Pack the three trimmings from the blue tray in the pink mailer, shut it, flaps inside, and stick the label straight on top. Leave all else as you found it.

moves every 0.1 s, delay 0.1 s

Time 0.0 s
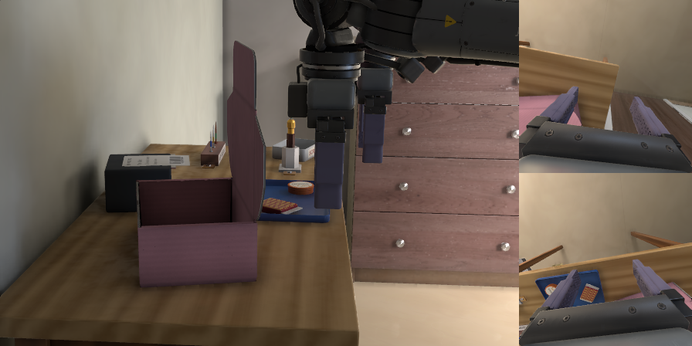C514 R540565536500600500493500400094e621511552 L517559460500600500493500400094e594514414

hold
R500498500 L500498500
R500491500e500491500 L500491500e500491500
R500483500e500482499 L500483500e500482500
R500477500e500478501 L499477500e500478500
R500475500e499478505 L500475500e499479500
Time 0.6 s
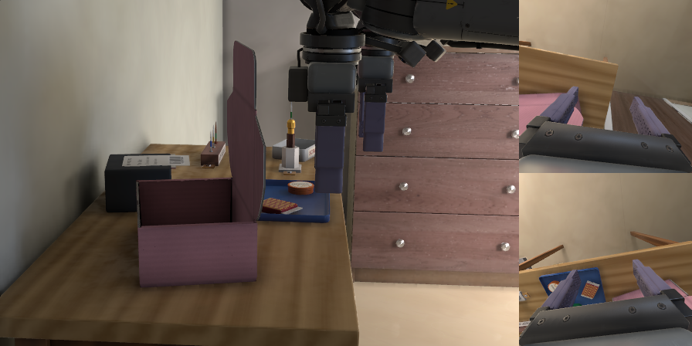C514 R540558536500600500493500400094e620505553 L517553460500600500493500400094e594508414

R500476500e499479504 L500476500e500479500
R500478500e500479501 L500478500e500480500
R500479500e500480500 L500479500e500480500
R500481500e500480499 L500481500e500480500
R500485500e501481495 L500485500e501480500
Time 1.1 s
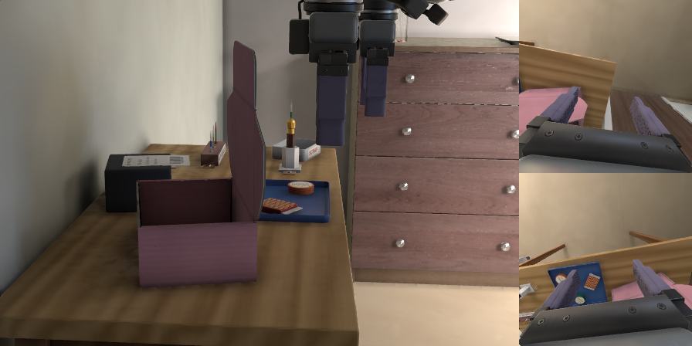C514 R540547536500600500493500400094e620495554 L517541460500600500493500400094e594499414

R500491500e501486492 L500491500e501484500
hold
hold
R500500500
hold
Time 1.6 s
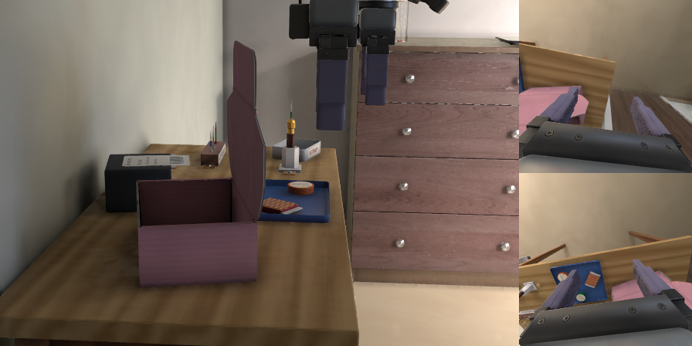C514 R540544536500600500493500400094e621490552 L517538460500600500493500400094e594492414

L500500500
Re504500496
Re510501489
Re513501485
Re513500484
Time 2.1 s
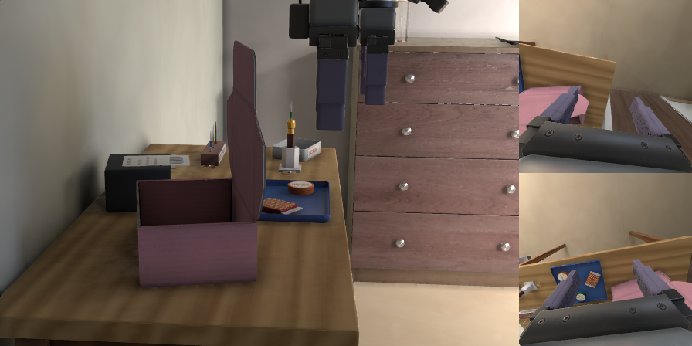C514 R540544536500600500493500400094e623490550 L517538460500600500493500400094e594492414

Re512500484
Re510500485
Re509500485
Re508499485
Re506499485
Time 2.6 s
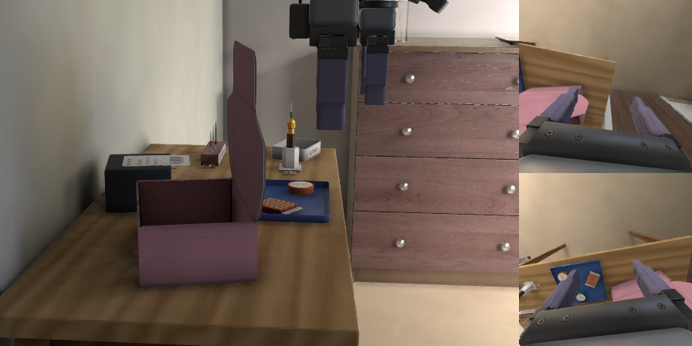C514 R540544536500600500493500400094e628490542 L517538460500600500493500400094e594492414

Re504500485
Re503500485
Re502500486
R501501501500500500462e501499487 L500500500500500500460
R505506505e505498490 L499500499500502500460
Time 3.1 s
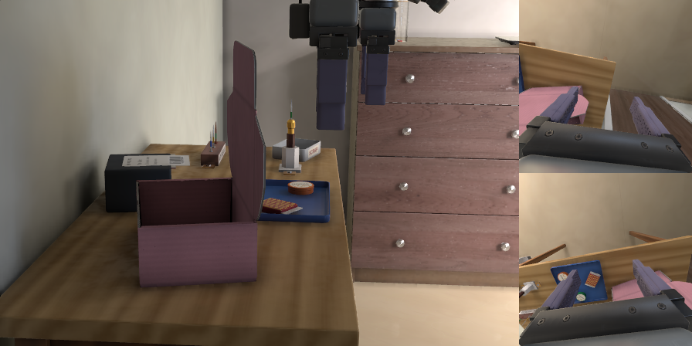C514 R540544536500600500493500400094e631490532 L517538460500600500493500400094e594492414

R511512510 L499500499500504500460
R519520516500499500500 L499500499500506500500
R525527521 L498500499500508500500
R529531524500499500500 L497500499500510500460
R530531525500498500500 L496500498500511500467
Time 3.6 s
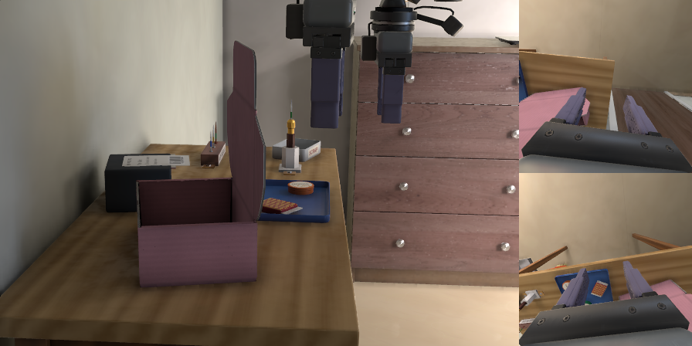C514 R551556545500600500494500400056e638487527 L516538459500600500480500402054e594492415

R530531526 L496499498500510500500
R530531526501499500500 L497499498500510500500
R528530525501499501500 L497500498500509500500
R525527522500499500500e505499500 L498500499500508500500
R519520516500499500500e503500503 L498500499500506500500
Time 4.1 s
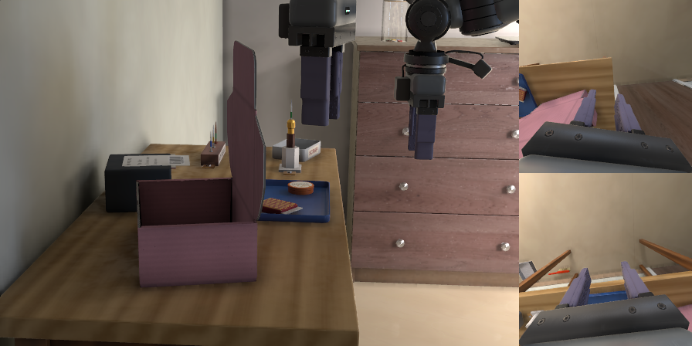C514 R567572558500600500497500400056e642485523 L514538458500600500463500407035e594492416

R512512511 L498500500500504500500
R505506504
R501502501
hold
hold
B501500500
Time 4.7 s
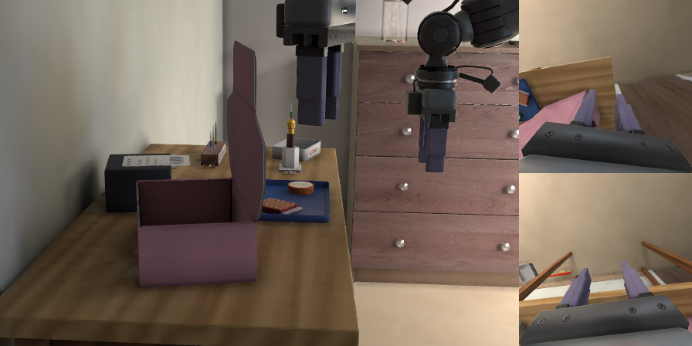C514 R570576561500600500497500400056e643485523 L514538458500600500459500409035e593492416

B507497499
B518493498
L498499501 B531489497
B542485496
B549482495
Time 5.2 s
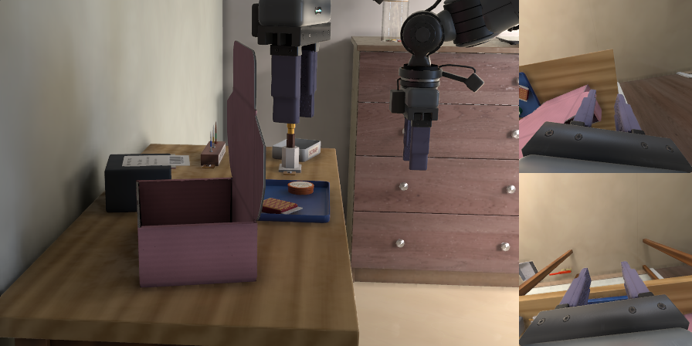C514 R559576567500600500496500400056e632485529 L502538464500600500459500409035e581492422

B555480494
B559479494
B559479494
B556480494
B551481494
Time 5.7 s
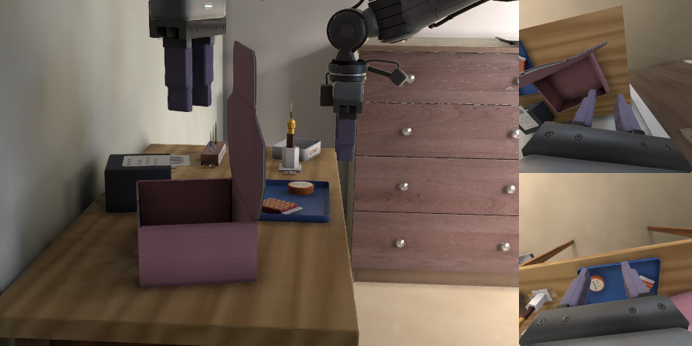C514 R530576582500600500494500400056e603485542 L471538480500600500457500410035e550492436

B544484495
B534488497
B523492498
B511496499
hold
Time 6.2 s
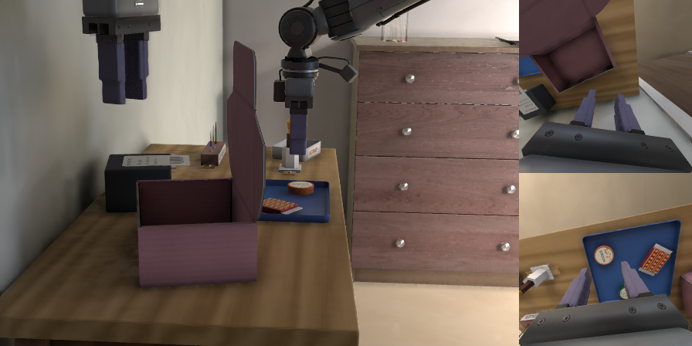C514 R515576590500600500493500400056e588485549 L455538489500600500455500410035e534492444

hold
hold
hold
hold
hold
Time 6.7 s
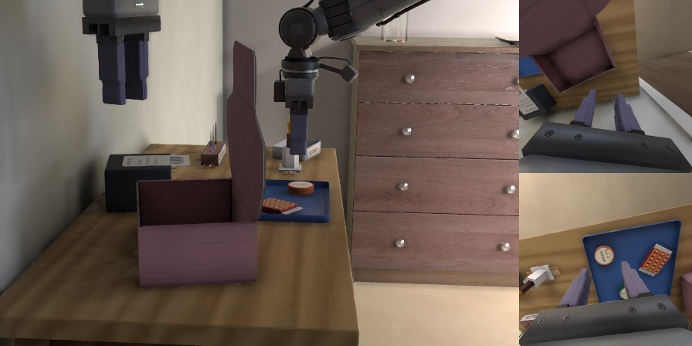C514 R516576590500600500493500400056e588485549 L455538489500600500455500410035e533492444

L501505508500507500500
L502512516500514500500
L502519517500521500500
L502525512500526500500
L502532508500529500500
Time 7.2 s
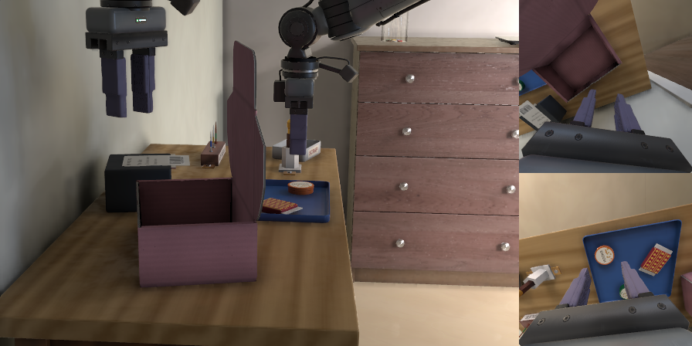C514 R516576590500600500493500400056e587485549 L456546495500600500431500428035e531492445

L501537507500531500500
L500540508501531500500
L501540507501530500500
L501534505500525500500
L500525504500519500500
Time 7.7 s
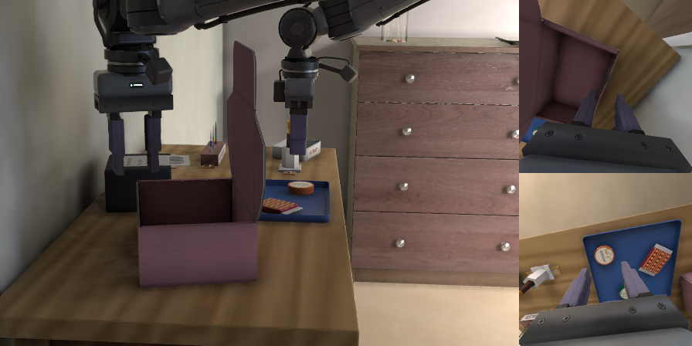C514 R516576590500600500493500400056e587485549 L457565499500600500404500471035e525491444

L500513503501510500500
hold
L501500500500500500500
hold
R500501500 L499501500
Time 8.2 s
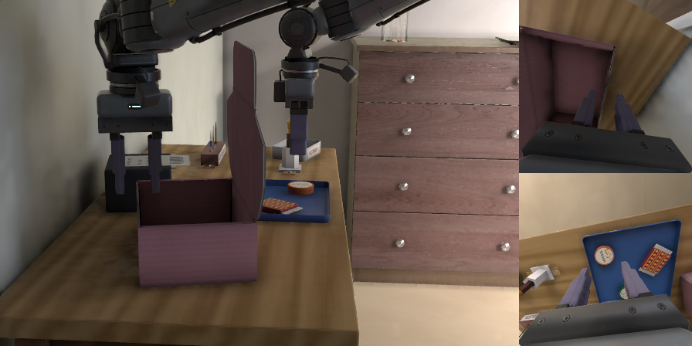C514 R516576590500600500493500400056e587485549 L457570500500600500401500484035e521491443

R501507500 L500508499
R502515500 L500516499
R503523501 L500522500
R503528502 L500524500
R502527501 L500521500
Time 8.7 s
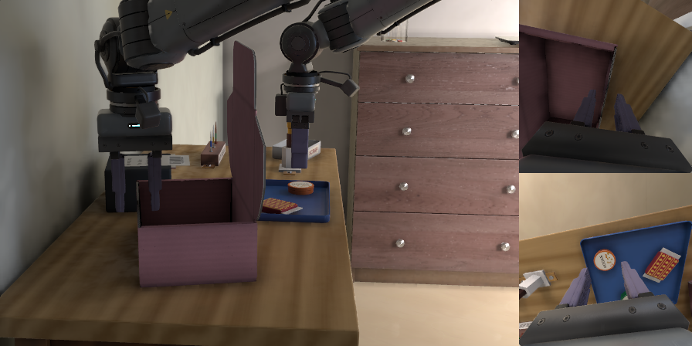C514 R517585590500600500493500400056e586486553 L457579500500600500401500484035e517490444

R501523500 L500517500
R500518500 L500510500
R501514500
R500508500
hold
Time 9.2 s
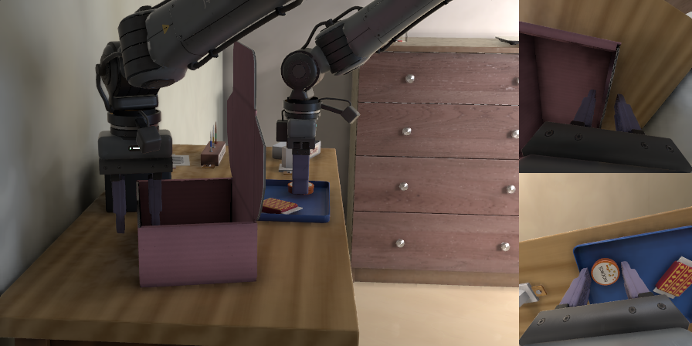C514 R517594590500600500493500400056e583487556 L457584500500600500401500484035e515489445

hold
R501500500500500500489 L500500500500500500472
hold
hold
hold
hold
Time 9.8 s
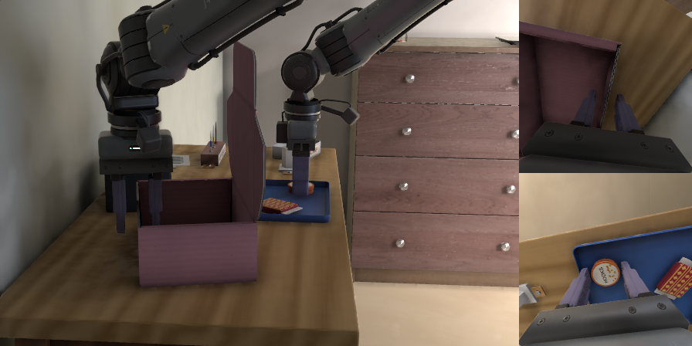C514 R517595590500600500493500400055e583487556 L457584499500600500401500484031e515489445

hold
hold
R500500500500500500497
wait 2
Le496499498
L500500501e489497495
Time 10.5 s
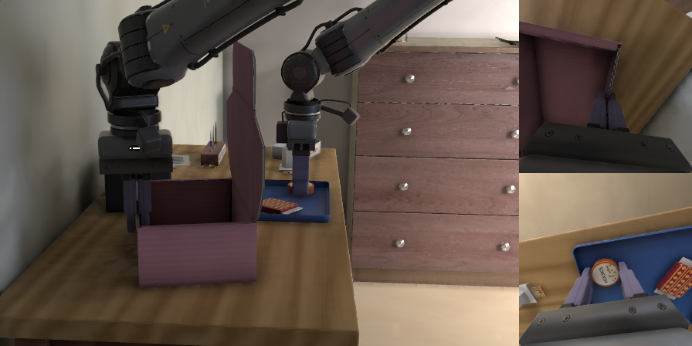C514 R517595590500600500493500400047e583487556 L457584500500600500401500484007e515489445

Le484495494
Le482494494
Le480493495
Le480492495
R500495500 L502498497500496500500e488495493
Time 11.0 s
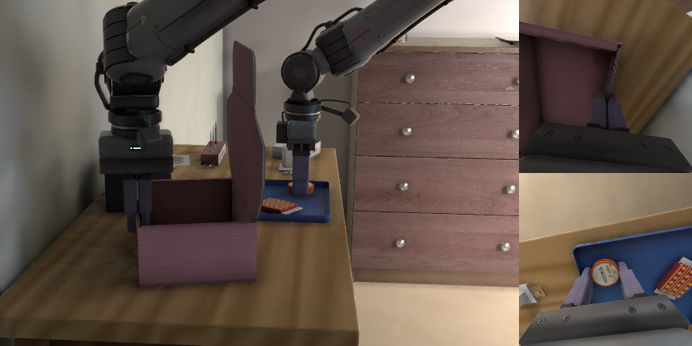C514 R517595590500600500493500400047e583487556 L457584500500600500401500484007e505485442

R500485500 L508495492500488500500e505502488
R500472500 L514493488500480500500
R500459499 L518494486500475500500
R501456500 L519496486500473500500
R500465500 L520498487500472499500
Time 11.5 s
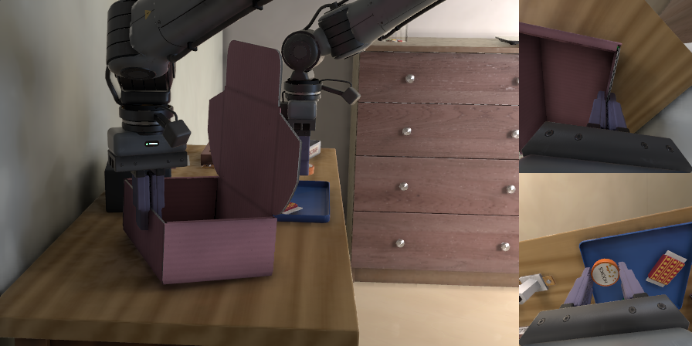C514 R517580590500600500493500400047e588485550 L463581494500600500412500453007e515489433

R500479500 L522499489500472499500
R500491500 L523500492500472500500
L523500493500473500500
L524500495500473500500
L524500497500473500500
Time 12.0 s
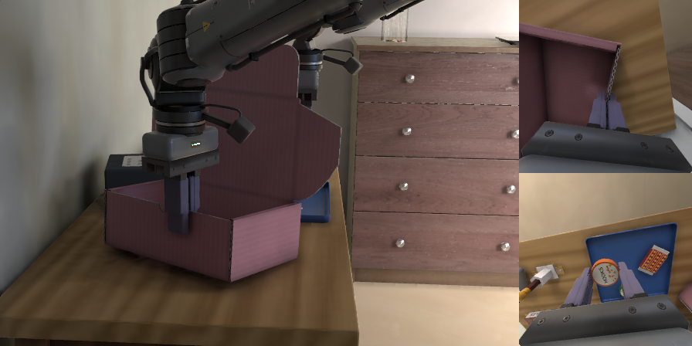C514 R518572590500600500493500400047e589484547 L475581489500600500448500414007e532492429

L525501499500473500500
L524500501500473500500
L524500503500473500500
L523500505500473500500
L523500507500473500500
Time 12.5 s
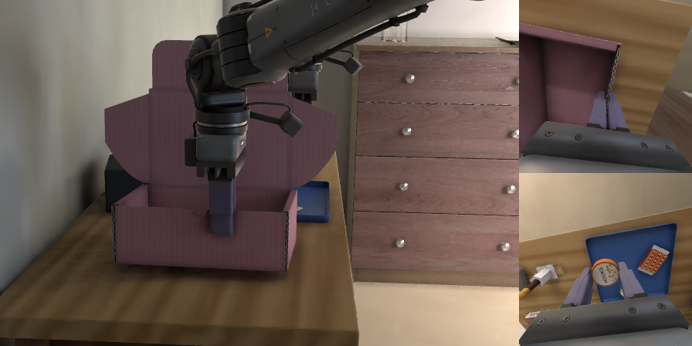C514 R517572590500600500493500400047e589484547 L489581490500600500498500400007e545492427

L522500509500473500500
L520500510500473500500
L519500512500473500500
L518500513500473500500
L517500515500473500500
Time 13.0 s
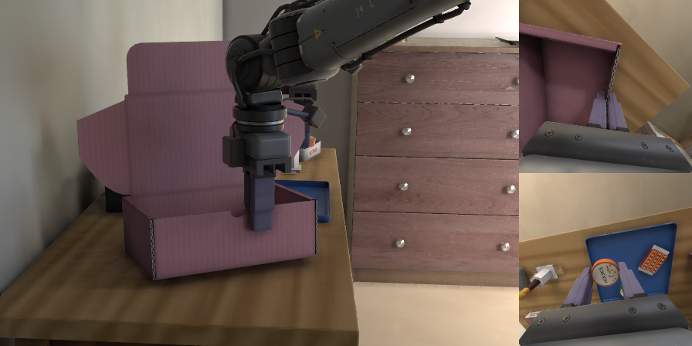C514 R517572590500600500493500400047e589484547 L500581495500600500549500413007e552491430

L515500516500473500500
L512499517500473500500e505500514
L510500517500473500500e504500515
L509501517500472500500
L508503518500472500500
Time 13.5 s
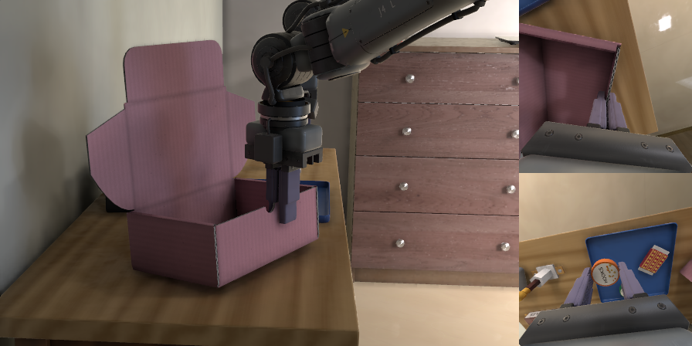C514 R517573590500600500493500400047e589484547 L507581504500600500586500450007e555491439

L506505517500475500500
L503507515500478500500
L501506511500483500515
L501503505500492500500
hold
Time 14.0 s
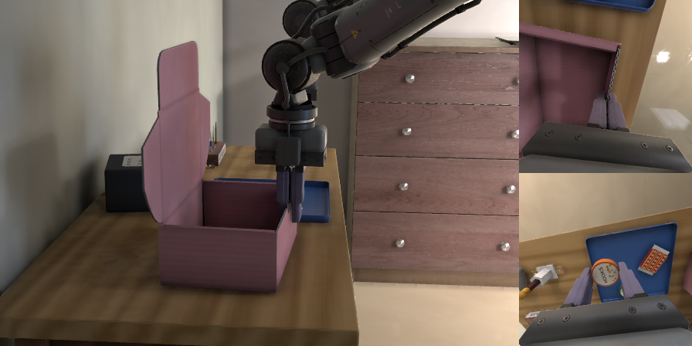C514 R517572591500600500493500400047e589484547 L509584512500600500599500488007e558490450

hold
L500500500500500500500
hold
hold
hold
R494499490 L499489500
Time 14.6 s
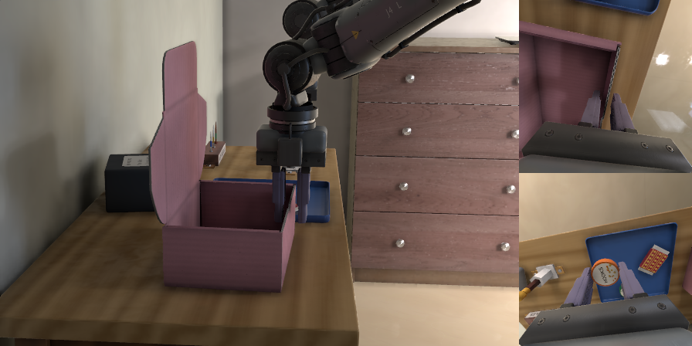C514 R517572590500600500493500400047e589484547 L509584511500600500599500488022e558490450

R489499482 L499481501
R492500486 L499486500e494502487
R497500496 Le492503487
R498500497 L500497499500500500508e492503488
R489499481500501500500 L497481495500502500500e491503481
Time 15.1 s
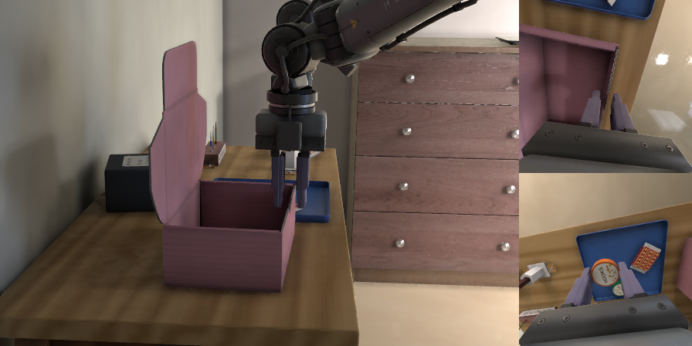C514 R514572585500600500493500400047e590484549 L509578512500600500599500488022e556491446

R478499461 L492462489500506500500
R472500448500501500500 L485457477500512500500
R474500445 L479460467500517500500
R477499444499501500500 L477462462500519500500
R479499443499501500500 L476463462500520500500
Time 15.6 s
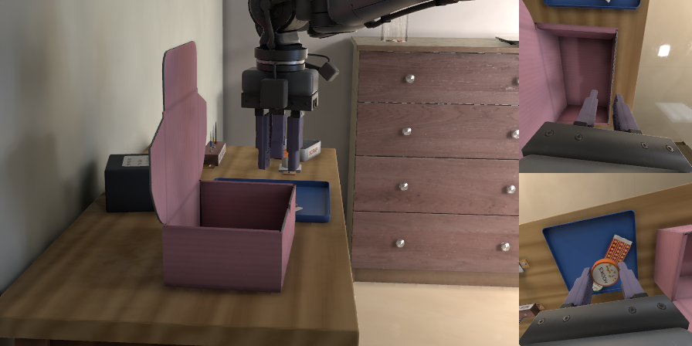C514 R504572565500600501491501400047e588485559 L503561503500600500596500472030e549492429

R479499442500501500500 L475463462500521499500
R480500443500501500500 L475464462500520499500
R481500444 L476468464499520500500
R483499445499501500500 L477472467499521500500
R485499457 L481481476500525500500
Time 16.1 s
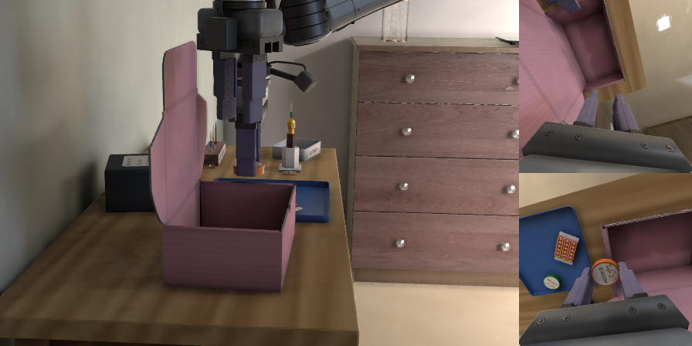C514 R492572531500600500489500401047e570491563 L489540480500600500576500435030e551489416

R490499471 L487490486500528500500
R496499486500500500500 L491496492500530500500
L491498493500530500500
L492500493500530500500
L492502494500530500500
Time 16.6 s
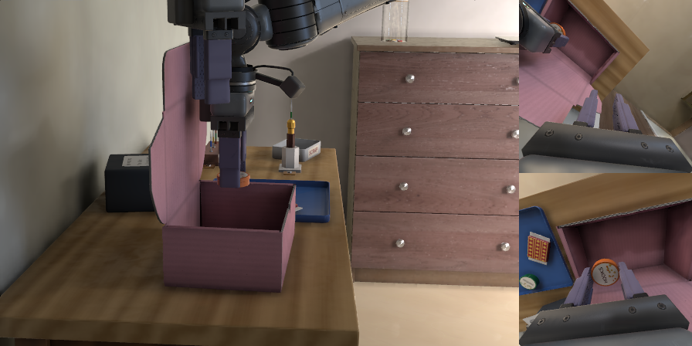C514 R488572520500600500488500401047e564492560 L483535474500600500537500407030e554489420

R500500500 L491502495500530501500
L491502496500531501500
L491502496500531500500
L491502496500530500500
L491502495500530500500
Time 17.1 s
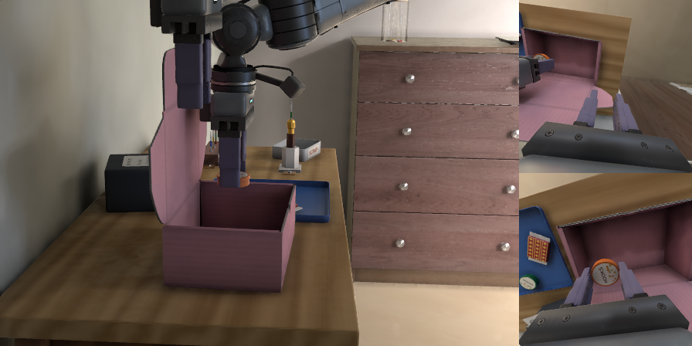C514 R488572520500600500488500401047e564492560 L478536471500600500474500403030e556490428

L492503494500530500500
L492502495500530500500
L492502496500530500500
L491502496500530501500
L491502495500530501500
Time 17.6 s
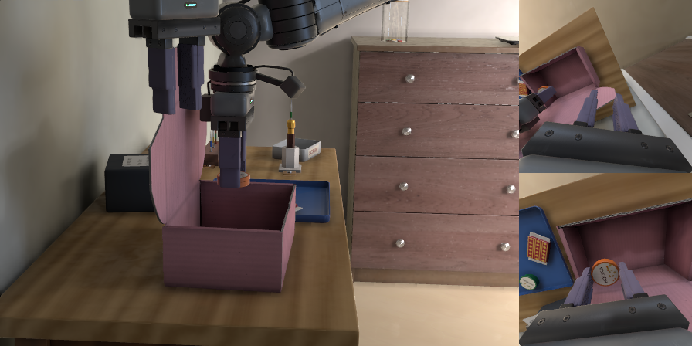C514 R488572520500600500488500401047e564492560 L473538468500600500426500433030e556491434

L491502495500530500500
L491502495500530500500
L492502495500530500500
L492502495500530500500
L492502496500527500500
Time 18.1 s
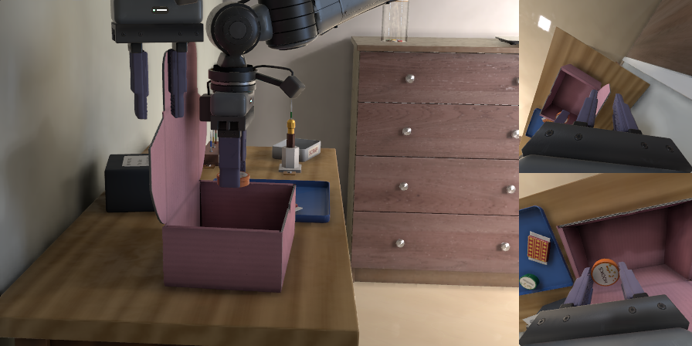C514 R488572520500600500488500401047e564492560 L468539465500600500401500484030e554491440

L493501497500522500500
L497501498500513500500
hold
L500500500500501500500
hold
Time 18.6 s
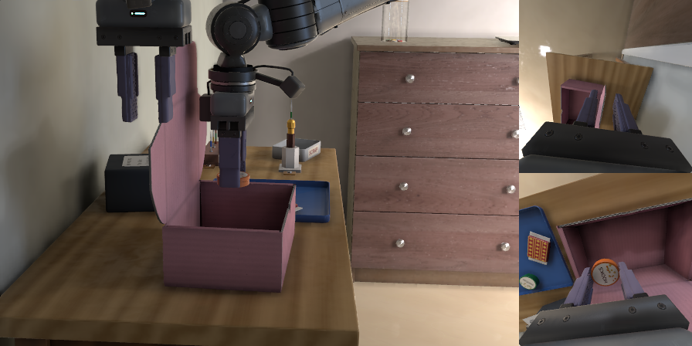C514 R488572520500600500488500401047e564492560 L466539464500600500401500511030e552492442

L500500500
hold
hold
R500509500
R500520500
R500530500
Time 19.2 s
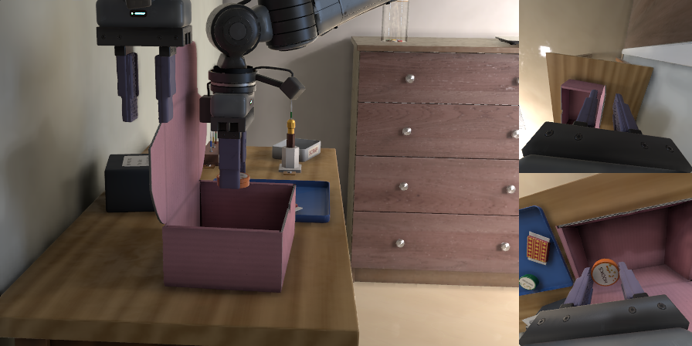C514 R488574520500600500488500401047e564492560 L466539464500600500401500512030e552492442

R499536500
R500533500
R500525500
R500519501 L500500500
R500515500500500500512
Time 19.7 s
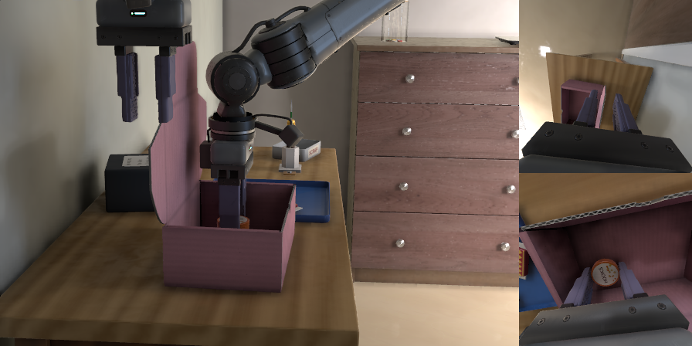C514 R488591520500600500488500401047e559492553 L466539464500600500401500512030e552492442

R500509500
R500503500
hold
hold
hold
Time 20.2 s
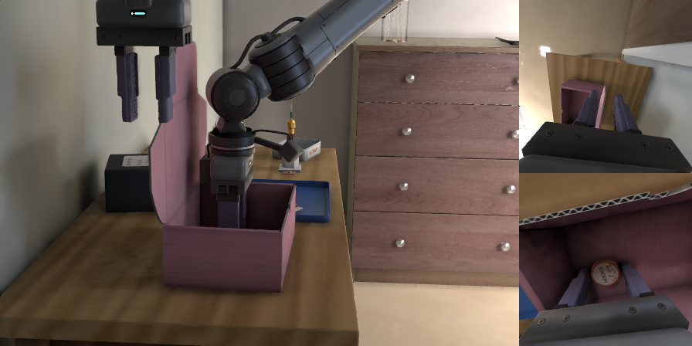C514 R488595520500600500488500401059e558492552 L466539464500600500401500512030e552492442

hold
hold
R500489500
R500476500
R500461501
R501451503500500500507
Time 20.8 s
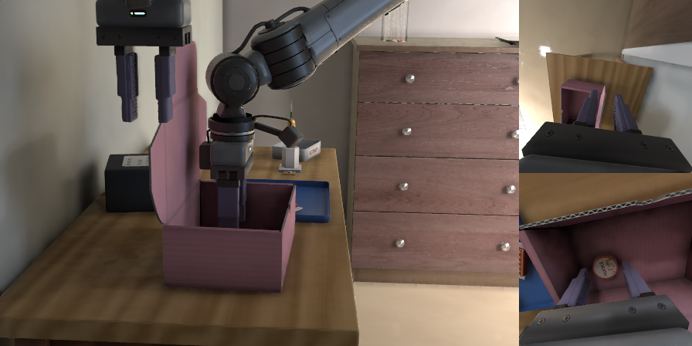C514 R488587520500600500488500401059e560492553 L466539464500600500401500512030e552492442

R507456517
R513469534500501500500
R518481548
R518490554500501499500
R512497557
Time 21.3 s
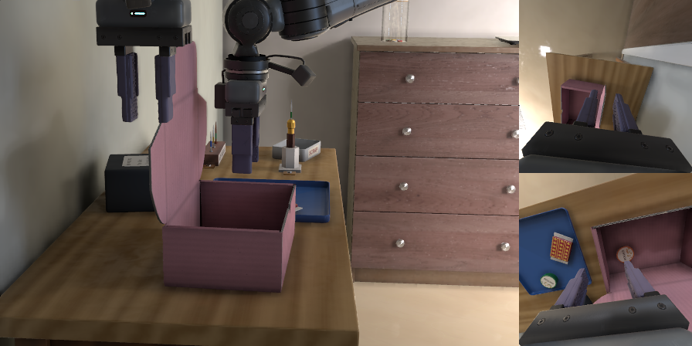C514 R495569539500600500487500401066e578489564 L466539464500600500401500512030e552492442

R503502558500501500500
R493507558
R485512556501501500500
R480514553501502500500
R480514549
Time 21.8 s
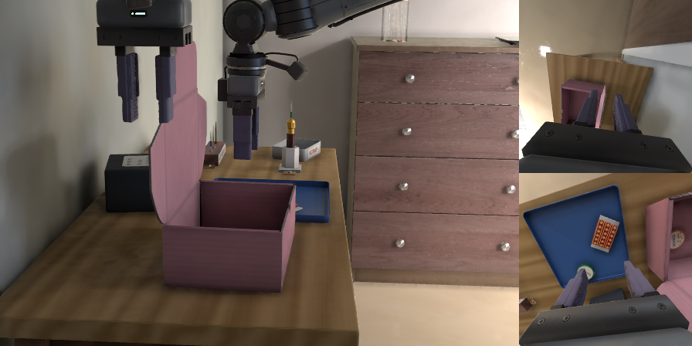C514 R490573570500600500485500401066e575490557 L466539464500600500401500512030e552492442

R484512538
R489508525
R495503512
R499501504
hold
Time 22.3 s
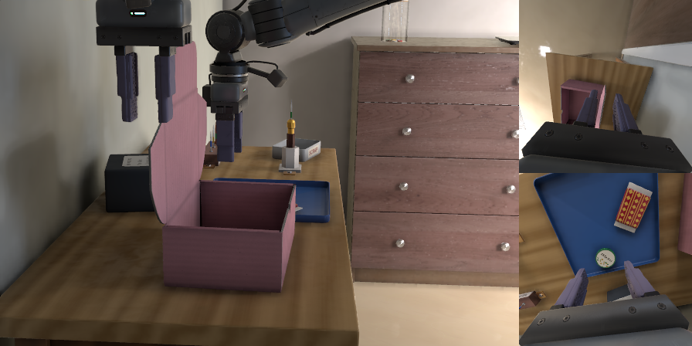C514 R485577582500600500485500401066e567492558 L466539464500600500401500512030e552492442

hold
R500511500500501500503
R499523500
R499529500500500500500
R499530500
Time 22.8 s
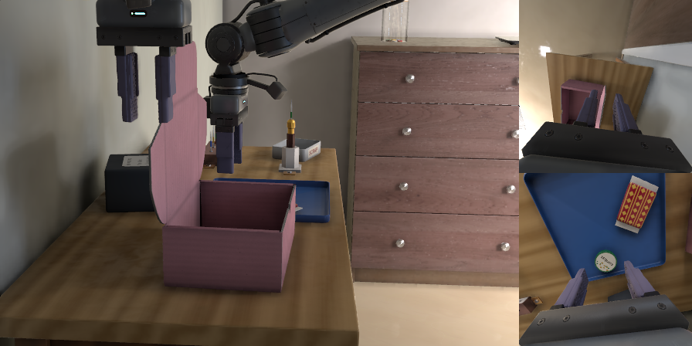C514 R485585582500600500484500401069e564492559 L466539464500600500401500512030e552492442

R500527500
R500521500
R501511500
R500503500
hold
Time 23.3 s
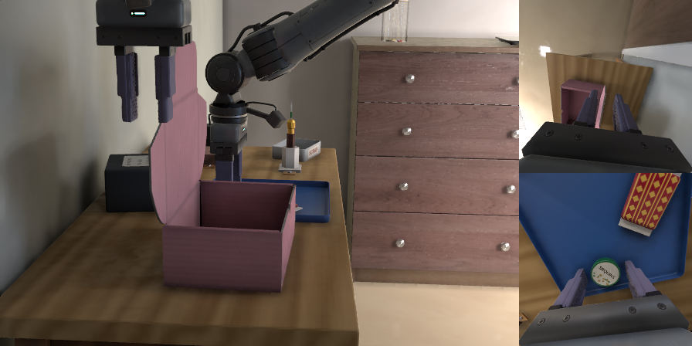C514 R485595581500600500484500401069e559493560 L466539464500600500401500512030e552492442

R500500500500500500475
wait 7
R500500500500500500495
hold
hold
R500489499
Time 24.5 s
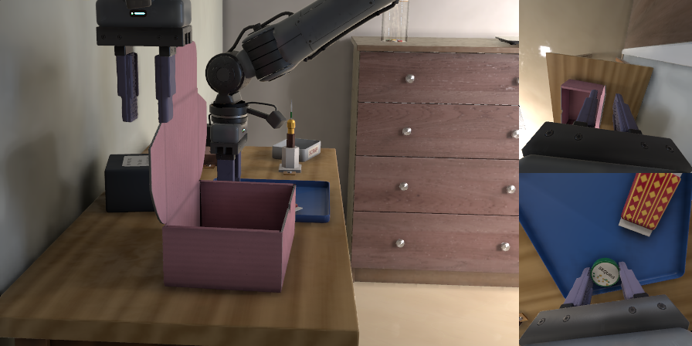C514 R485595581500600500484500401047e559493560 L466539464500600500401500512030e552492442

R501477497
R505467486
R510462474
R513463463500499500500
R515467457
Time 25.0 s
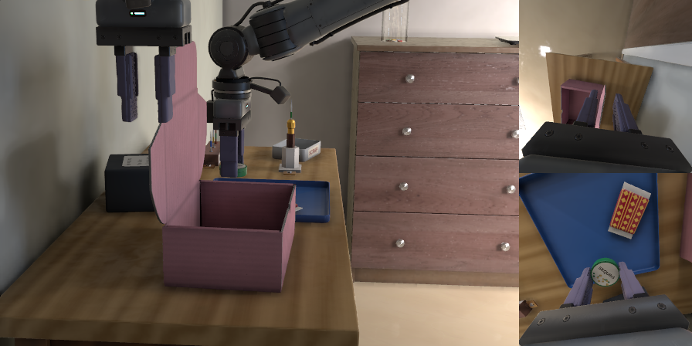C514 R487581576500600500484500401047e569491557 L466539464500600500401500512030e552492442

R514474451500499500500
R513482447
R511491443
R509498442499499500500
R507503442499498499500
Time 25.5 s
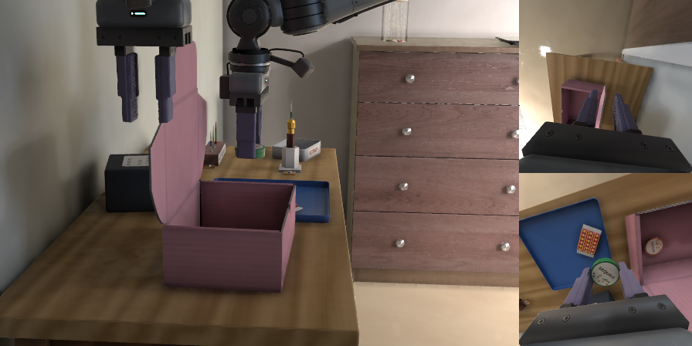C514 R494569549500600501486501401047e580488563 L466539464500600500401500512030e552492442

R506505443
R506506444500499500500
R507506447
R505504459
R503502473
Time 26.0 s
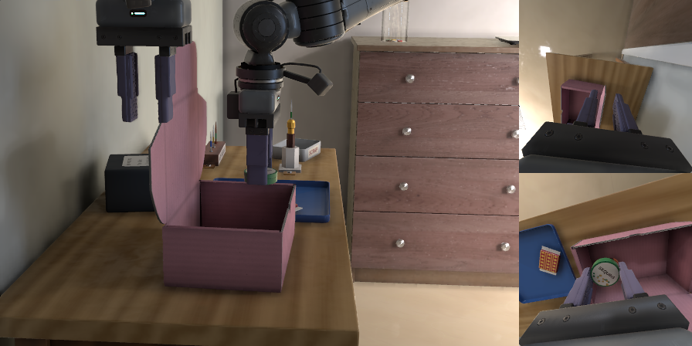C514 R499571518500600501488501401047e570491564 L466539464500600500401500512030e552492442

R501501487
hold
hold
hold
R500509500
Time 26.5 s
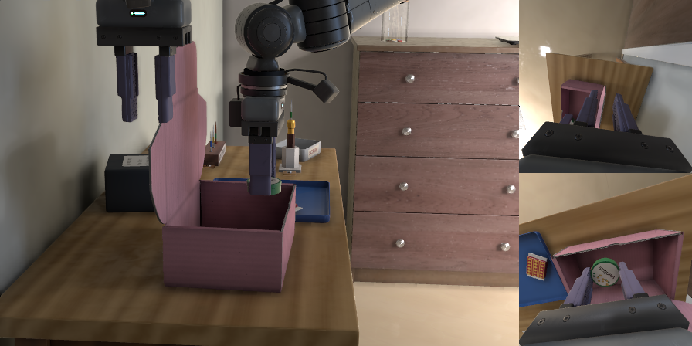C514 R499572511500600500488500401047e567492562 L466539464500600500401500512030e552492442

R500520501
R500530500
R500536501
R500532500
R500525500
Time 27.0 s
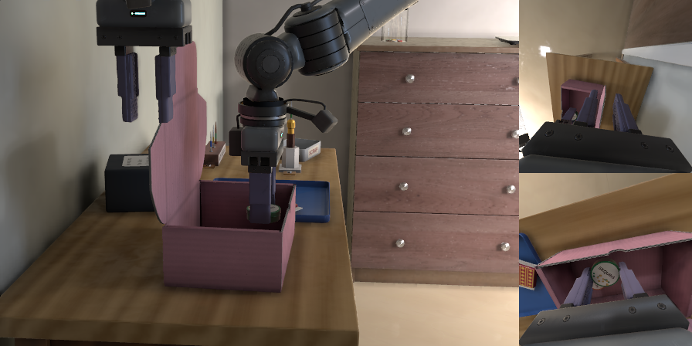C514 R499584511500600500488500401047e567492555 L466539464500600500401500512030e552492442

R500520500
R500516500500500500512
R500509500
R500502500
hold
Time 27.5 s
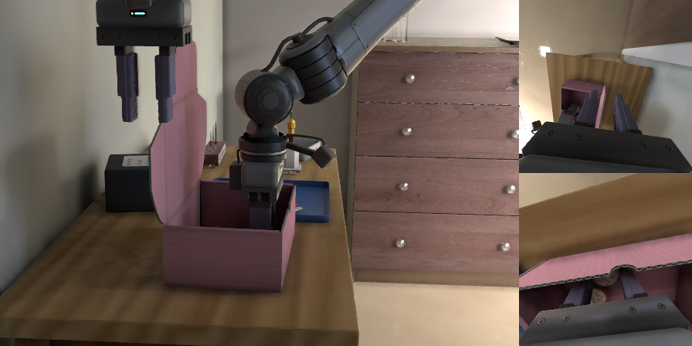C514 R499595511500600500488500401059e563492551 L466539464500600500401500512030e552492442

hold
hold
R500490500
R500477500
R500463501
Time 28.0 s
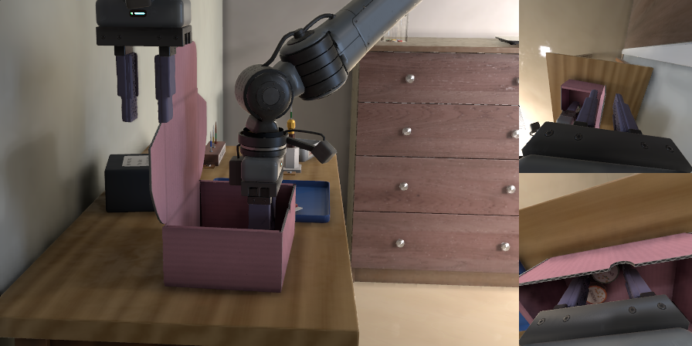C514 R499590511500600500488500401059e565492553 L466539464500600500401500512030e552492442

R500454503500500500503
R502459516500504500500
R505472532500510500500
R507486546500515500500
R507496554500517500500
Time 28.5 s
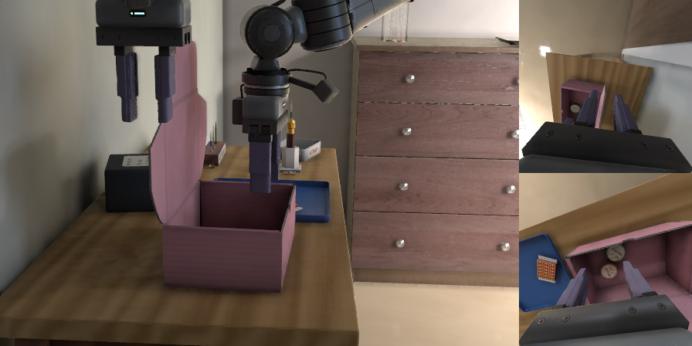C514 R500572520500600500478500402062e572491563 L466539464500600500401500512030e552492442

R507501557500518500500
R507502557500518500500
R506506555501518500500
R505510551501517500500
R505511538501512500500
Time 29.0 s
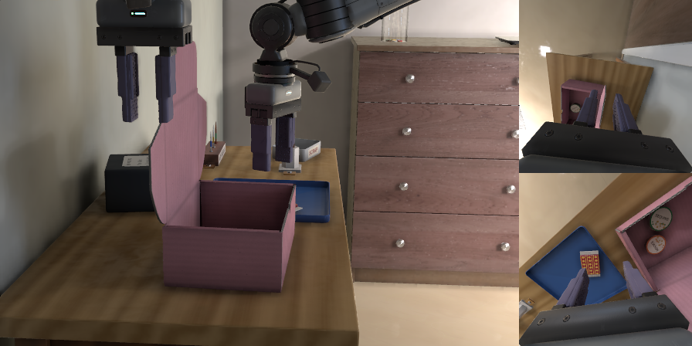C514 R504574554500600500444500417062e587485554 L466539464500600500401500512030e552492442

R504511524500508500500
R501507511
R499502503
R500500501501500500500
hold
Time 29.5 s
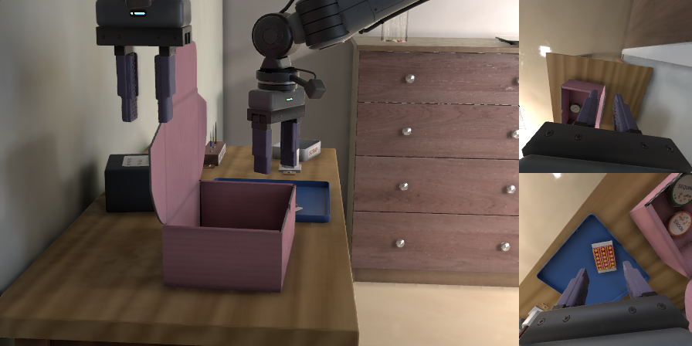C514 R505577560500600499438499421062e587485550 L466539464500600500401500512030e552492442

hold
R500511499
R500523500
R499529500
R499530500
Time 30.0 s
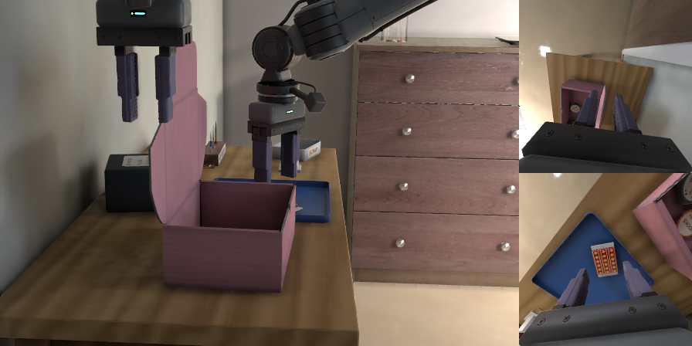C514 R505584560500600500438500421062e585486549 L466539464500600500401500512030e552492442

R500527500
R501521500
R501511500
R500503500
hold
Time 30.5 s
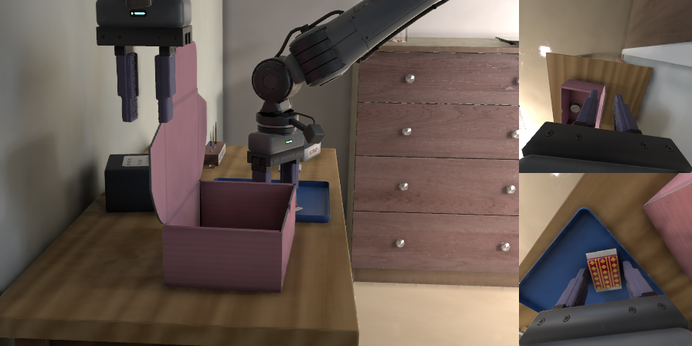C514 R505595560500600500438500421062e578488548 L466539464500600500401500512030e552492442

R500500500500501500485
hold
hold
hold
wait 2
R500489499
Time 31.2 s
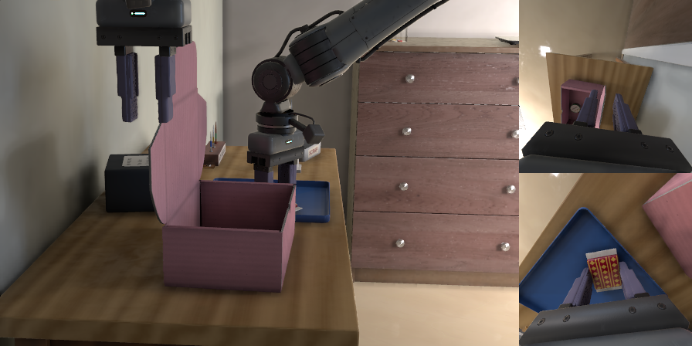C514 R505595560500600500438500422049e578488548 L466539464500600500401500512030e552492442

R499477496500499500500
R495470483500495500500
R490468467500491500500
R486471454500488500500
R485477448500486499500
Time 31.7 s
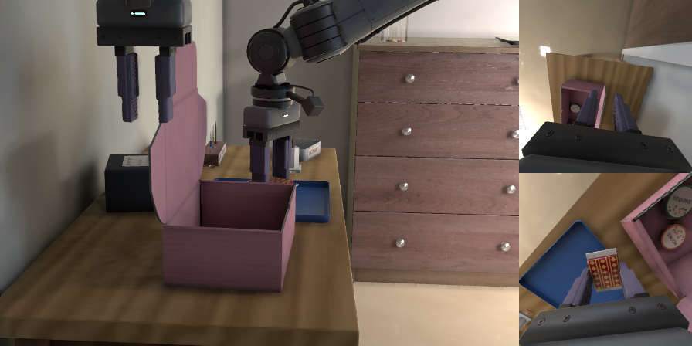C514 R502581550499600500445500416049e583487551 L466539464500600500401500512030e552492442

R484482446500486499500
R483484444500486500500
R484489443499486500500
R485494444499486500500
R484497444499486500500
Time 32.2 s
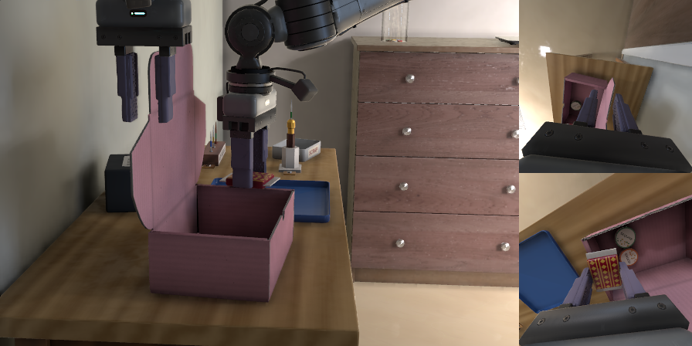C514 R493572517500600500472500404049e567492557 L466539464500600500401500512030e552492442

R485499447500487500500
R488499459500490500500
R492499473499493500500
R497500487
R499500496500499500500
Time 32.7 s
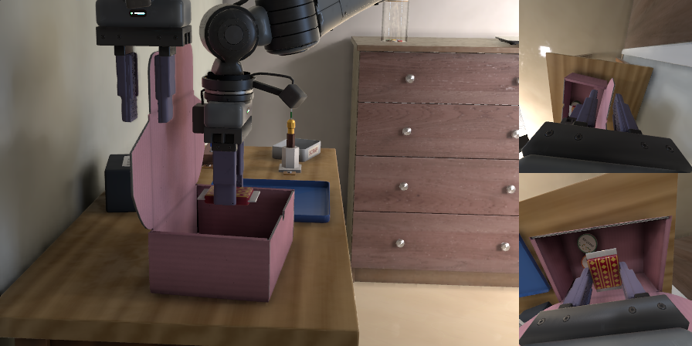C514 R487572498500600500488500401049e555492550 L466539464500600500401500512030e552492442

hold
hold
hold
Re499501506
Re497501511
Re497501512
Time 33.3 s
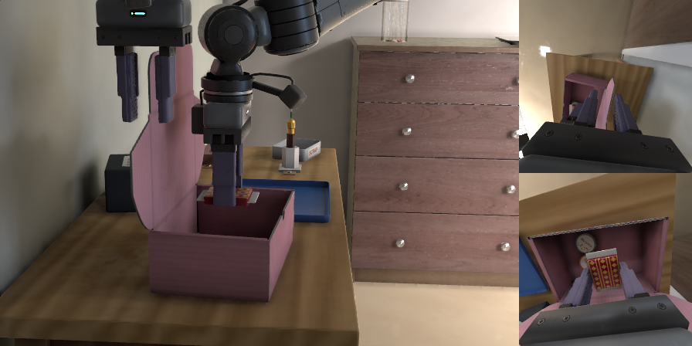C514 R487572498500600500488500401049e554492551 L466539464500600500401500512030e552492442

Re496501511
R500500499e496501510
R498503495499502500500e493500502
R495508486499504500500
R494520485500504500500
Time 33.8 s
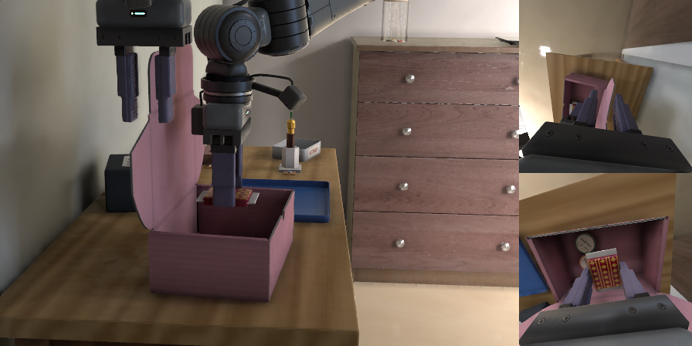C514 R487573497500600500487500401049e552492555 L466539464500600500401500512030e552492442

R496535491500503500500
R499539498
R500532500
R500525499
R500520500500500500512
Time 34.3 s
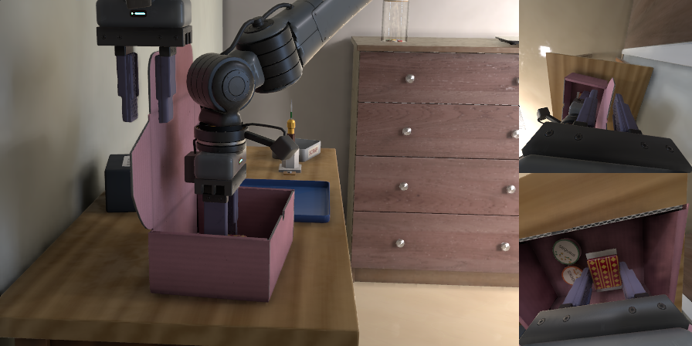C514 R486589493500600500482500402049e545491546 L466539464500600500401500512030e552492442

R500512500
R500505500
hold
hold
hold
hold
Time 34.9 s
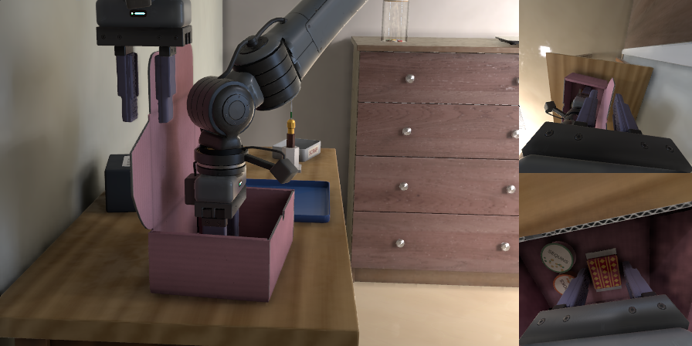C514 R485595493500600500482500402061e542490543 L466539464500600500401500512030e552492442

R500489500
R500476500
R501461501
R501451503499499500469
R505453511496493503500
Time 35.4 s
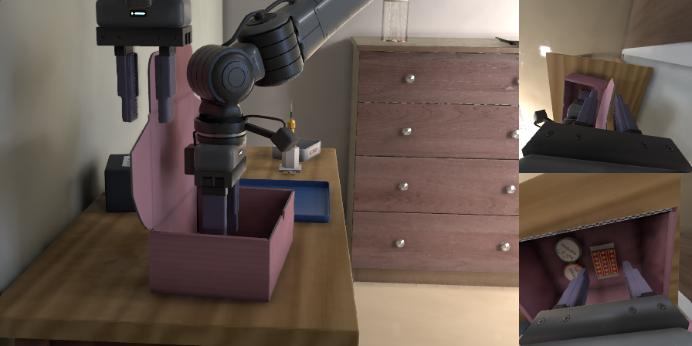C514 R486579493500600499483499401061e549492549 L466539464500600500401500512030e552492442

R510462521493486506500
R515471532491480508500
R517475538490476511500
R517476541489474514500
R518476542490474515500e559482519
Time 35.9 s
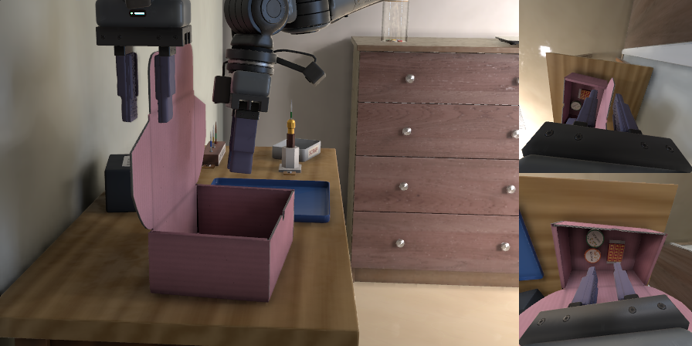C514 R492563507488598482517484403030e569491565 L466539464500600500401500512030e552492442

R518476542491475517500e550480521
R517476541492476518500
R518476541493476519500
R517476540493476520500
R509479537494477520500
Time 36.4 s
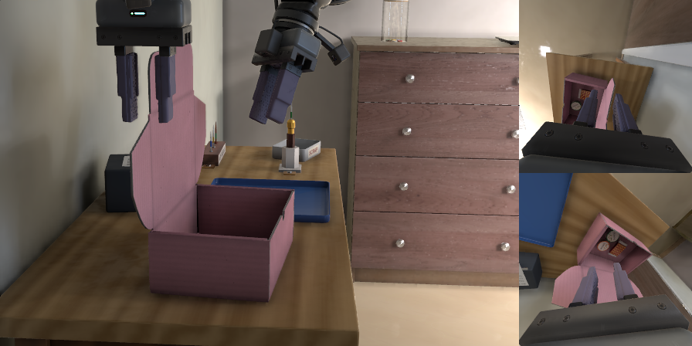C514 R501549529471586458564485424030e593480580 L466539464500600500401500512030e552492442

R497484533495478520500
R481492528496477513500
R466499526499475505500 L499500500
R454504522500476502500 L494500500
R453506517499479501500e425514514 L492501499500501500500
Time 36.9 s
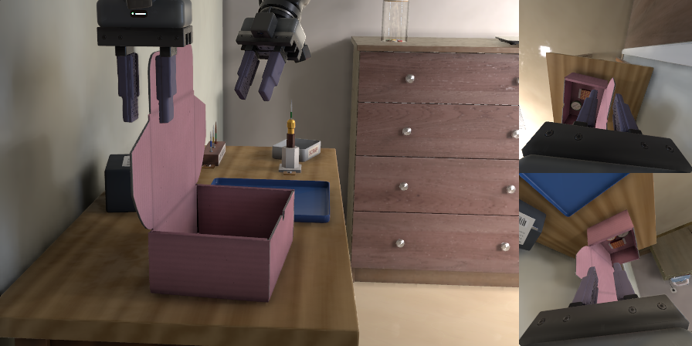C514 R492544546475575440592499460030e584474604 L466539464500600500401500512030e552492442

R463505512499484501500 L492502498500502500500
R475504508499489501500 L493503499500502500500
R488503504 L497503499
hold
hold
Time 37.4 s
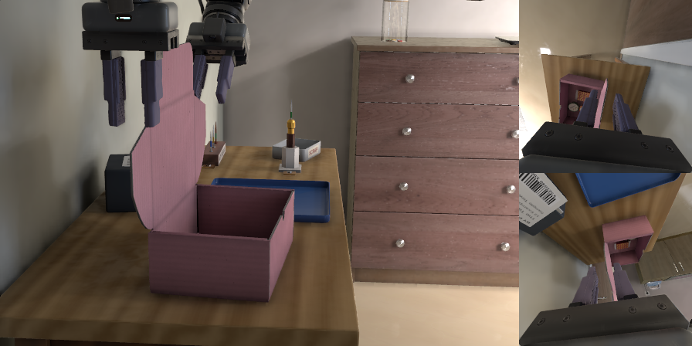C514 R477546550487574434598500481030e556478608 L462540463500600500401500514030e549492443

R500500500501500500500
hold
hold
R500506495 L500507500
R499513489 L500515500500501501500
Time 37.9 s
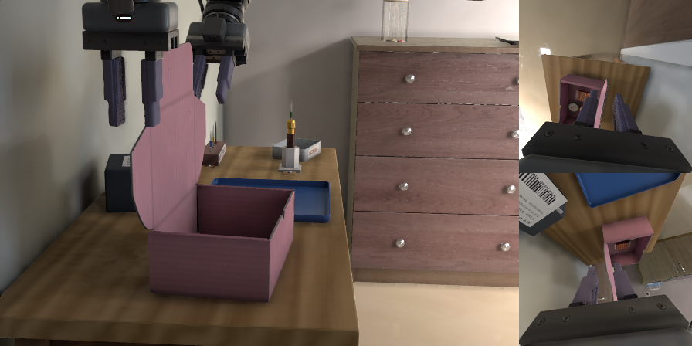C514 R477547550487575435598500481030e556478608 L462541463500600500401500514030e549492443

R498517484 L501520499
R497518483 L501522499
R497517486 L500521500
R497513489 L499516500
R498507494 L500508500
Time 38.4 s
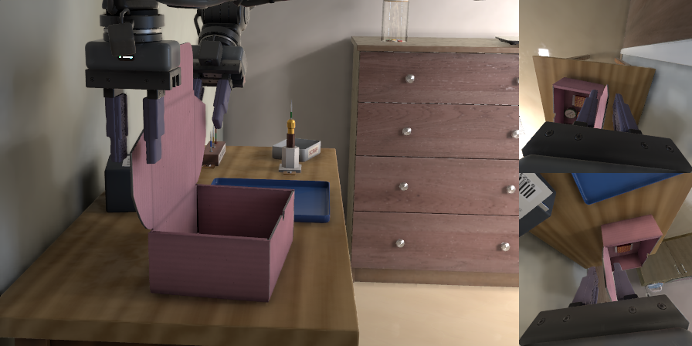C514 R476556542487574434598500481030e554482603 L462552463500600500401500515030e549492438

L500502501
hold
R501500500500500501476 L500500500500500500478
hold
hold
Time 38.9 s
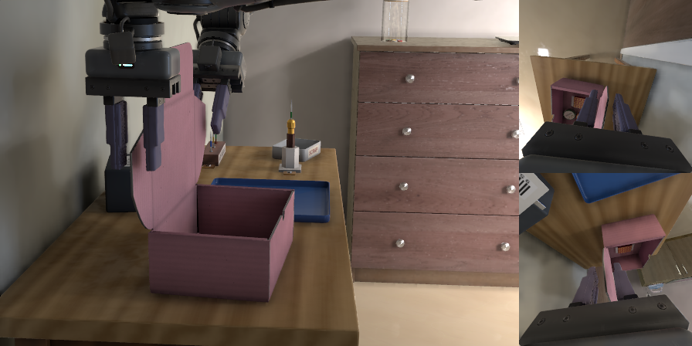C514 R476557541487574435598501481030e553482601 L462553463499600500401499515030e548492437

hold
hold
L500500500500500500497
hold
hold
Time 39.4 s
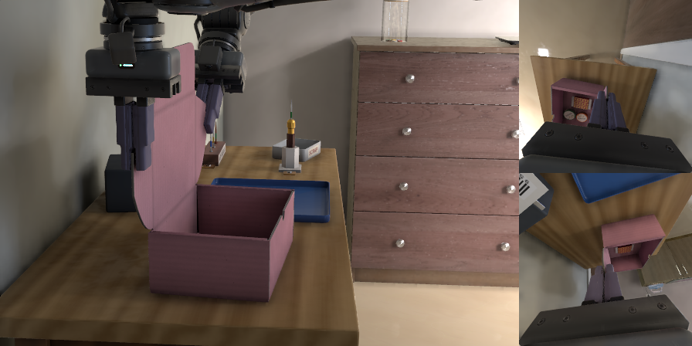C514 R476557541487574434598501481006e554482601 L462553463499600500401499515006e548492437

L500500500500500500509
hold
hold
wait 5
R499500500e496494511
Re492489518
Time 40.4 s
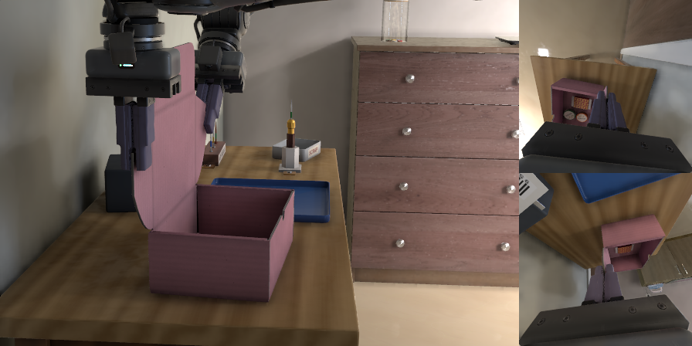C514 R476557541487574434598501481006e554482601 L462553463499600500401499515007e548492437

Re492488519
R500500500500501500500e493489517 L500500501500499500500
R504500499500507500500e508493511 L503500501500493500500
R507500498500515500500 L508500500500485500500
R510500495500521500500 L512501500500479500500
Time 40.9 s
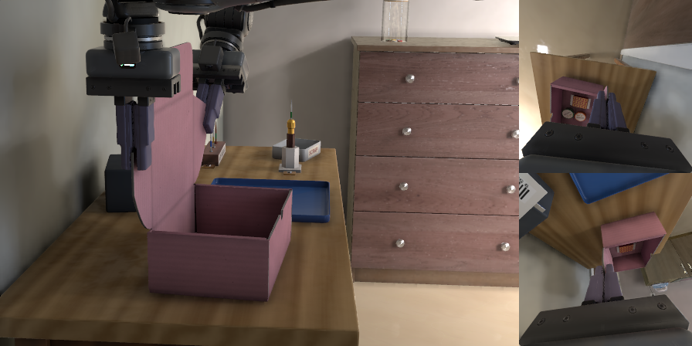C514 R476557541482574436597501474006e552477610 L463553463499600500400499507007e549492437

R510500494500524500500 L512501501500477500500
R509500493500524500500 L512500503500476500500
R509500492500525500500 L513500504500475500500
R509500491500525501500 L513500505500475500500
R509500490499525502500 L512501506501476501500
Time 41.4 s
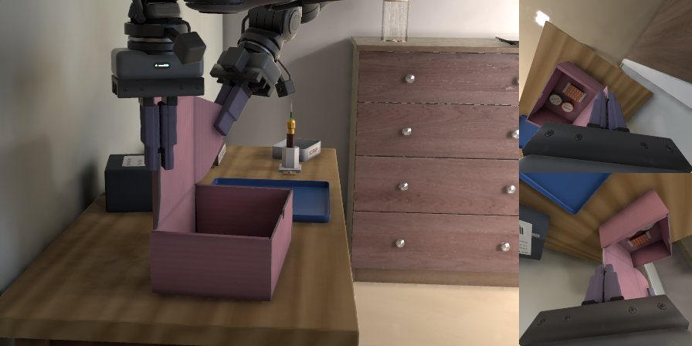C514 R482557538454574452573501431006e578477603 L470553464499600500409499460007e555491433

R508501489499524503500 L512501507501476502500
R508502489500524503500 L513502508501476503500
R508503489500524504500 L513503508502476504500
R508503489499524505500 L512504508503476505500
R508504489499524506500 L513505509503476506500
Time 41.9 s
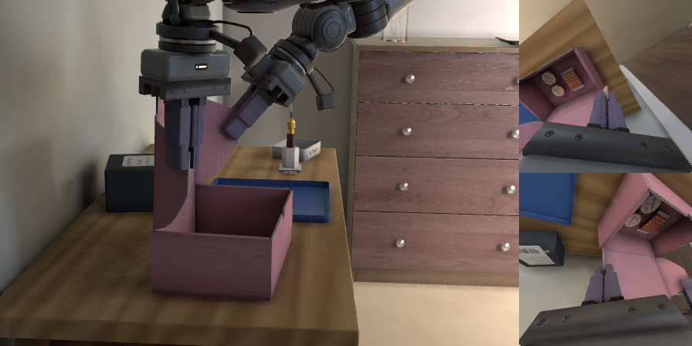C514 R486557533432569477535503406006e596478581 L477554468492600502436496424007e561489426

R508505488499524507500 L512505509504477506500
R508506488499523508500 L512506509505478507500
R507507489499522509500 L512508510505478509500e509495488
R507508489498521511500 L511509509506479510500e513494493
R507510489498519513500 L512511508507480512500
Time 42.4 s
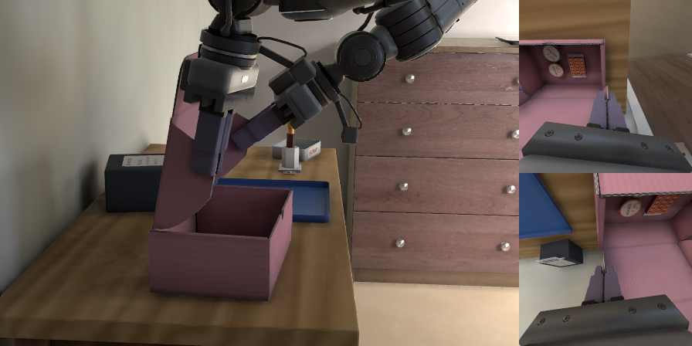C514 R490560528418558505496503400006e601478559 L482556472478597504469497405007e564487419

R508512491499514516500 L512514505507486516500
R509515494501508519500 L512517502506492519500
R509515498503500519500 L511517499504500519500
R506512501506494515500 L508514496500506517500
R504508502505494509500 L505509496499506511500
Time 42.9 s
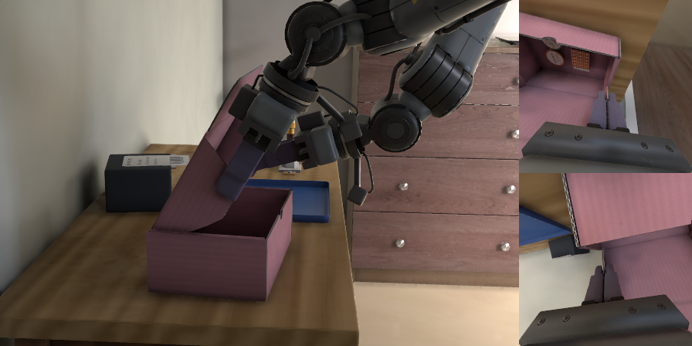C514 R494567525405525516483501401006e591482542 L488564473446584509482500402007e576480414

R502504501502497503500
hold
L500500500499500500500
hold
L500500500500500500500
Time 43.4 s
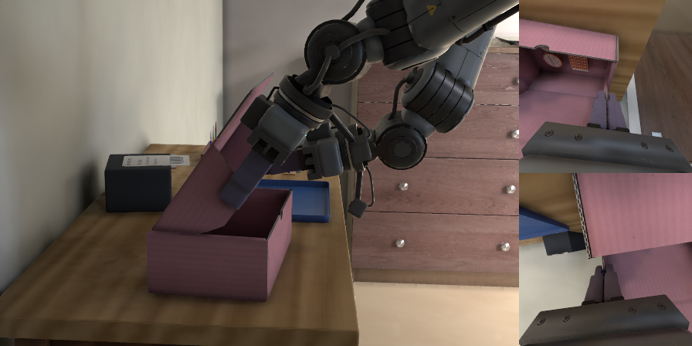C514 R495567525403522514486502401006e590482543 L489565472444582510480498402007e577480413

hold
L500501500500500500513
hold
hold
R500500499
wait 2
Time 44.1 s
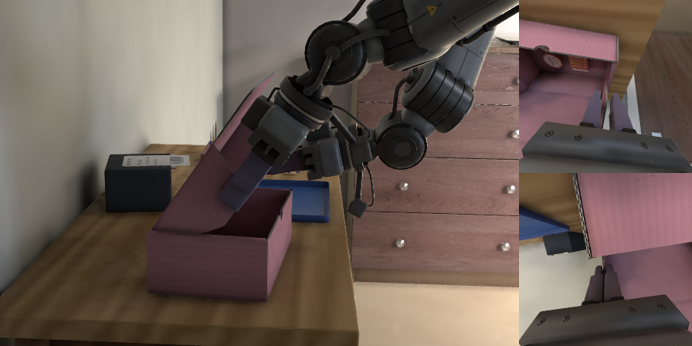C514 R495568525404522514486502401006e590482543 L489565473444582510480498402020e576480413

L500499500
L504493499
L511484498500500500540
L516475496499501500500
L518469496498503500500
L513468497493511501500
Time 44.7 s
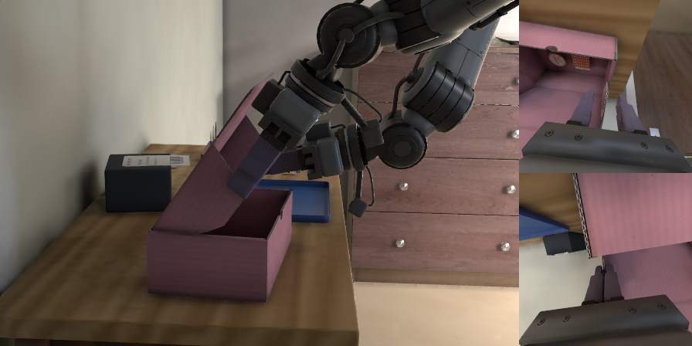C514 R495567525404522514486502401006e590482543 L494557472444582510479497402056e582475409

L507470499487519501500
L501470500483524501500
L500470500483525501500
L500471500483525501500
L500471500483525501500
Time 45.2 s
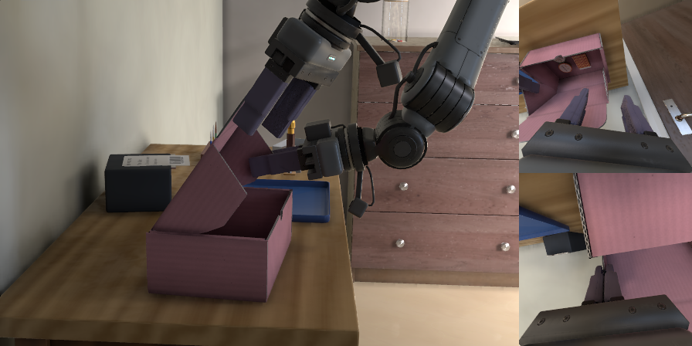C514 R495568525404522514486502401006e590482543 L497540471446584510444473421060e581474404

L499471501484526502500
L499472501484526502500
L499475503484526501500
L497478507484525501500e514507538
L494480512486523501500e525504559
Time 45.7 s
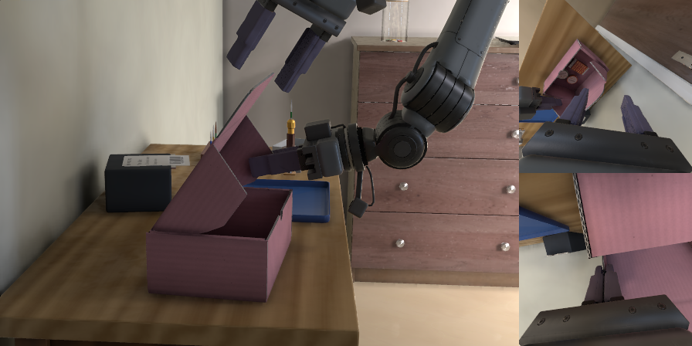C514 R495568525404522514486502401006e590482543 L497526472449585510419455462060e581476408

L491481518488519501500e524502573
L484486528490515501500e506506579
L477494540493512500500e482513571
L476508543494511500500e469516545
L479522537494510501500
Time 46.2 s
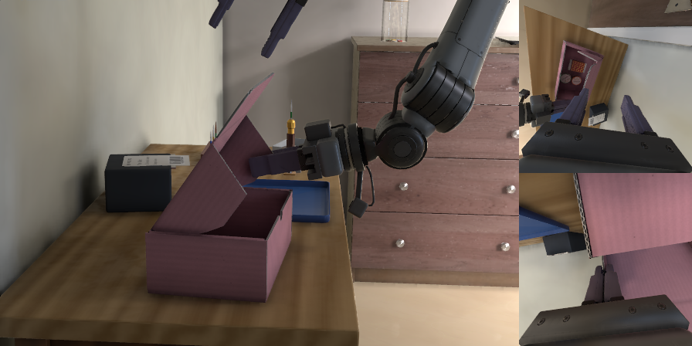C514 R495567525404523514486502401006e590482543 L488518487451587509413451502060e581481448

L488528522495508500500e487506506
L496525508497505500500e502499501
L501516501499503500500e507497497
L501506499
hold
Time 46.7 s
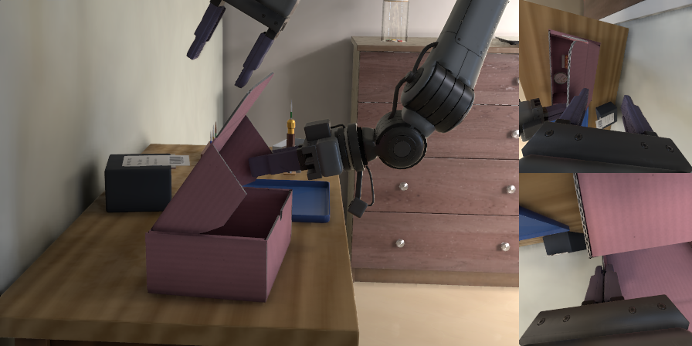C514 R495567525404522514486502401006e590483543 L484529495452587508414451515060e579482450

hold
L507505499500500499500
L514511497499500498500
L517516496499500495500
L516519496499500492500
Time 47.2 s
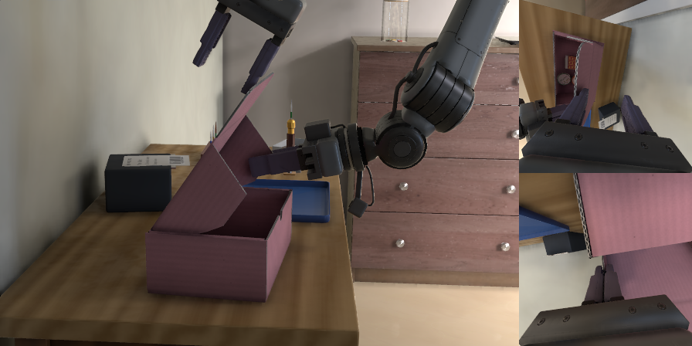C514 R495568525404523514486502401006e590482543 L487533495454588508413453515059e581481447

L513523497498500491500
L509527499498500491500
L504528500498500491500
L499527500498500491500e482509502
L495525501499500491500e475512498
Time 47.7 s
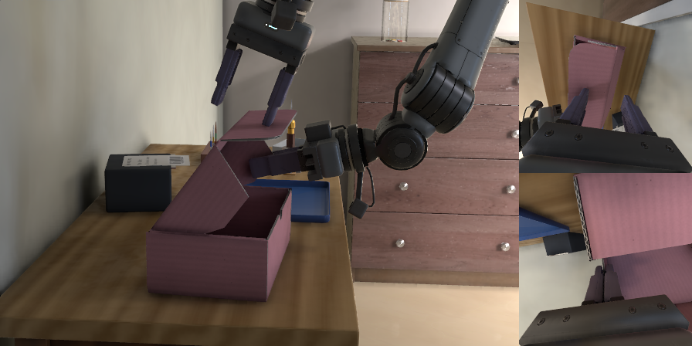C514 R495568525404522514486502401006e590483543 L492544494467594506407467516059e579482450

L493524501499500491500e476511502
L492522501498500493500
L492519501498500494500
L495511501
hold
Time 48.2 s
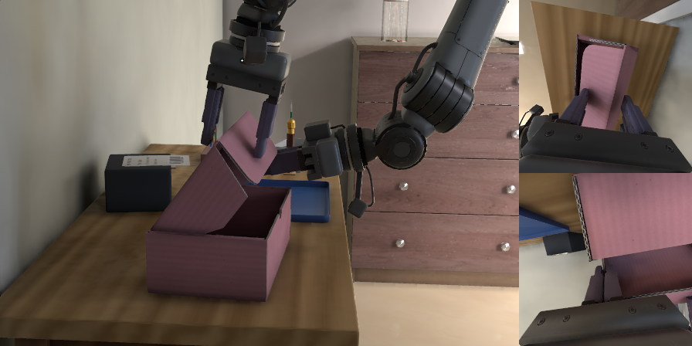C514 R495568525404523514486502401006e590483543 L488556494482598503403482517060e566487453

hold
L499501500
hold
R501500500500500500512 L499501500500500500500
hold
hold
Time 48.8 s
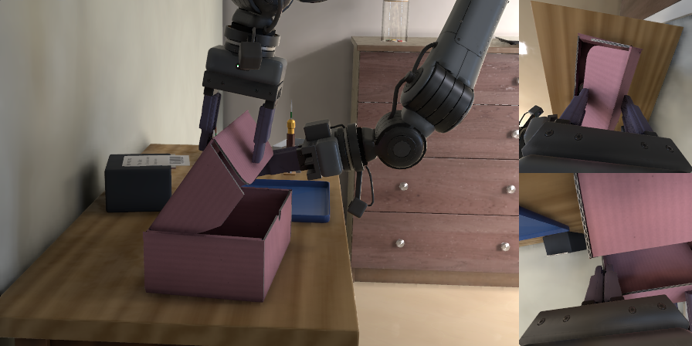C514 R495568525404523514486502401006e590483543 L488556494483598503403482517060e566487453

hold
hold
hold
R501500500
R510498499
R522495498500500500520
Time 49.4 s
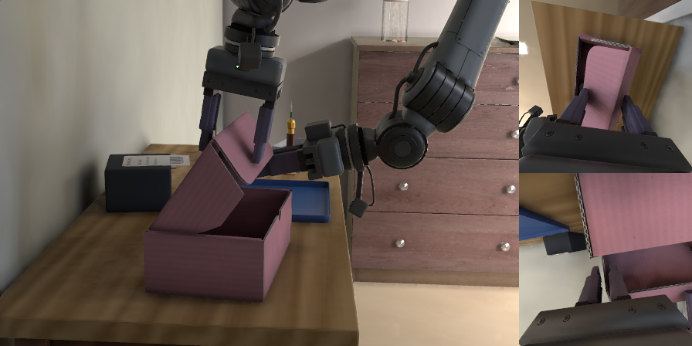C514 R495568525404523514486502401018e590482543 L488556494483598503403483517060e566487453

R535491498501500500500
R539489503502499499500 L499500500500500501486
R518494517505498499500 L500501500
R490500531509496498500 L500502500500500502500
R476503533517493497500 L501505499501500506500
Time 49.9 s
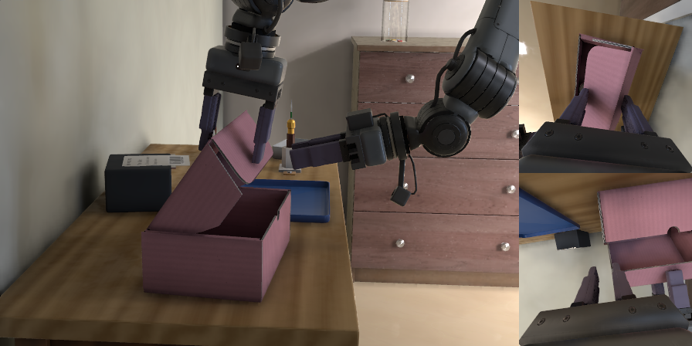C514 R510564528404524514487506401034e601477547 L488556494482598503403482517060e566487453

R480505528524490495500 L506509498502500510500
R483507526527488494500 L510513497502500514500
R481507529528488494500 L510515497503500516500
R478507531528487495500 L509515498503500516500
R478508531528487495500 L508515498503500516500
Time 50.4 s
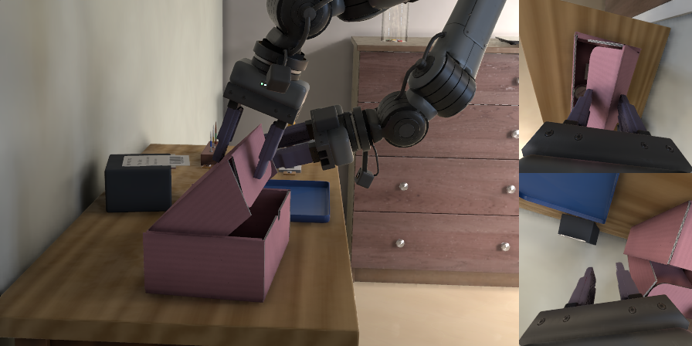C514 R497567546404528506510552415038e594482570 L492562493460591507410460516046e582481444

R478508531528487496500 L507516499504500516500
R479507530527486497500 L506516499503500515500e507496488
R479507531527486497500 L505515499503500514500e503498493
R479508533527486497500 L504513499503500512500e500499495
R478508531527486498500 L503508499501501507500
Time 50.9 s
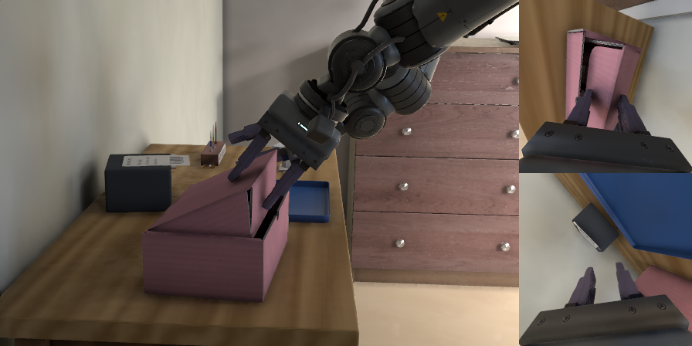C514 R485571563406533497531585459038e583483588 L495569493436576512425435512046e585479438

R479507530526486499500 L501504499500500503500
R483506526522487499500
R487505520517490499500
R493503510509495499500
hold
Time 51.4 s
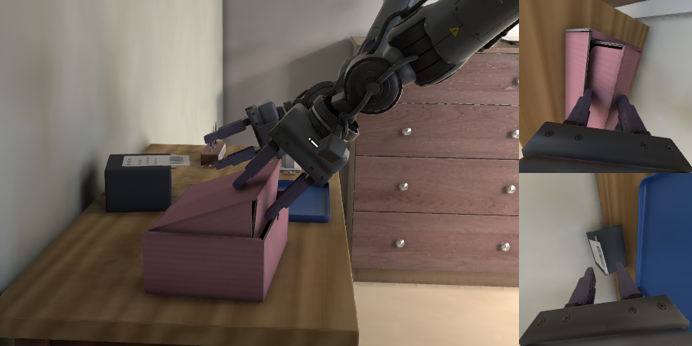C514 R476574576408537490537593502038e574481597 L495571493433573512428431512046e585479438

R501500499500500500500
hold
R499500500 L500500500500500499529
R492502499 L501500500499500495500
R483503498 L502500499498500490500
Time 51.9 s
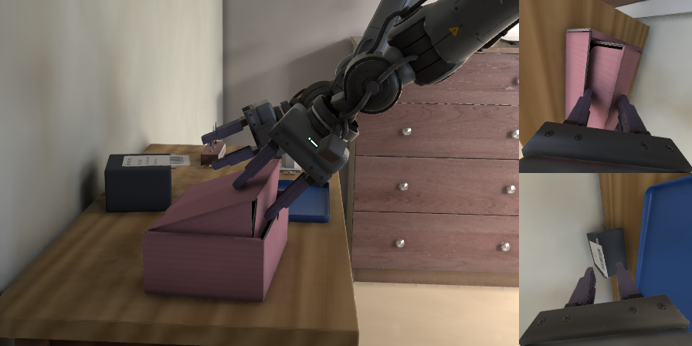C514 R475575577408538490537593504038e573481598 L495571493433573512428432512046e585479438

R479502498 L503500499498500488500
R480502498 L504501499498500488500
R482501498 L505502499498500488500
R485500498 L504500500498500488500
R491499499 L503499500498500488500
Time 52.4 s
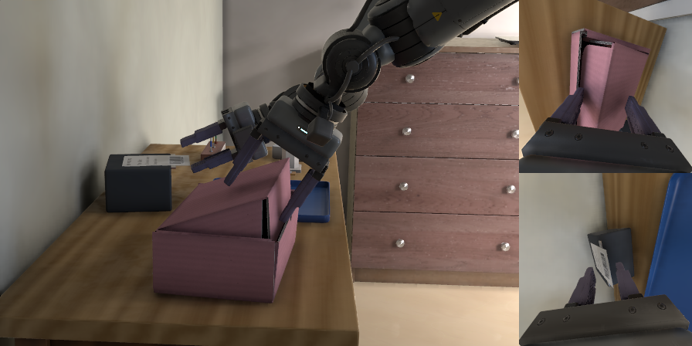C514 R465576576408537490537593504038e565484595 L497571492451587509414451514075e584480442

R498500500 L504499500498500488500
L504500500497500488500
L503502500497500488500
L505509499498500489500
L507516498498500491500
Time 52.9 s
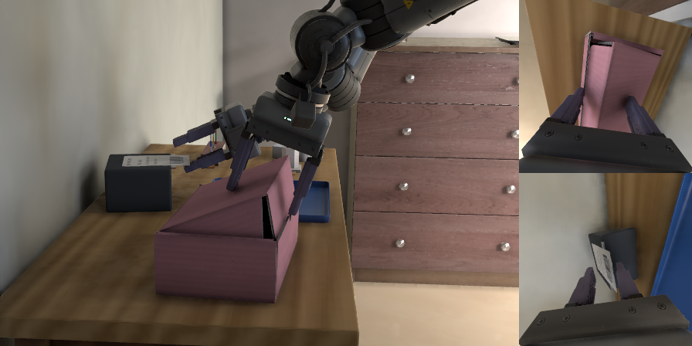C514 R463576576408537490537593504038e565484595 L499571492470595505406470516075e581482446

L507518498498500492500
L505515499499500493500
L503509499
R500501500500500500462
hold
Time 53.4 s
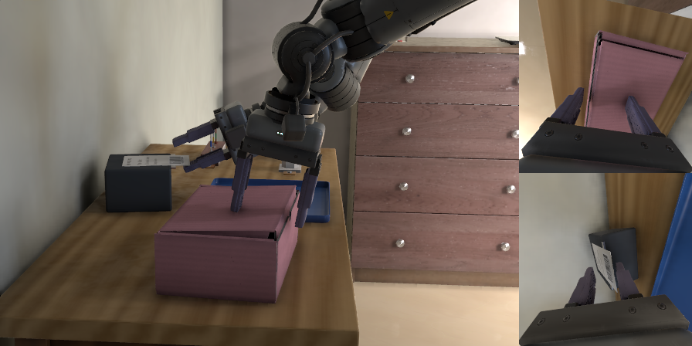C514 R463576576408537490537593504038e565484595 L500576492481598504403480516076e577483449

L503506499
L503506499499500497500
hold
hold
hold
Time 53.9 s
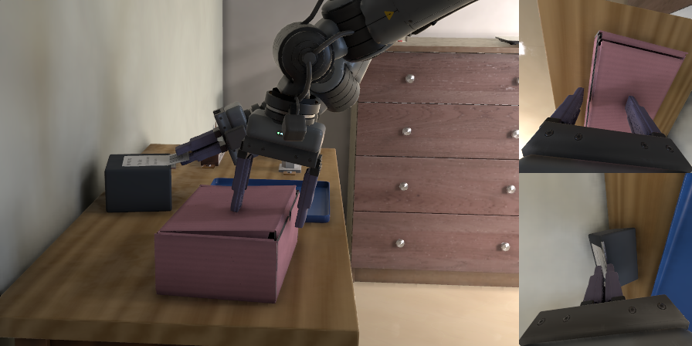C514 R463576576408537490537593504001e565484595 L500576492481598503403481516076e576483449

hold
hold
hold
R501501500500500499532 L503501499500500500500
L502495499501500502500e507497500
L500487500501500504500
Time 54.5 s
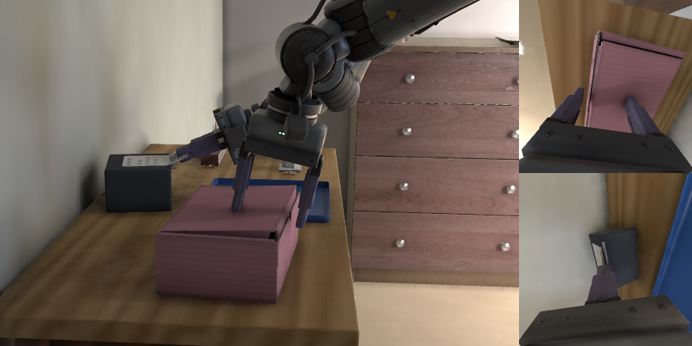C514 R463576576408537490537593504000e565484595 L501576492479598504404479516075e577483448

L498482501501500506500
L499484500501500506500
L500488500501500505500
L500493501500500503500
hold
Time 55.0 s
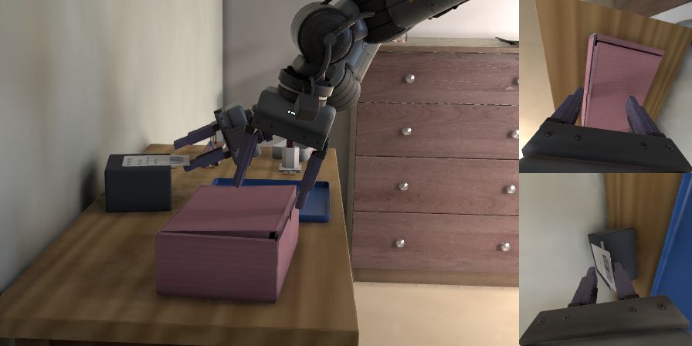C514 R463576576408538490538593504032e565484595 L501568492470595505406470516075e583481445

R499499500
hold
hold
hold
R509500501 L497499493501500502460
R520500501 L495498485501500504460
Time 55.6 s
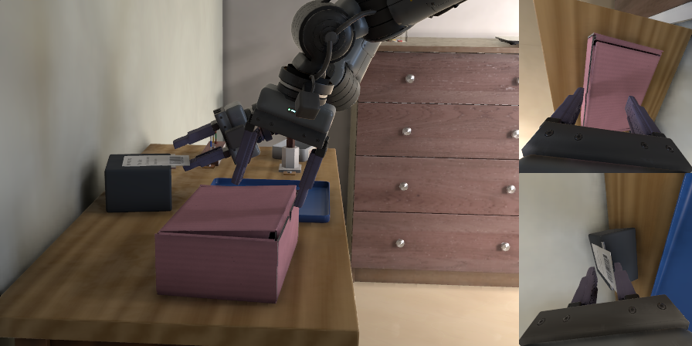C514 R463576576408538490538593504032e565484596 L500568492470595505406469516075e582481445

R533501496500501499500 L494497474501500507460
R541502490499502496500 L490495466501500509460
R540504476499505493500 L488494459502500511500
R534506464500508490500 L486494457502500512500e512489466
R530508457499509488500 L486495455502500513500
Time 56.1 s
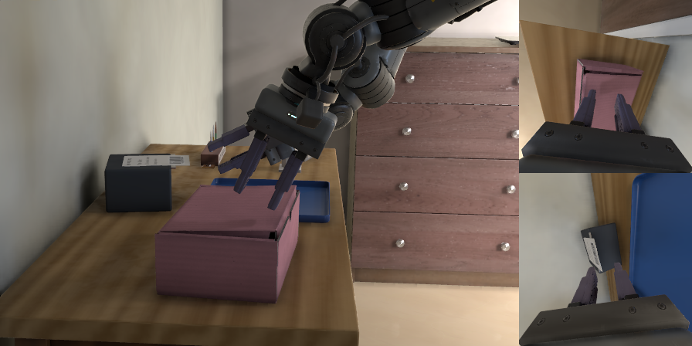C514 R480576571410543494543590502032e577481596 L496566478457590507411456515035e587478432

R531508458499509488500 L486500460503500513500
R532508459500510489500 L490517475503500514500
R530508458500510489500 L494533489502500514500
R524508458500508490500 L498538500502500513500
R516509460500506493500 L499534506502500511500
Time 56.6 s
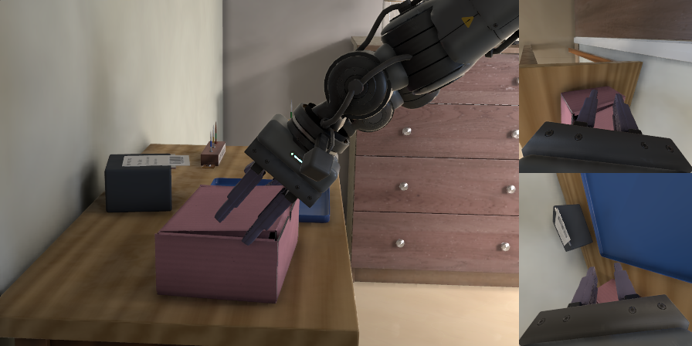C514 R498581548422562508561579492032e587483580 L490572461436576511425435513030e587476420

R507508468 L499525505501500507500
R501506478500501499500 L499516504501500504500
R498504490 L500509503500500502500
hold
R500500501 L501500500500500500500
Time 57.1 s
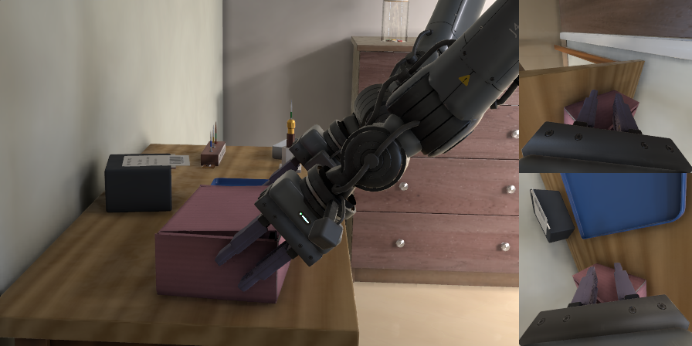C514 R502584533427567512566574488032e586486566 L489584463427567513434426511030e581481425

hold
R500500499 L500500500
R499500496 L501500504
R498500493 L502500508
R498500493 L502500508
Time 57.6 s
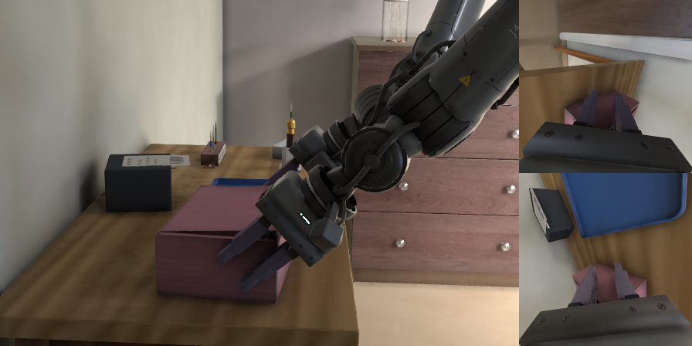C514 R502584532427567512566574488032e586486565 L490584463427567513434426511030e581481426

R499500494 L501500506
hold
hold
R499498497500499498500e498500505 L500498502500500498500
R498495497499500495500 L499496503500499495500
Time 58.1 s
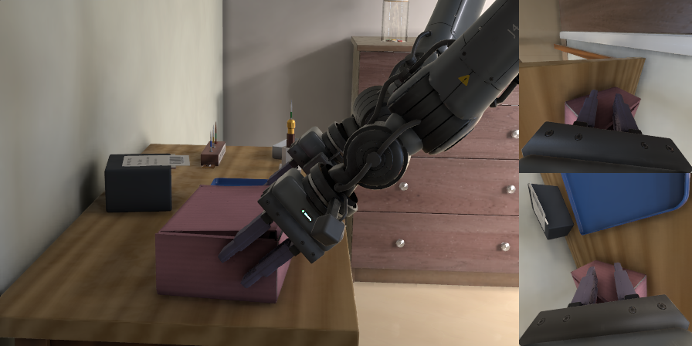C514 R501584530427567513566574489032e585486565 L490584465427567512434426512030e582481427

R495491498497500490500 L495491504499499490500
R492487498496500485500 L492487504498500485500
R489484499496500483500 L490484505498500483500e499501503
R487484499496500482500 L488484505497500481500
R487485499496500481500 L487485506497500480500
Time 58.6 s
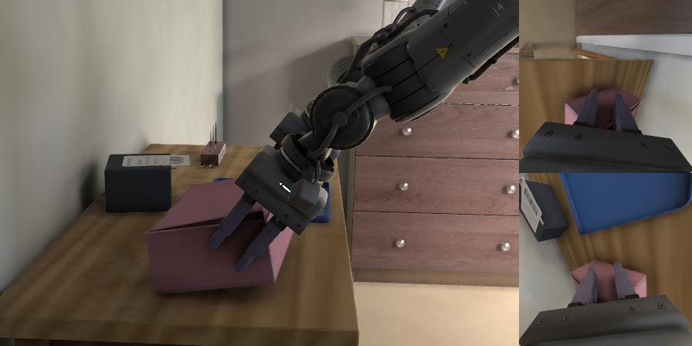C514 R498579531442581510580559487032e585486570 L487579466442581509420441514030e582480427

R485486499496500480500 L486485506498500481500
R484487499496501480500 L485487506498500481500
R484488499496501481500 L485488506497500480500
R483489500496500481500 L484489506497500481500
R484491500496500482500 L485491506497499482500
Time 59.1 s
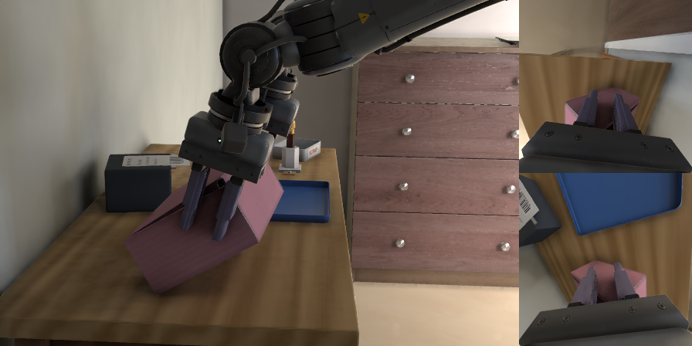C514 R490572532478598504596522484032e575490567 L479572467478598503404478517030e566488432

R486493499497501485500 L487492506498499484500
R489494498497501488500 L489494505499500487500
R494496498498500493500 L494496504499500493500
hold
R500500497
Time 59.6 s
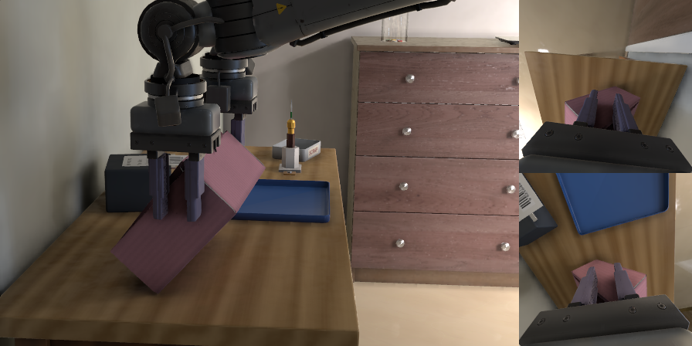C514 R484569533500600500599500484032e567492560 L473569468500600500402500517030e554491436

hold
hold
R502500497501501503500 L503501503501499503500
R506501496501501508500 L507502502502499507500
R512504495502500513500 L513505501502500512500
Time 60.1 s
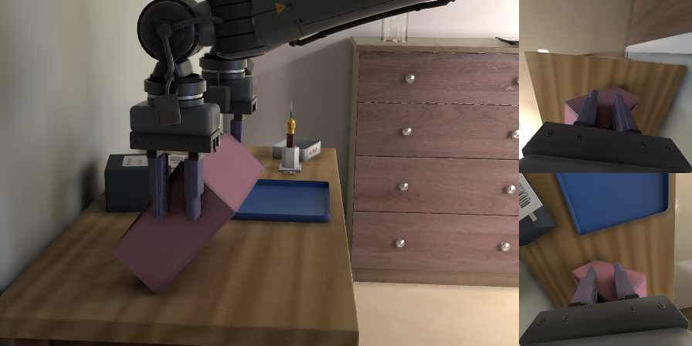C514 R484569533498600501599502484032e567492561 L473569468498600500401498517030e555491436

R516507494503500516500e525494520 L516507500503500517500e538489491
R517509494503501519500e524493519 L518509500504499519500e542486493
R517510494503501520500e522492516 L517510500504499520500e537485491
R515510494503500520500e518493510 L515510501503500520500e530485489
R514511495503500519500 L515511501503500520500e525486490
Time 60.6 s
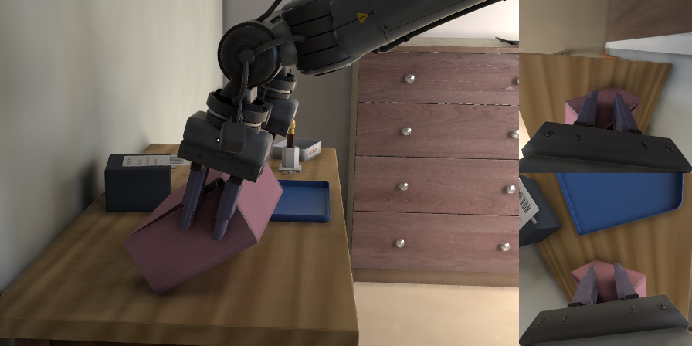C514 R492574532468595506593532484032e579488571 L481573467469595505406468516030e574485431

R514512495503500519500 L514513501504500519500e519489493
R513513495503500519500 L513514501504500519500
R511513495503500518500 L511513501504500518500
R508513495502500516500 L510513501503500516500
R506511495501500513500 L507511501503499513500
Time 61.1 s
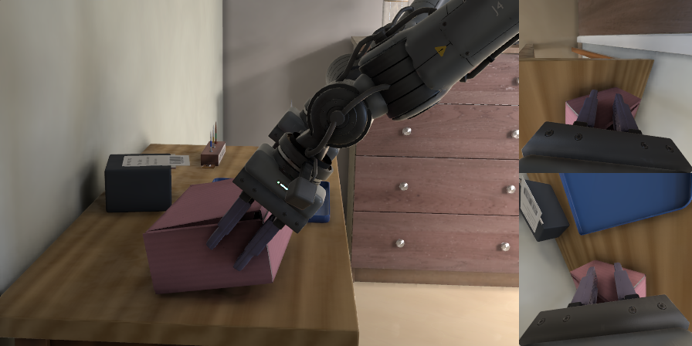C514 R499581531438578511577563488032e585486570 L488581466438578510423437513030e583480427

R504507496501500510500 L505508502502499510500
R503504501500501506500 L502504499502500506500
R503501508 L499501493501500502477
R503499515500500500500 L499495489499500496500
R503496520500500500506 L501485491498500488500
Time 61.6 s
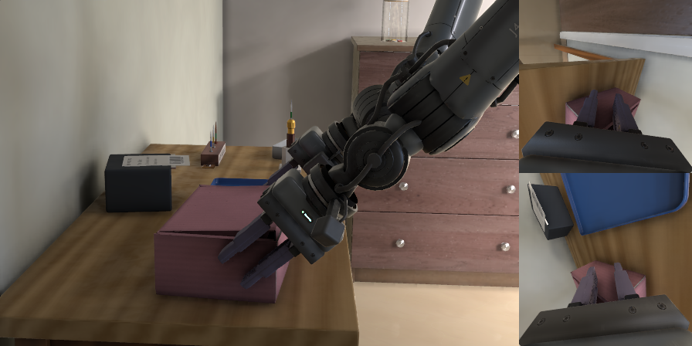C514 R501584531427567512566574489032e585487567 L490584464427567512434426511030e582480427

R498493527500499502500 L502474492497500480500
R491490537500496504500 L504466493496500473500
R480490544500493507500 L506468503495500472500
R471491544500491510500 L507478519495500474500
R467492542500491512500 L509490537496500476500
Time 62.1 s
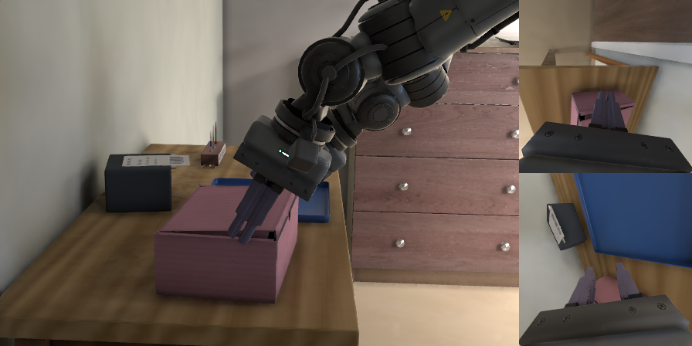C514 R496580551421561507561579493038e584483586 L492570462462592506409461515003e584479424

R466492542500491512500 L510500552497500477500
R467492540500491512500 L510505552497500479500
R468492539501491512500 L507506543497500483500
R475494530501493509500 L505508527497500489500
R483496521500495506500 L503511513
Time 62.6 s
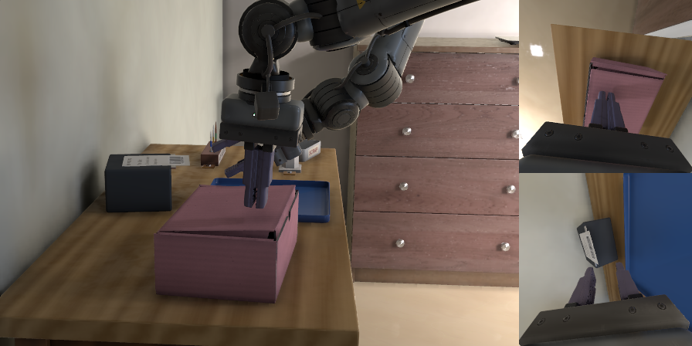C514 R479576571410543494543590502038e575481597 L497570484496600501401495516003e566488434

R491498511500497504500 L502513505e501500516
R497500504 L501513501e504499515
L500509501e502499508
L499504500500500500500e501500503
L499501500e500500501
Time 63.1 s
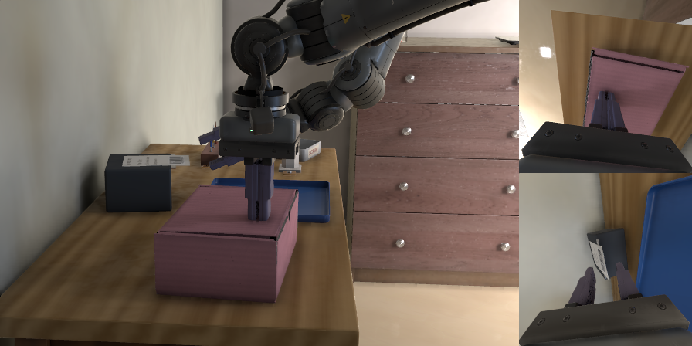C514 R474575577408537489537593504038e572482599 L498576487500600500401500517004e564489440

hold
hold
R495501499
R488502499
R483502499
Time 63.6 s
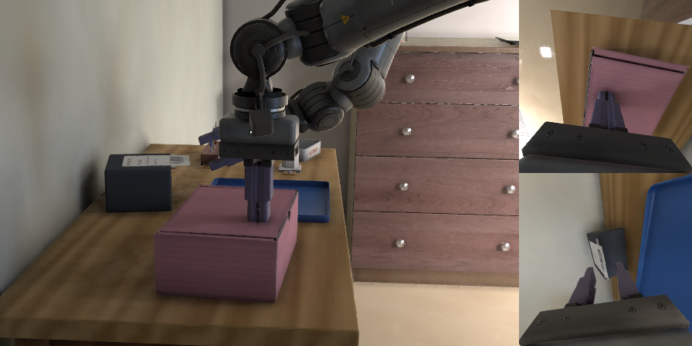C514 R473575576408537489537593504038e570482598 L498576487500600500401500516004e564489440

R482502499
R482501497
R484500498
R489500499
hold
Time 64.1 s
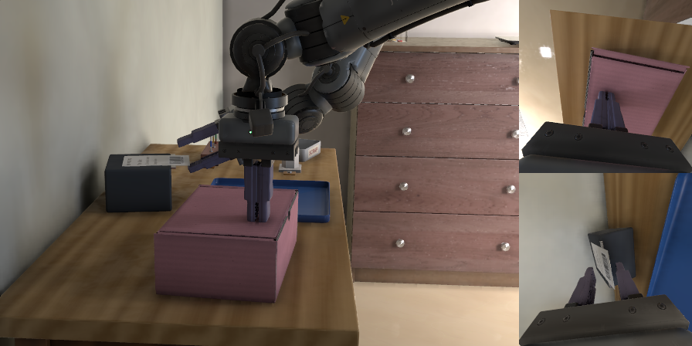C514 R464576576408537490537593504038e564484596 L497576487500600500401500516004e564489440

hold
R501500500500500500462
hold
hold
hold
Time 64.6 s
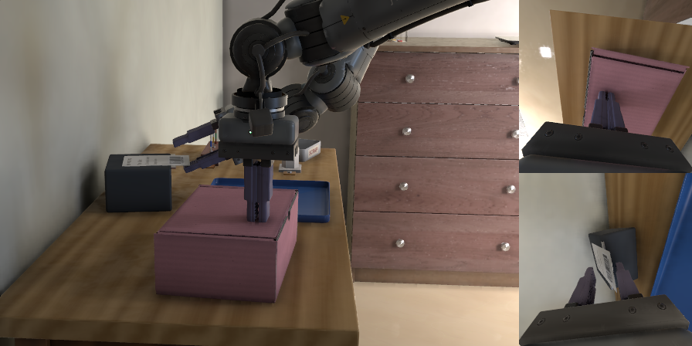C514 R463576575408537490537593504025e564484596 L497576487500600500401500516003e563489440

hold
hold
hold
hold
R500492501500500498500 L501492500
R501482501500500497500 L499484499
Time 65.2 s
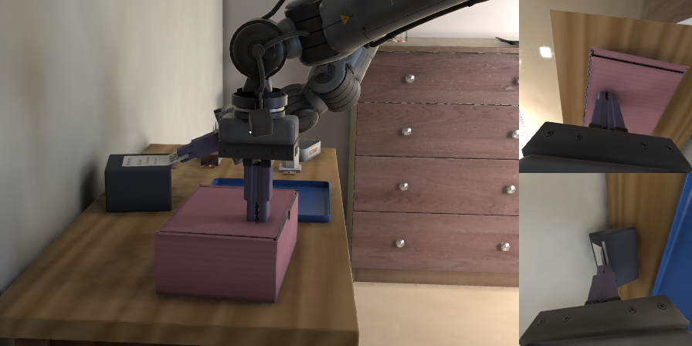C514 R463576575408537490537593504000e564484596 L497576487500600500401500517003e564489440

R503474501500500497500 L488480495
R505469498500501496500 L476480490
R509465490501501496500 L467486485
R516467479501502496500 L464494484
R519479464500504496500 L472498487
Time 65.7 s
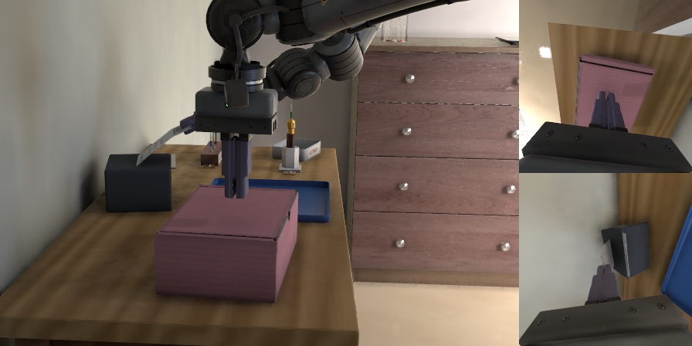C514 R467559573411544491544590505000e574474609 L486566482500600500401500516003e556491436

R518492452500505498500 L481499491
R517498446500505499500e510518466 L491500494500500500500
R517499447500505499500e509518462 L497500498
R517499449500506499500e509517457
R517499448500506500500
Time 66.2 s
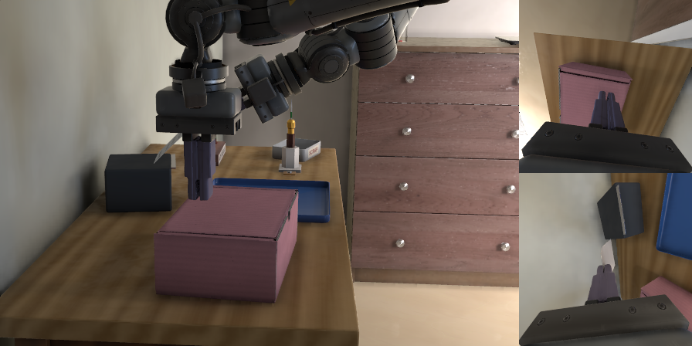C514 R477555547412548499548588501000e580482591 L479566479500600500401500517003e554492438

R517499447500505500500
R517499447500505499500
R517499448500506499500
R517499448500506499500
R517500449500505499500
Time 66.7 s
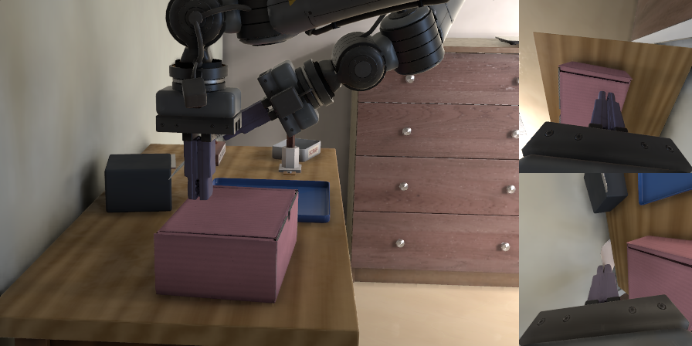C514 R486555518413549509549587495000e584487563 L479566479500600500401500517003e554491438

R515499454500505499500
R511499464
R507500476500502500500
R504500490
hold
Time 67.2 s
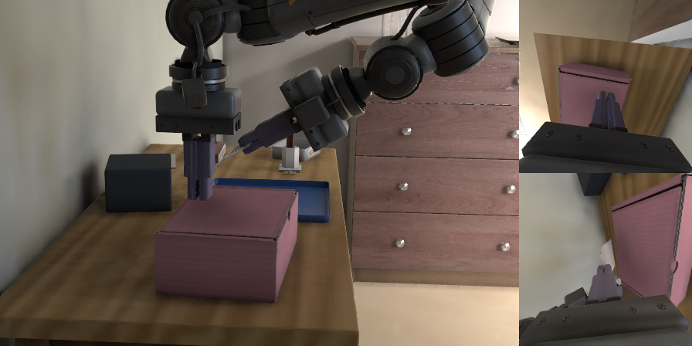C514 R493554498414550515549587492000e584485545 L479566479500600500401500517003e554491438

hold
hold
hold
Re490505506
R500500500e481509512
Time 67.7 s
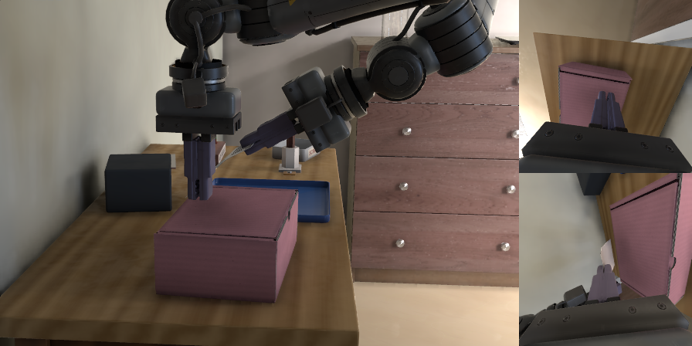C514 R493554498414550514549587492000e584485545 L479566479500600500401500517003e554491438

Re477510513
Re476509511
Re476507509
Re476506508
R500502500e478505505
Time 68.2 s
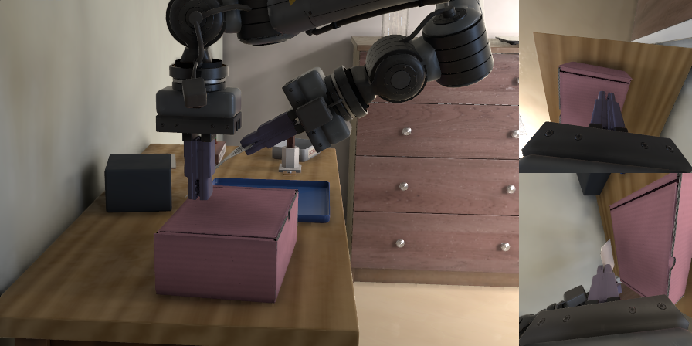C514 R493554498414550514549587492000e573490551 L479566479500600500401500517003e554491438

R500510500e489502499
R502519499 L500500501
R507523498 L501502508
R510523497 L501504517
R511523498 L500507530
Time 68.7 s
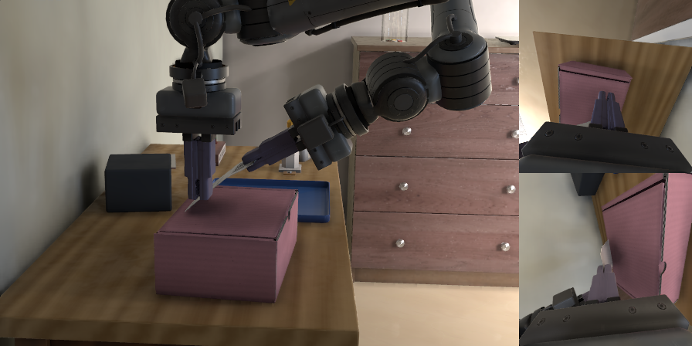C514 R495562498414549515549587492000e568490547 L479567481500600500401500517003e553492439

R509522499 L500509538
R506520499 L500509538
R505517499e494498488 L500509531e490499524
R503510499499500499500 L500510519
L501511510
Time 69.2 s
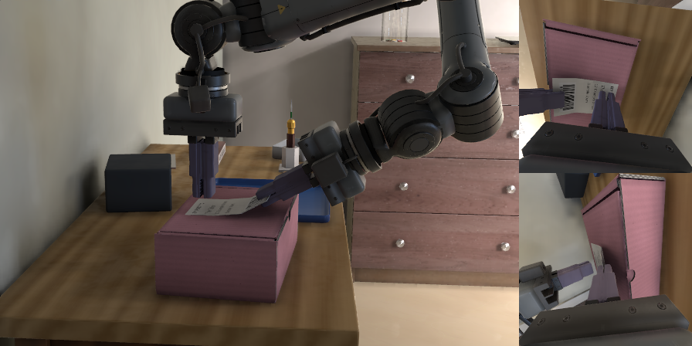C514 R499573497414550514549587492000e566489540 L479572499500600500401500517003e546492450

R500501500 L501512503
R500501500500500500510 L500511501
L500506500
hold
L500502500
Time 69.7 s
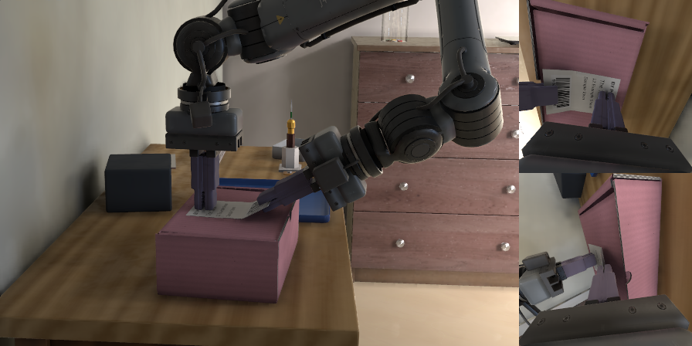C514 R499573497415550514549587492001e566489539 L479576501500600500401500517003e546491453

hold
hold
R507498499
R513497498e502499500
R518497497e503499500
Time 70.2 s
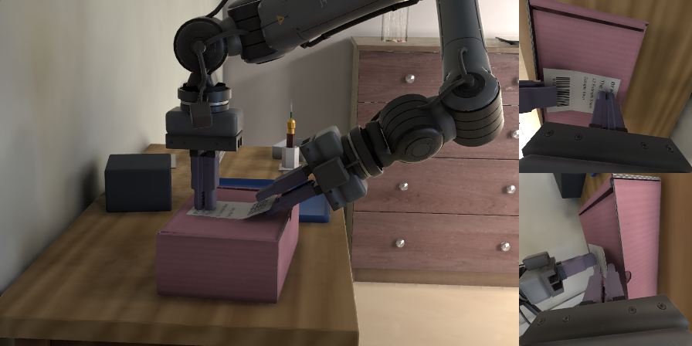C514 R501573497415550514549587492010e567489540 L479576501500600500401500517003e546491453

R519495497500500500540e509498500
R527490495500500500540e520496501
R533485495500500500540e529493501 L501501500
R537481494500500500540e535491502 L503497499
R536479494500500500534e536489501 L508493499
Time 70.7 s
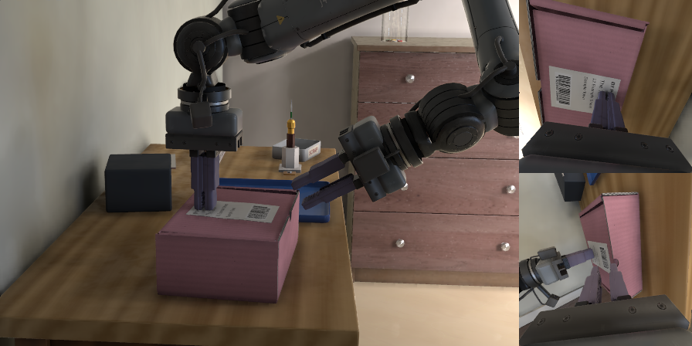C514 R515568494415550514550586491033e579486540 L480576501500600500401500517003e547491452

R528483496e530489500 L518494497
R517488498e521491499 L525499495
R508494499 L519506496
L509510498
L502507500
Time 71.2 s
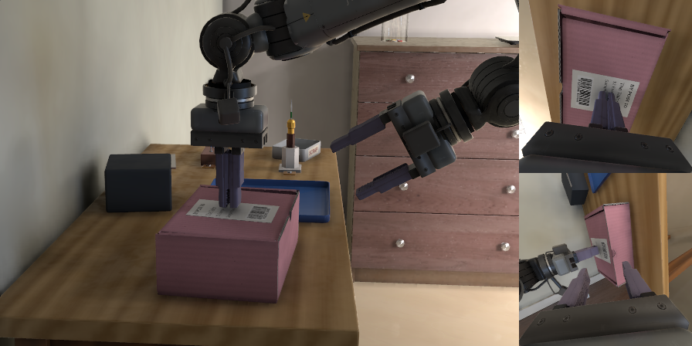C514 R526561493415551514550586491060e588483541 L488575499500600500401500517003e552491449

R499500499 L501502500
L503497500
L508493499
L517494497
L525500495
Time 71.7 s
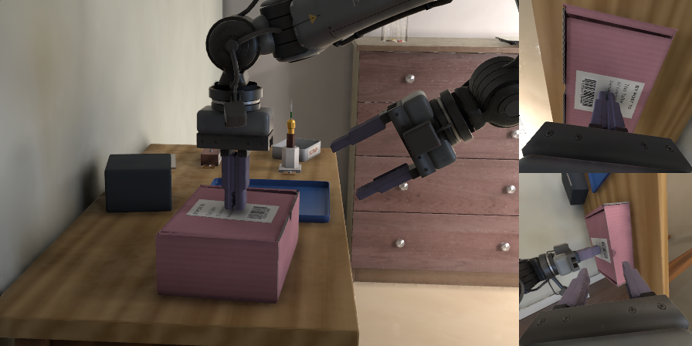C514 R526561493415550514550586491060e588483541 L490575499500600500401500516003e554491447

L520506496
L509509498
L502506500
L500501500500500500540
L500491500500500500540
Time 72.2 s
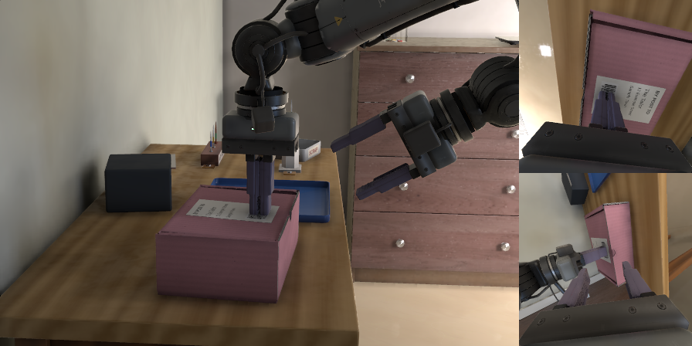C514 R526561493415550514550586491060e588482541 L498577497500600500401500516003e559490445

L500478500500500500540
L499463500500500500540
L499455500500500500540
L500460500500500499540
L500473500500500499529
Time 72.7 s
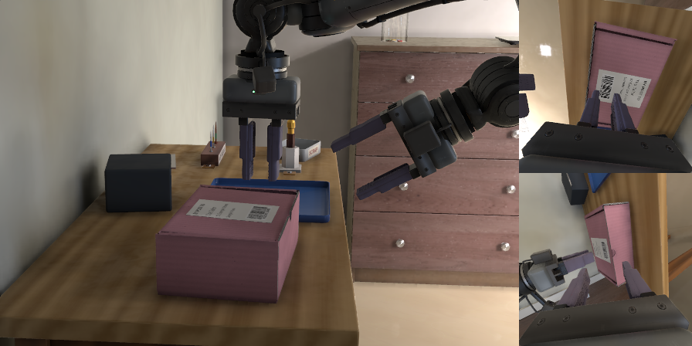C514 R526561493415550514550586491060e588483541 L498560498499600500401499516038e548492431

L501486500
hold
hold
hold
hold
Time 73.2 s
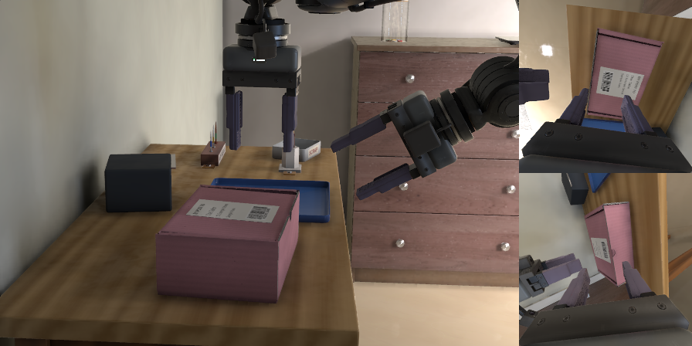C514 R526561493415550514550586491060e588483541 L498555497500600500401500516060e544492428

hold
hold
hold
hold
hold
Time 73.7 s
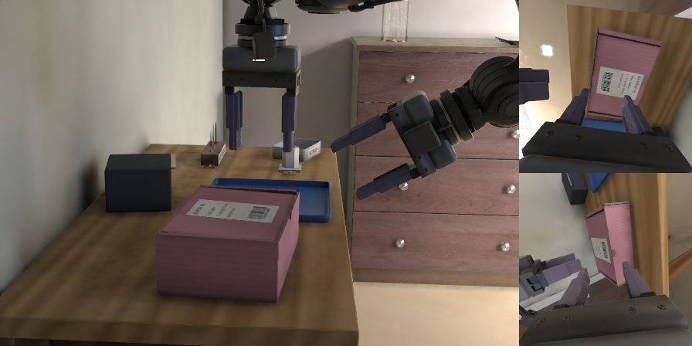C514 R526561493415550514550586491060e588483541 L498555497500600500401500516060e544492428

hold
hold
hold
hold
hold
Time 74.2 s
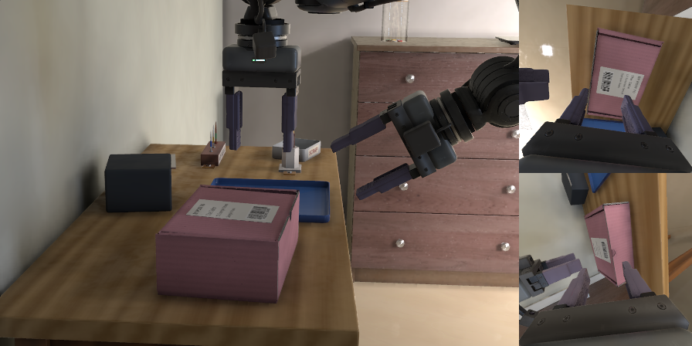C514 R526561493415550514550586491060e588483541 L498555497500600500401500516060e544492428

done
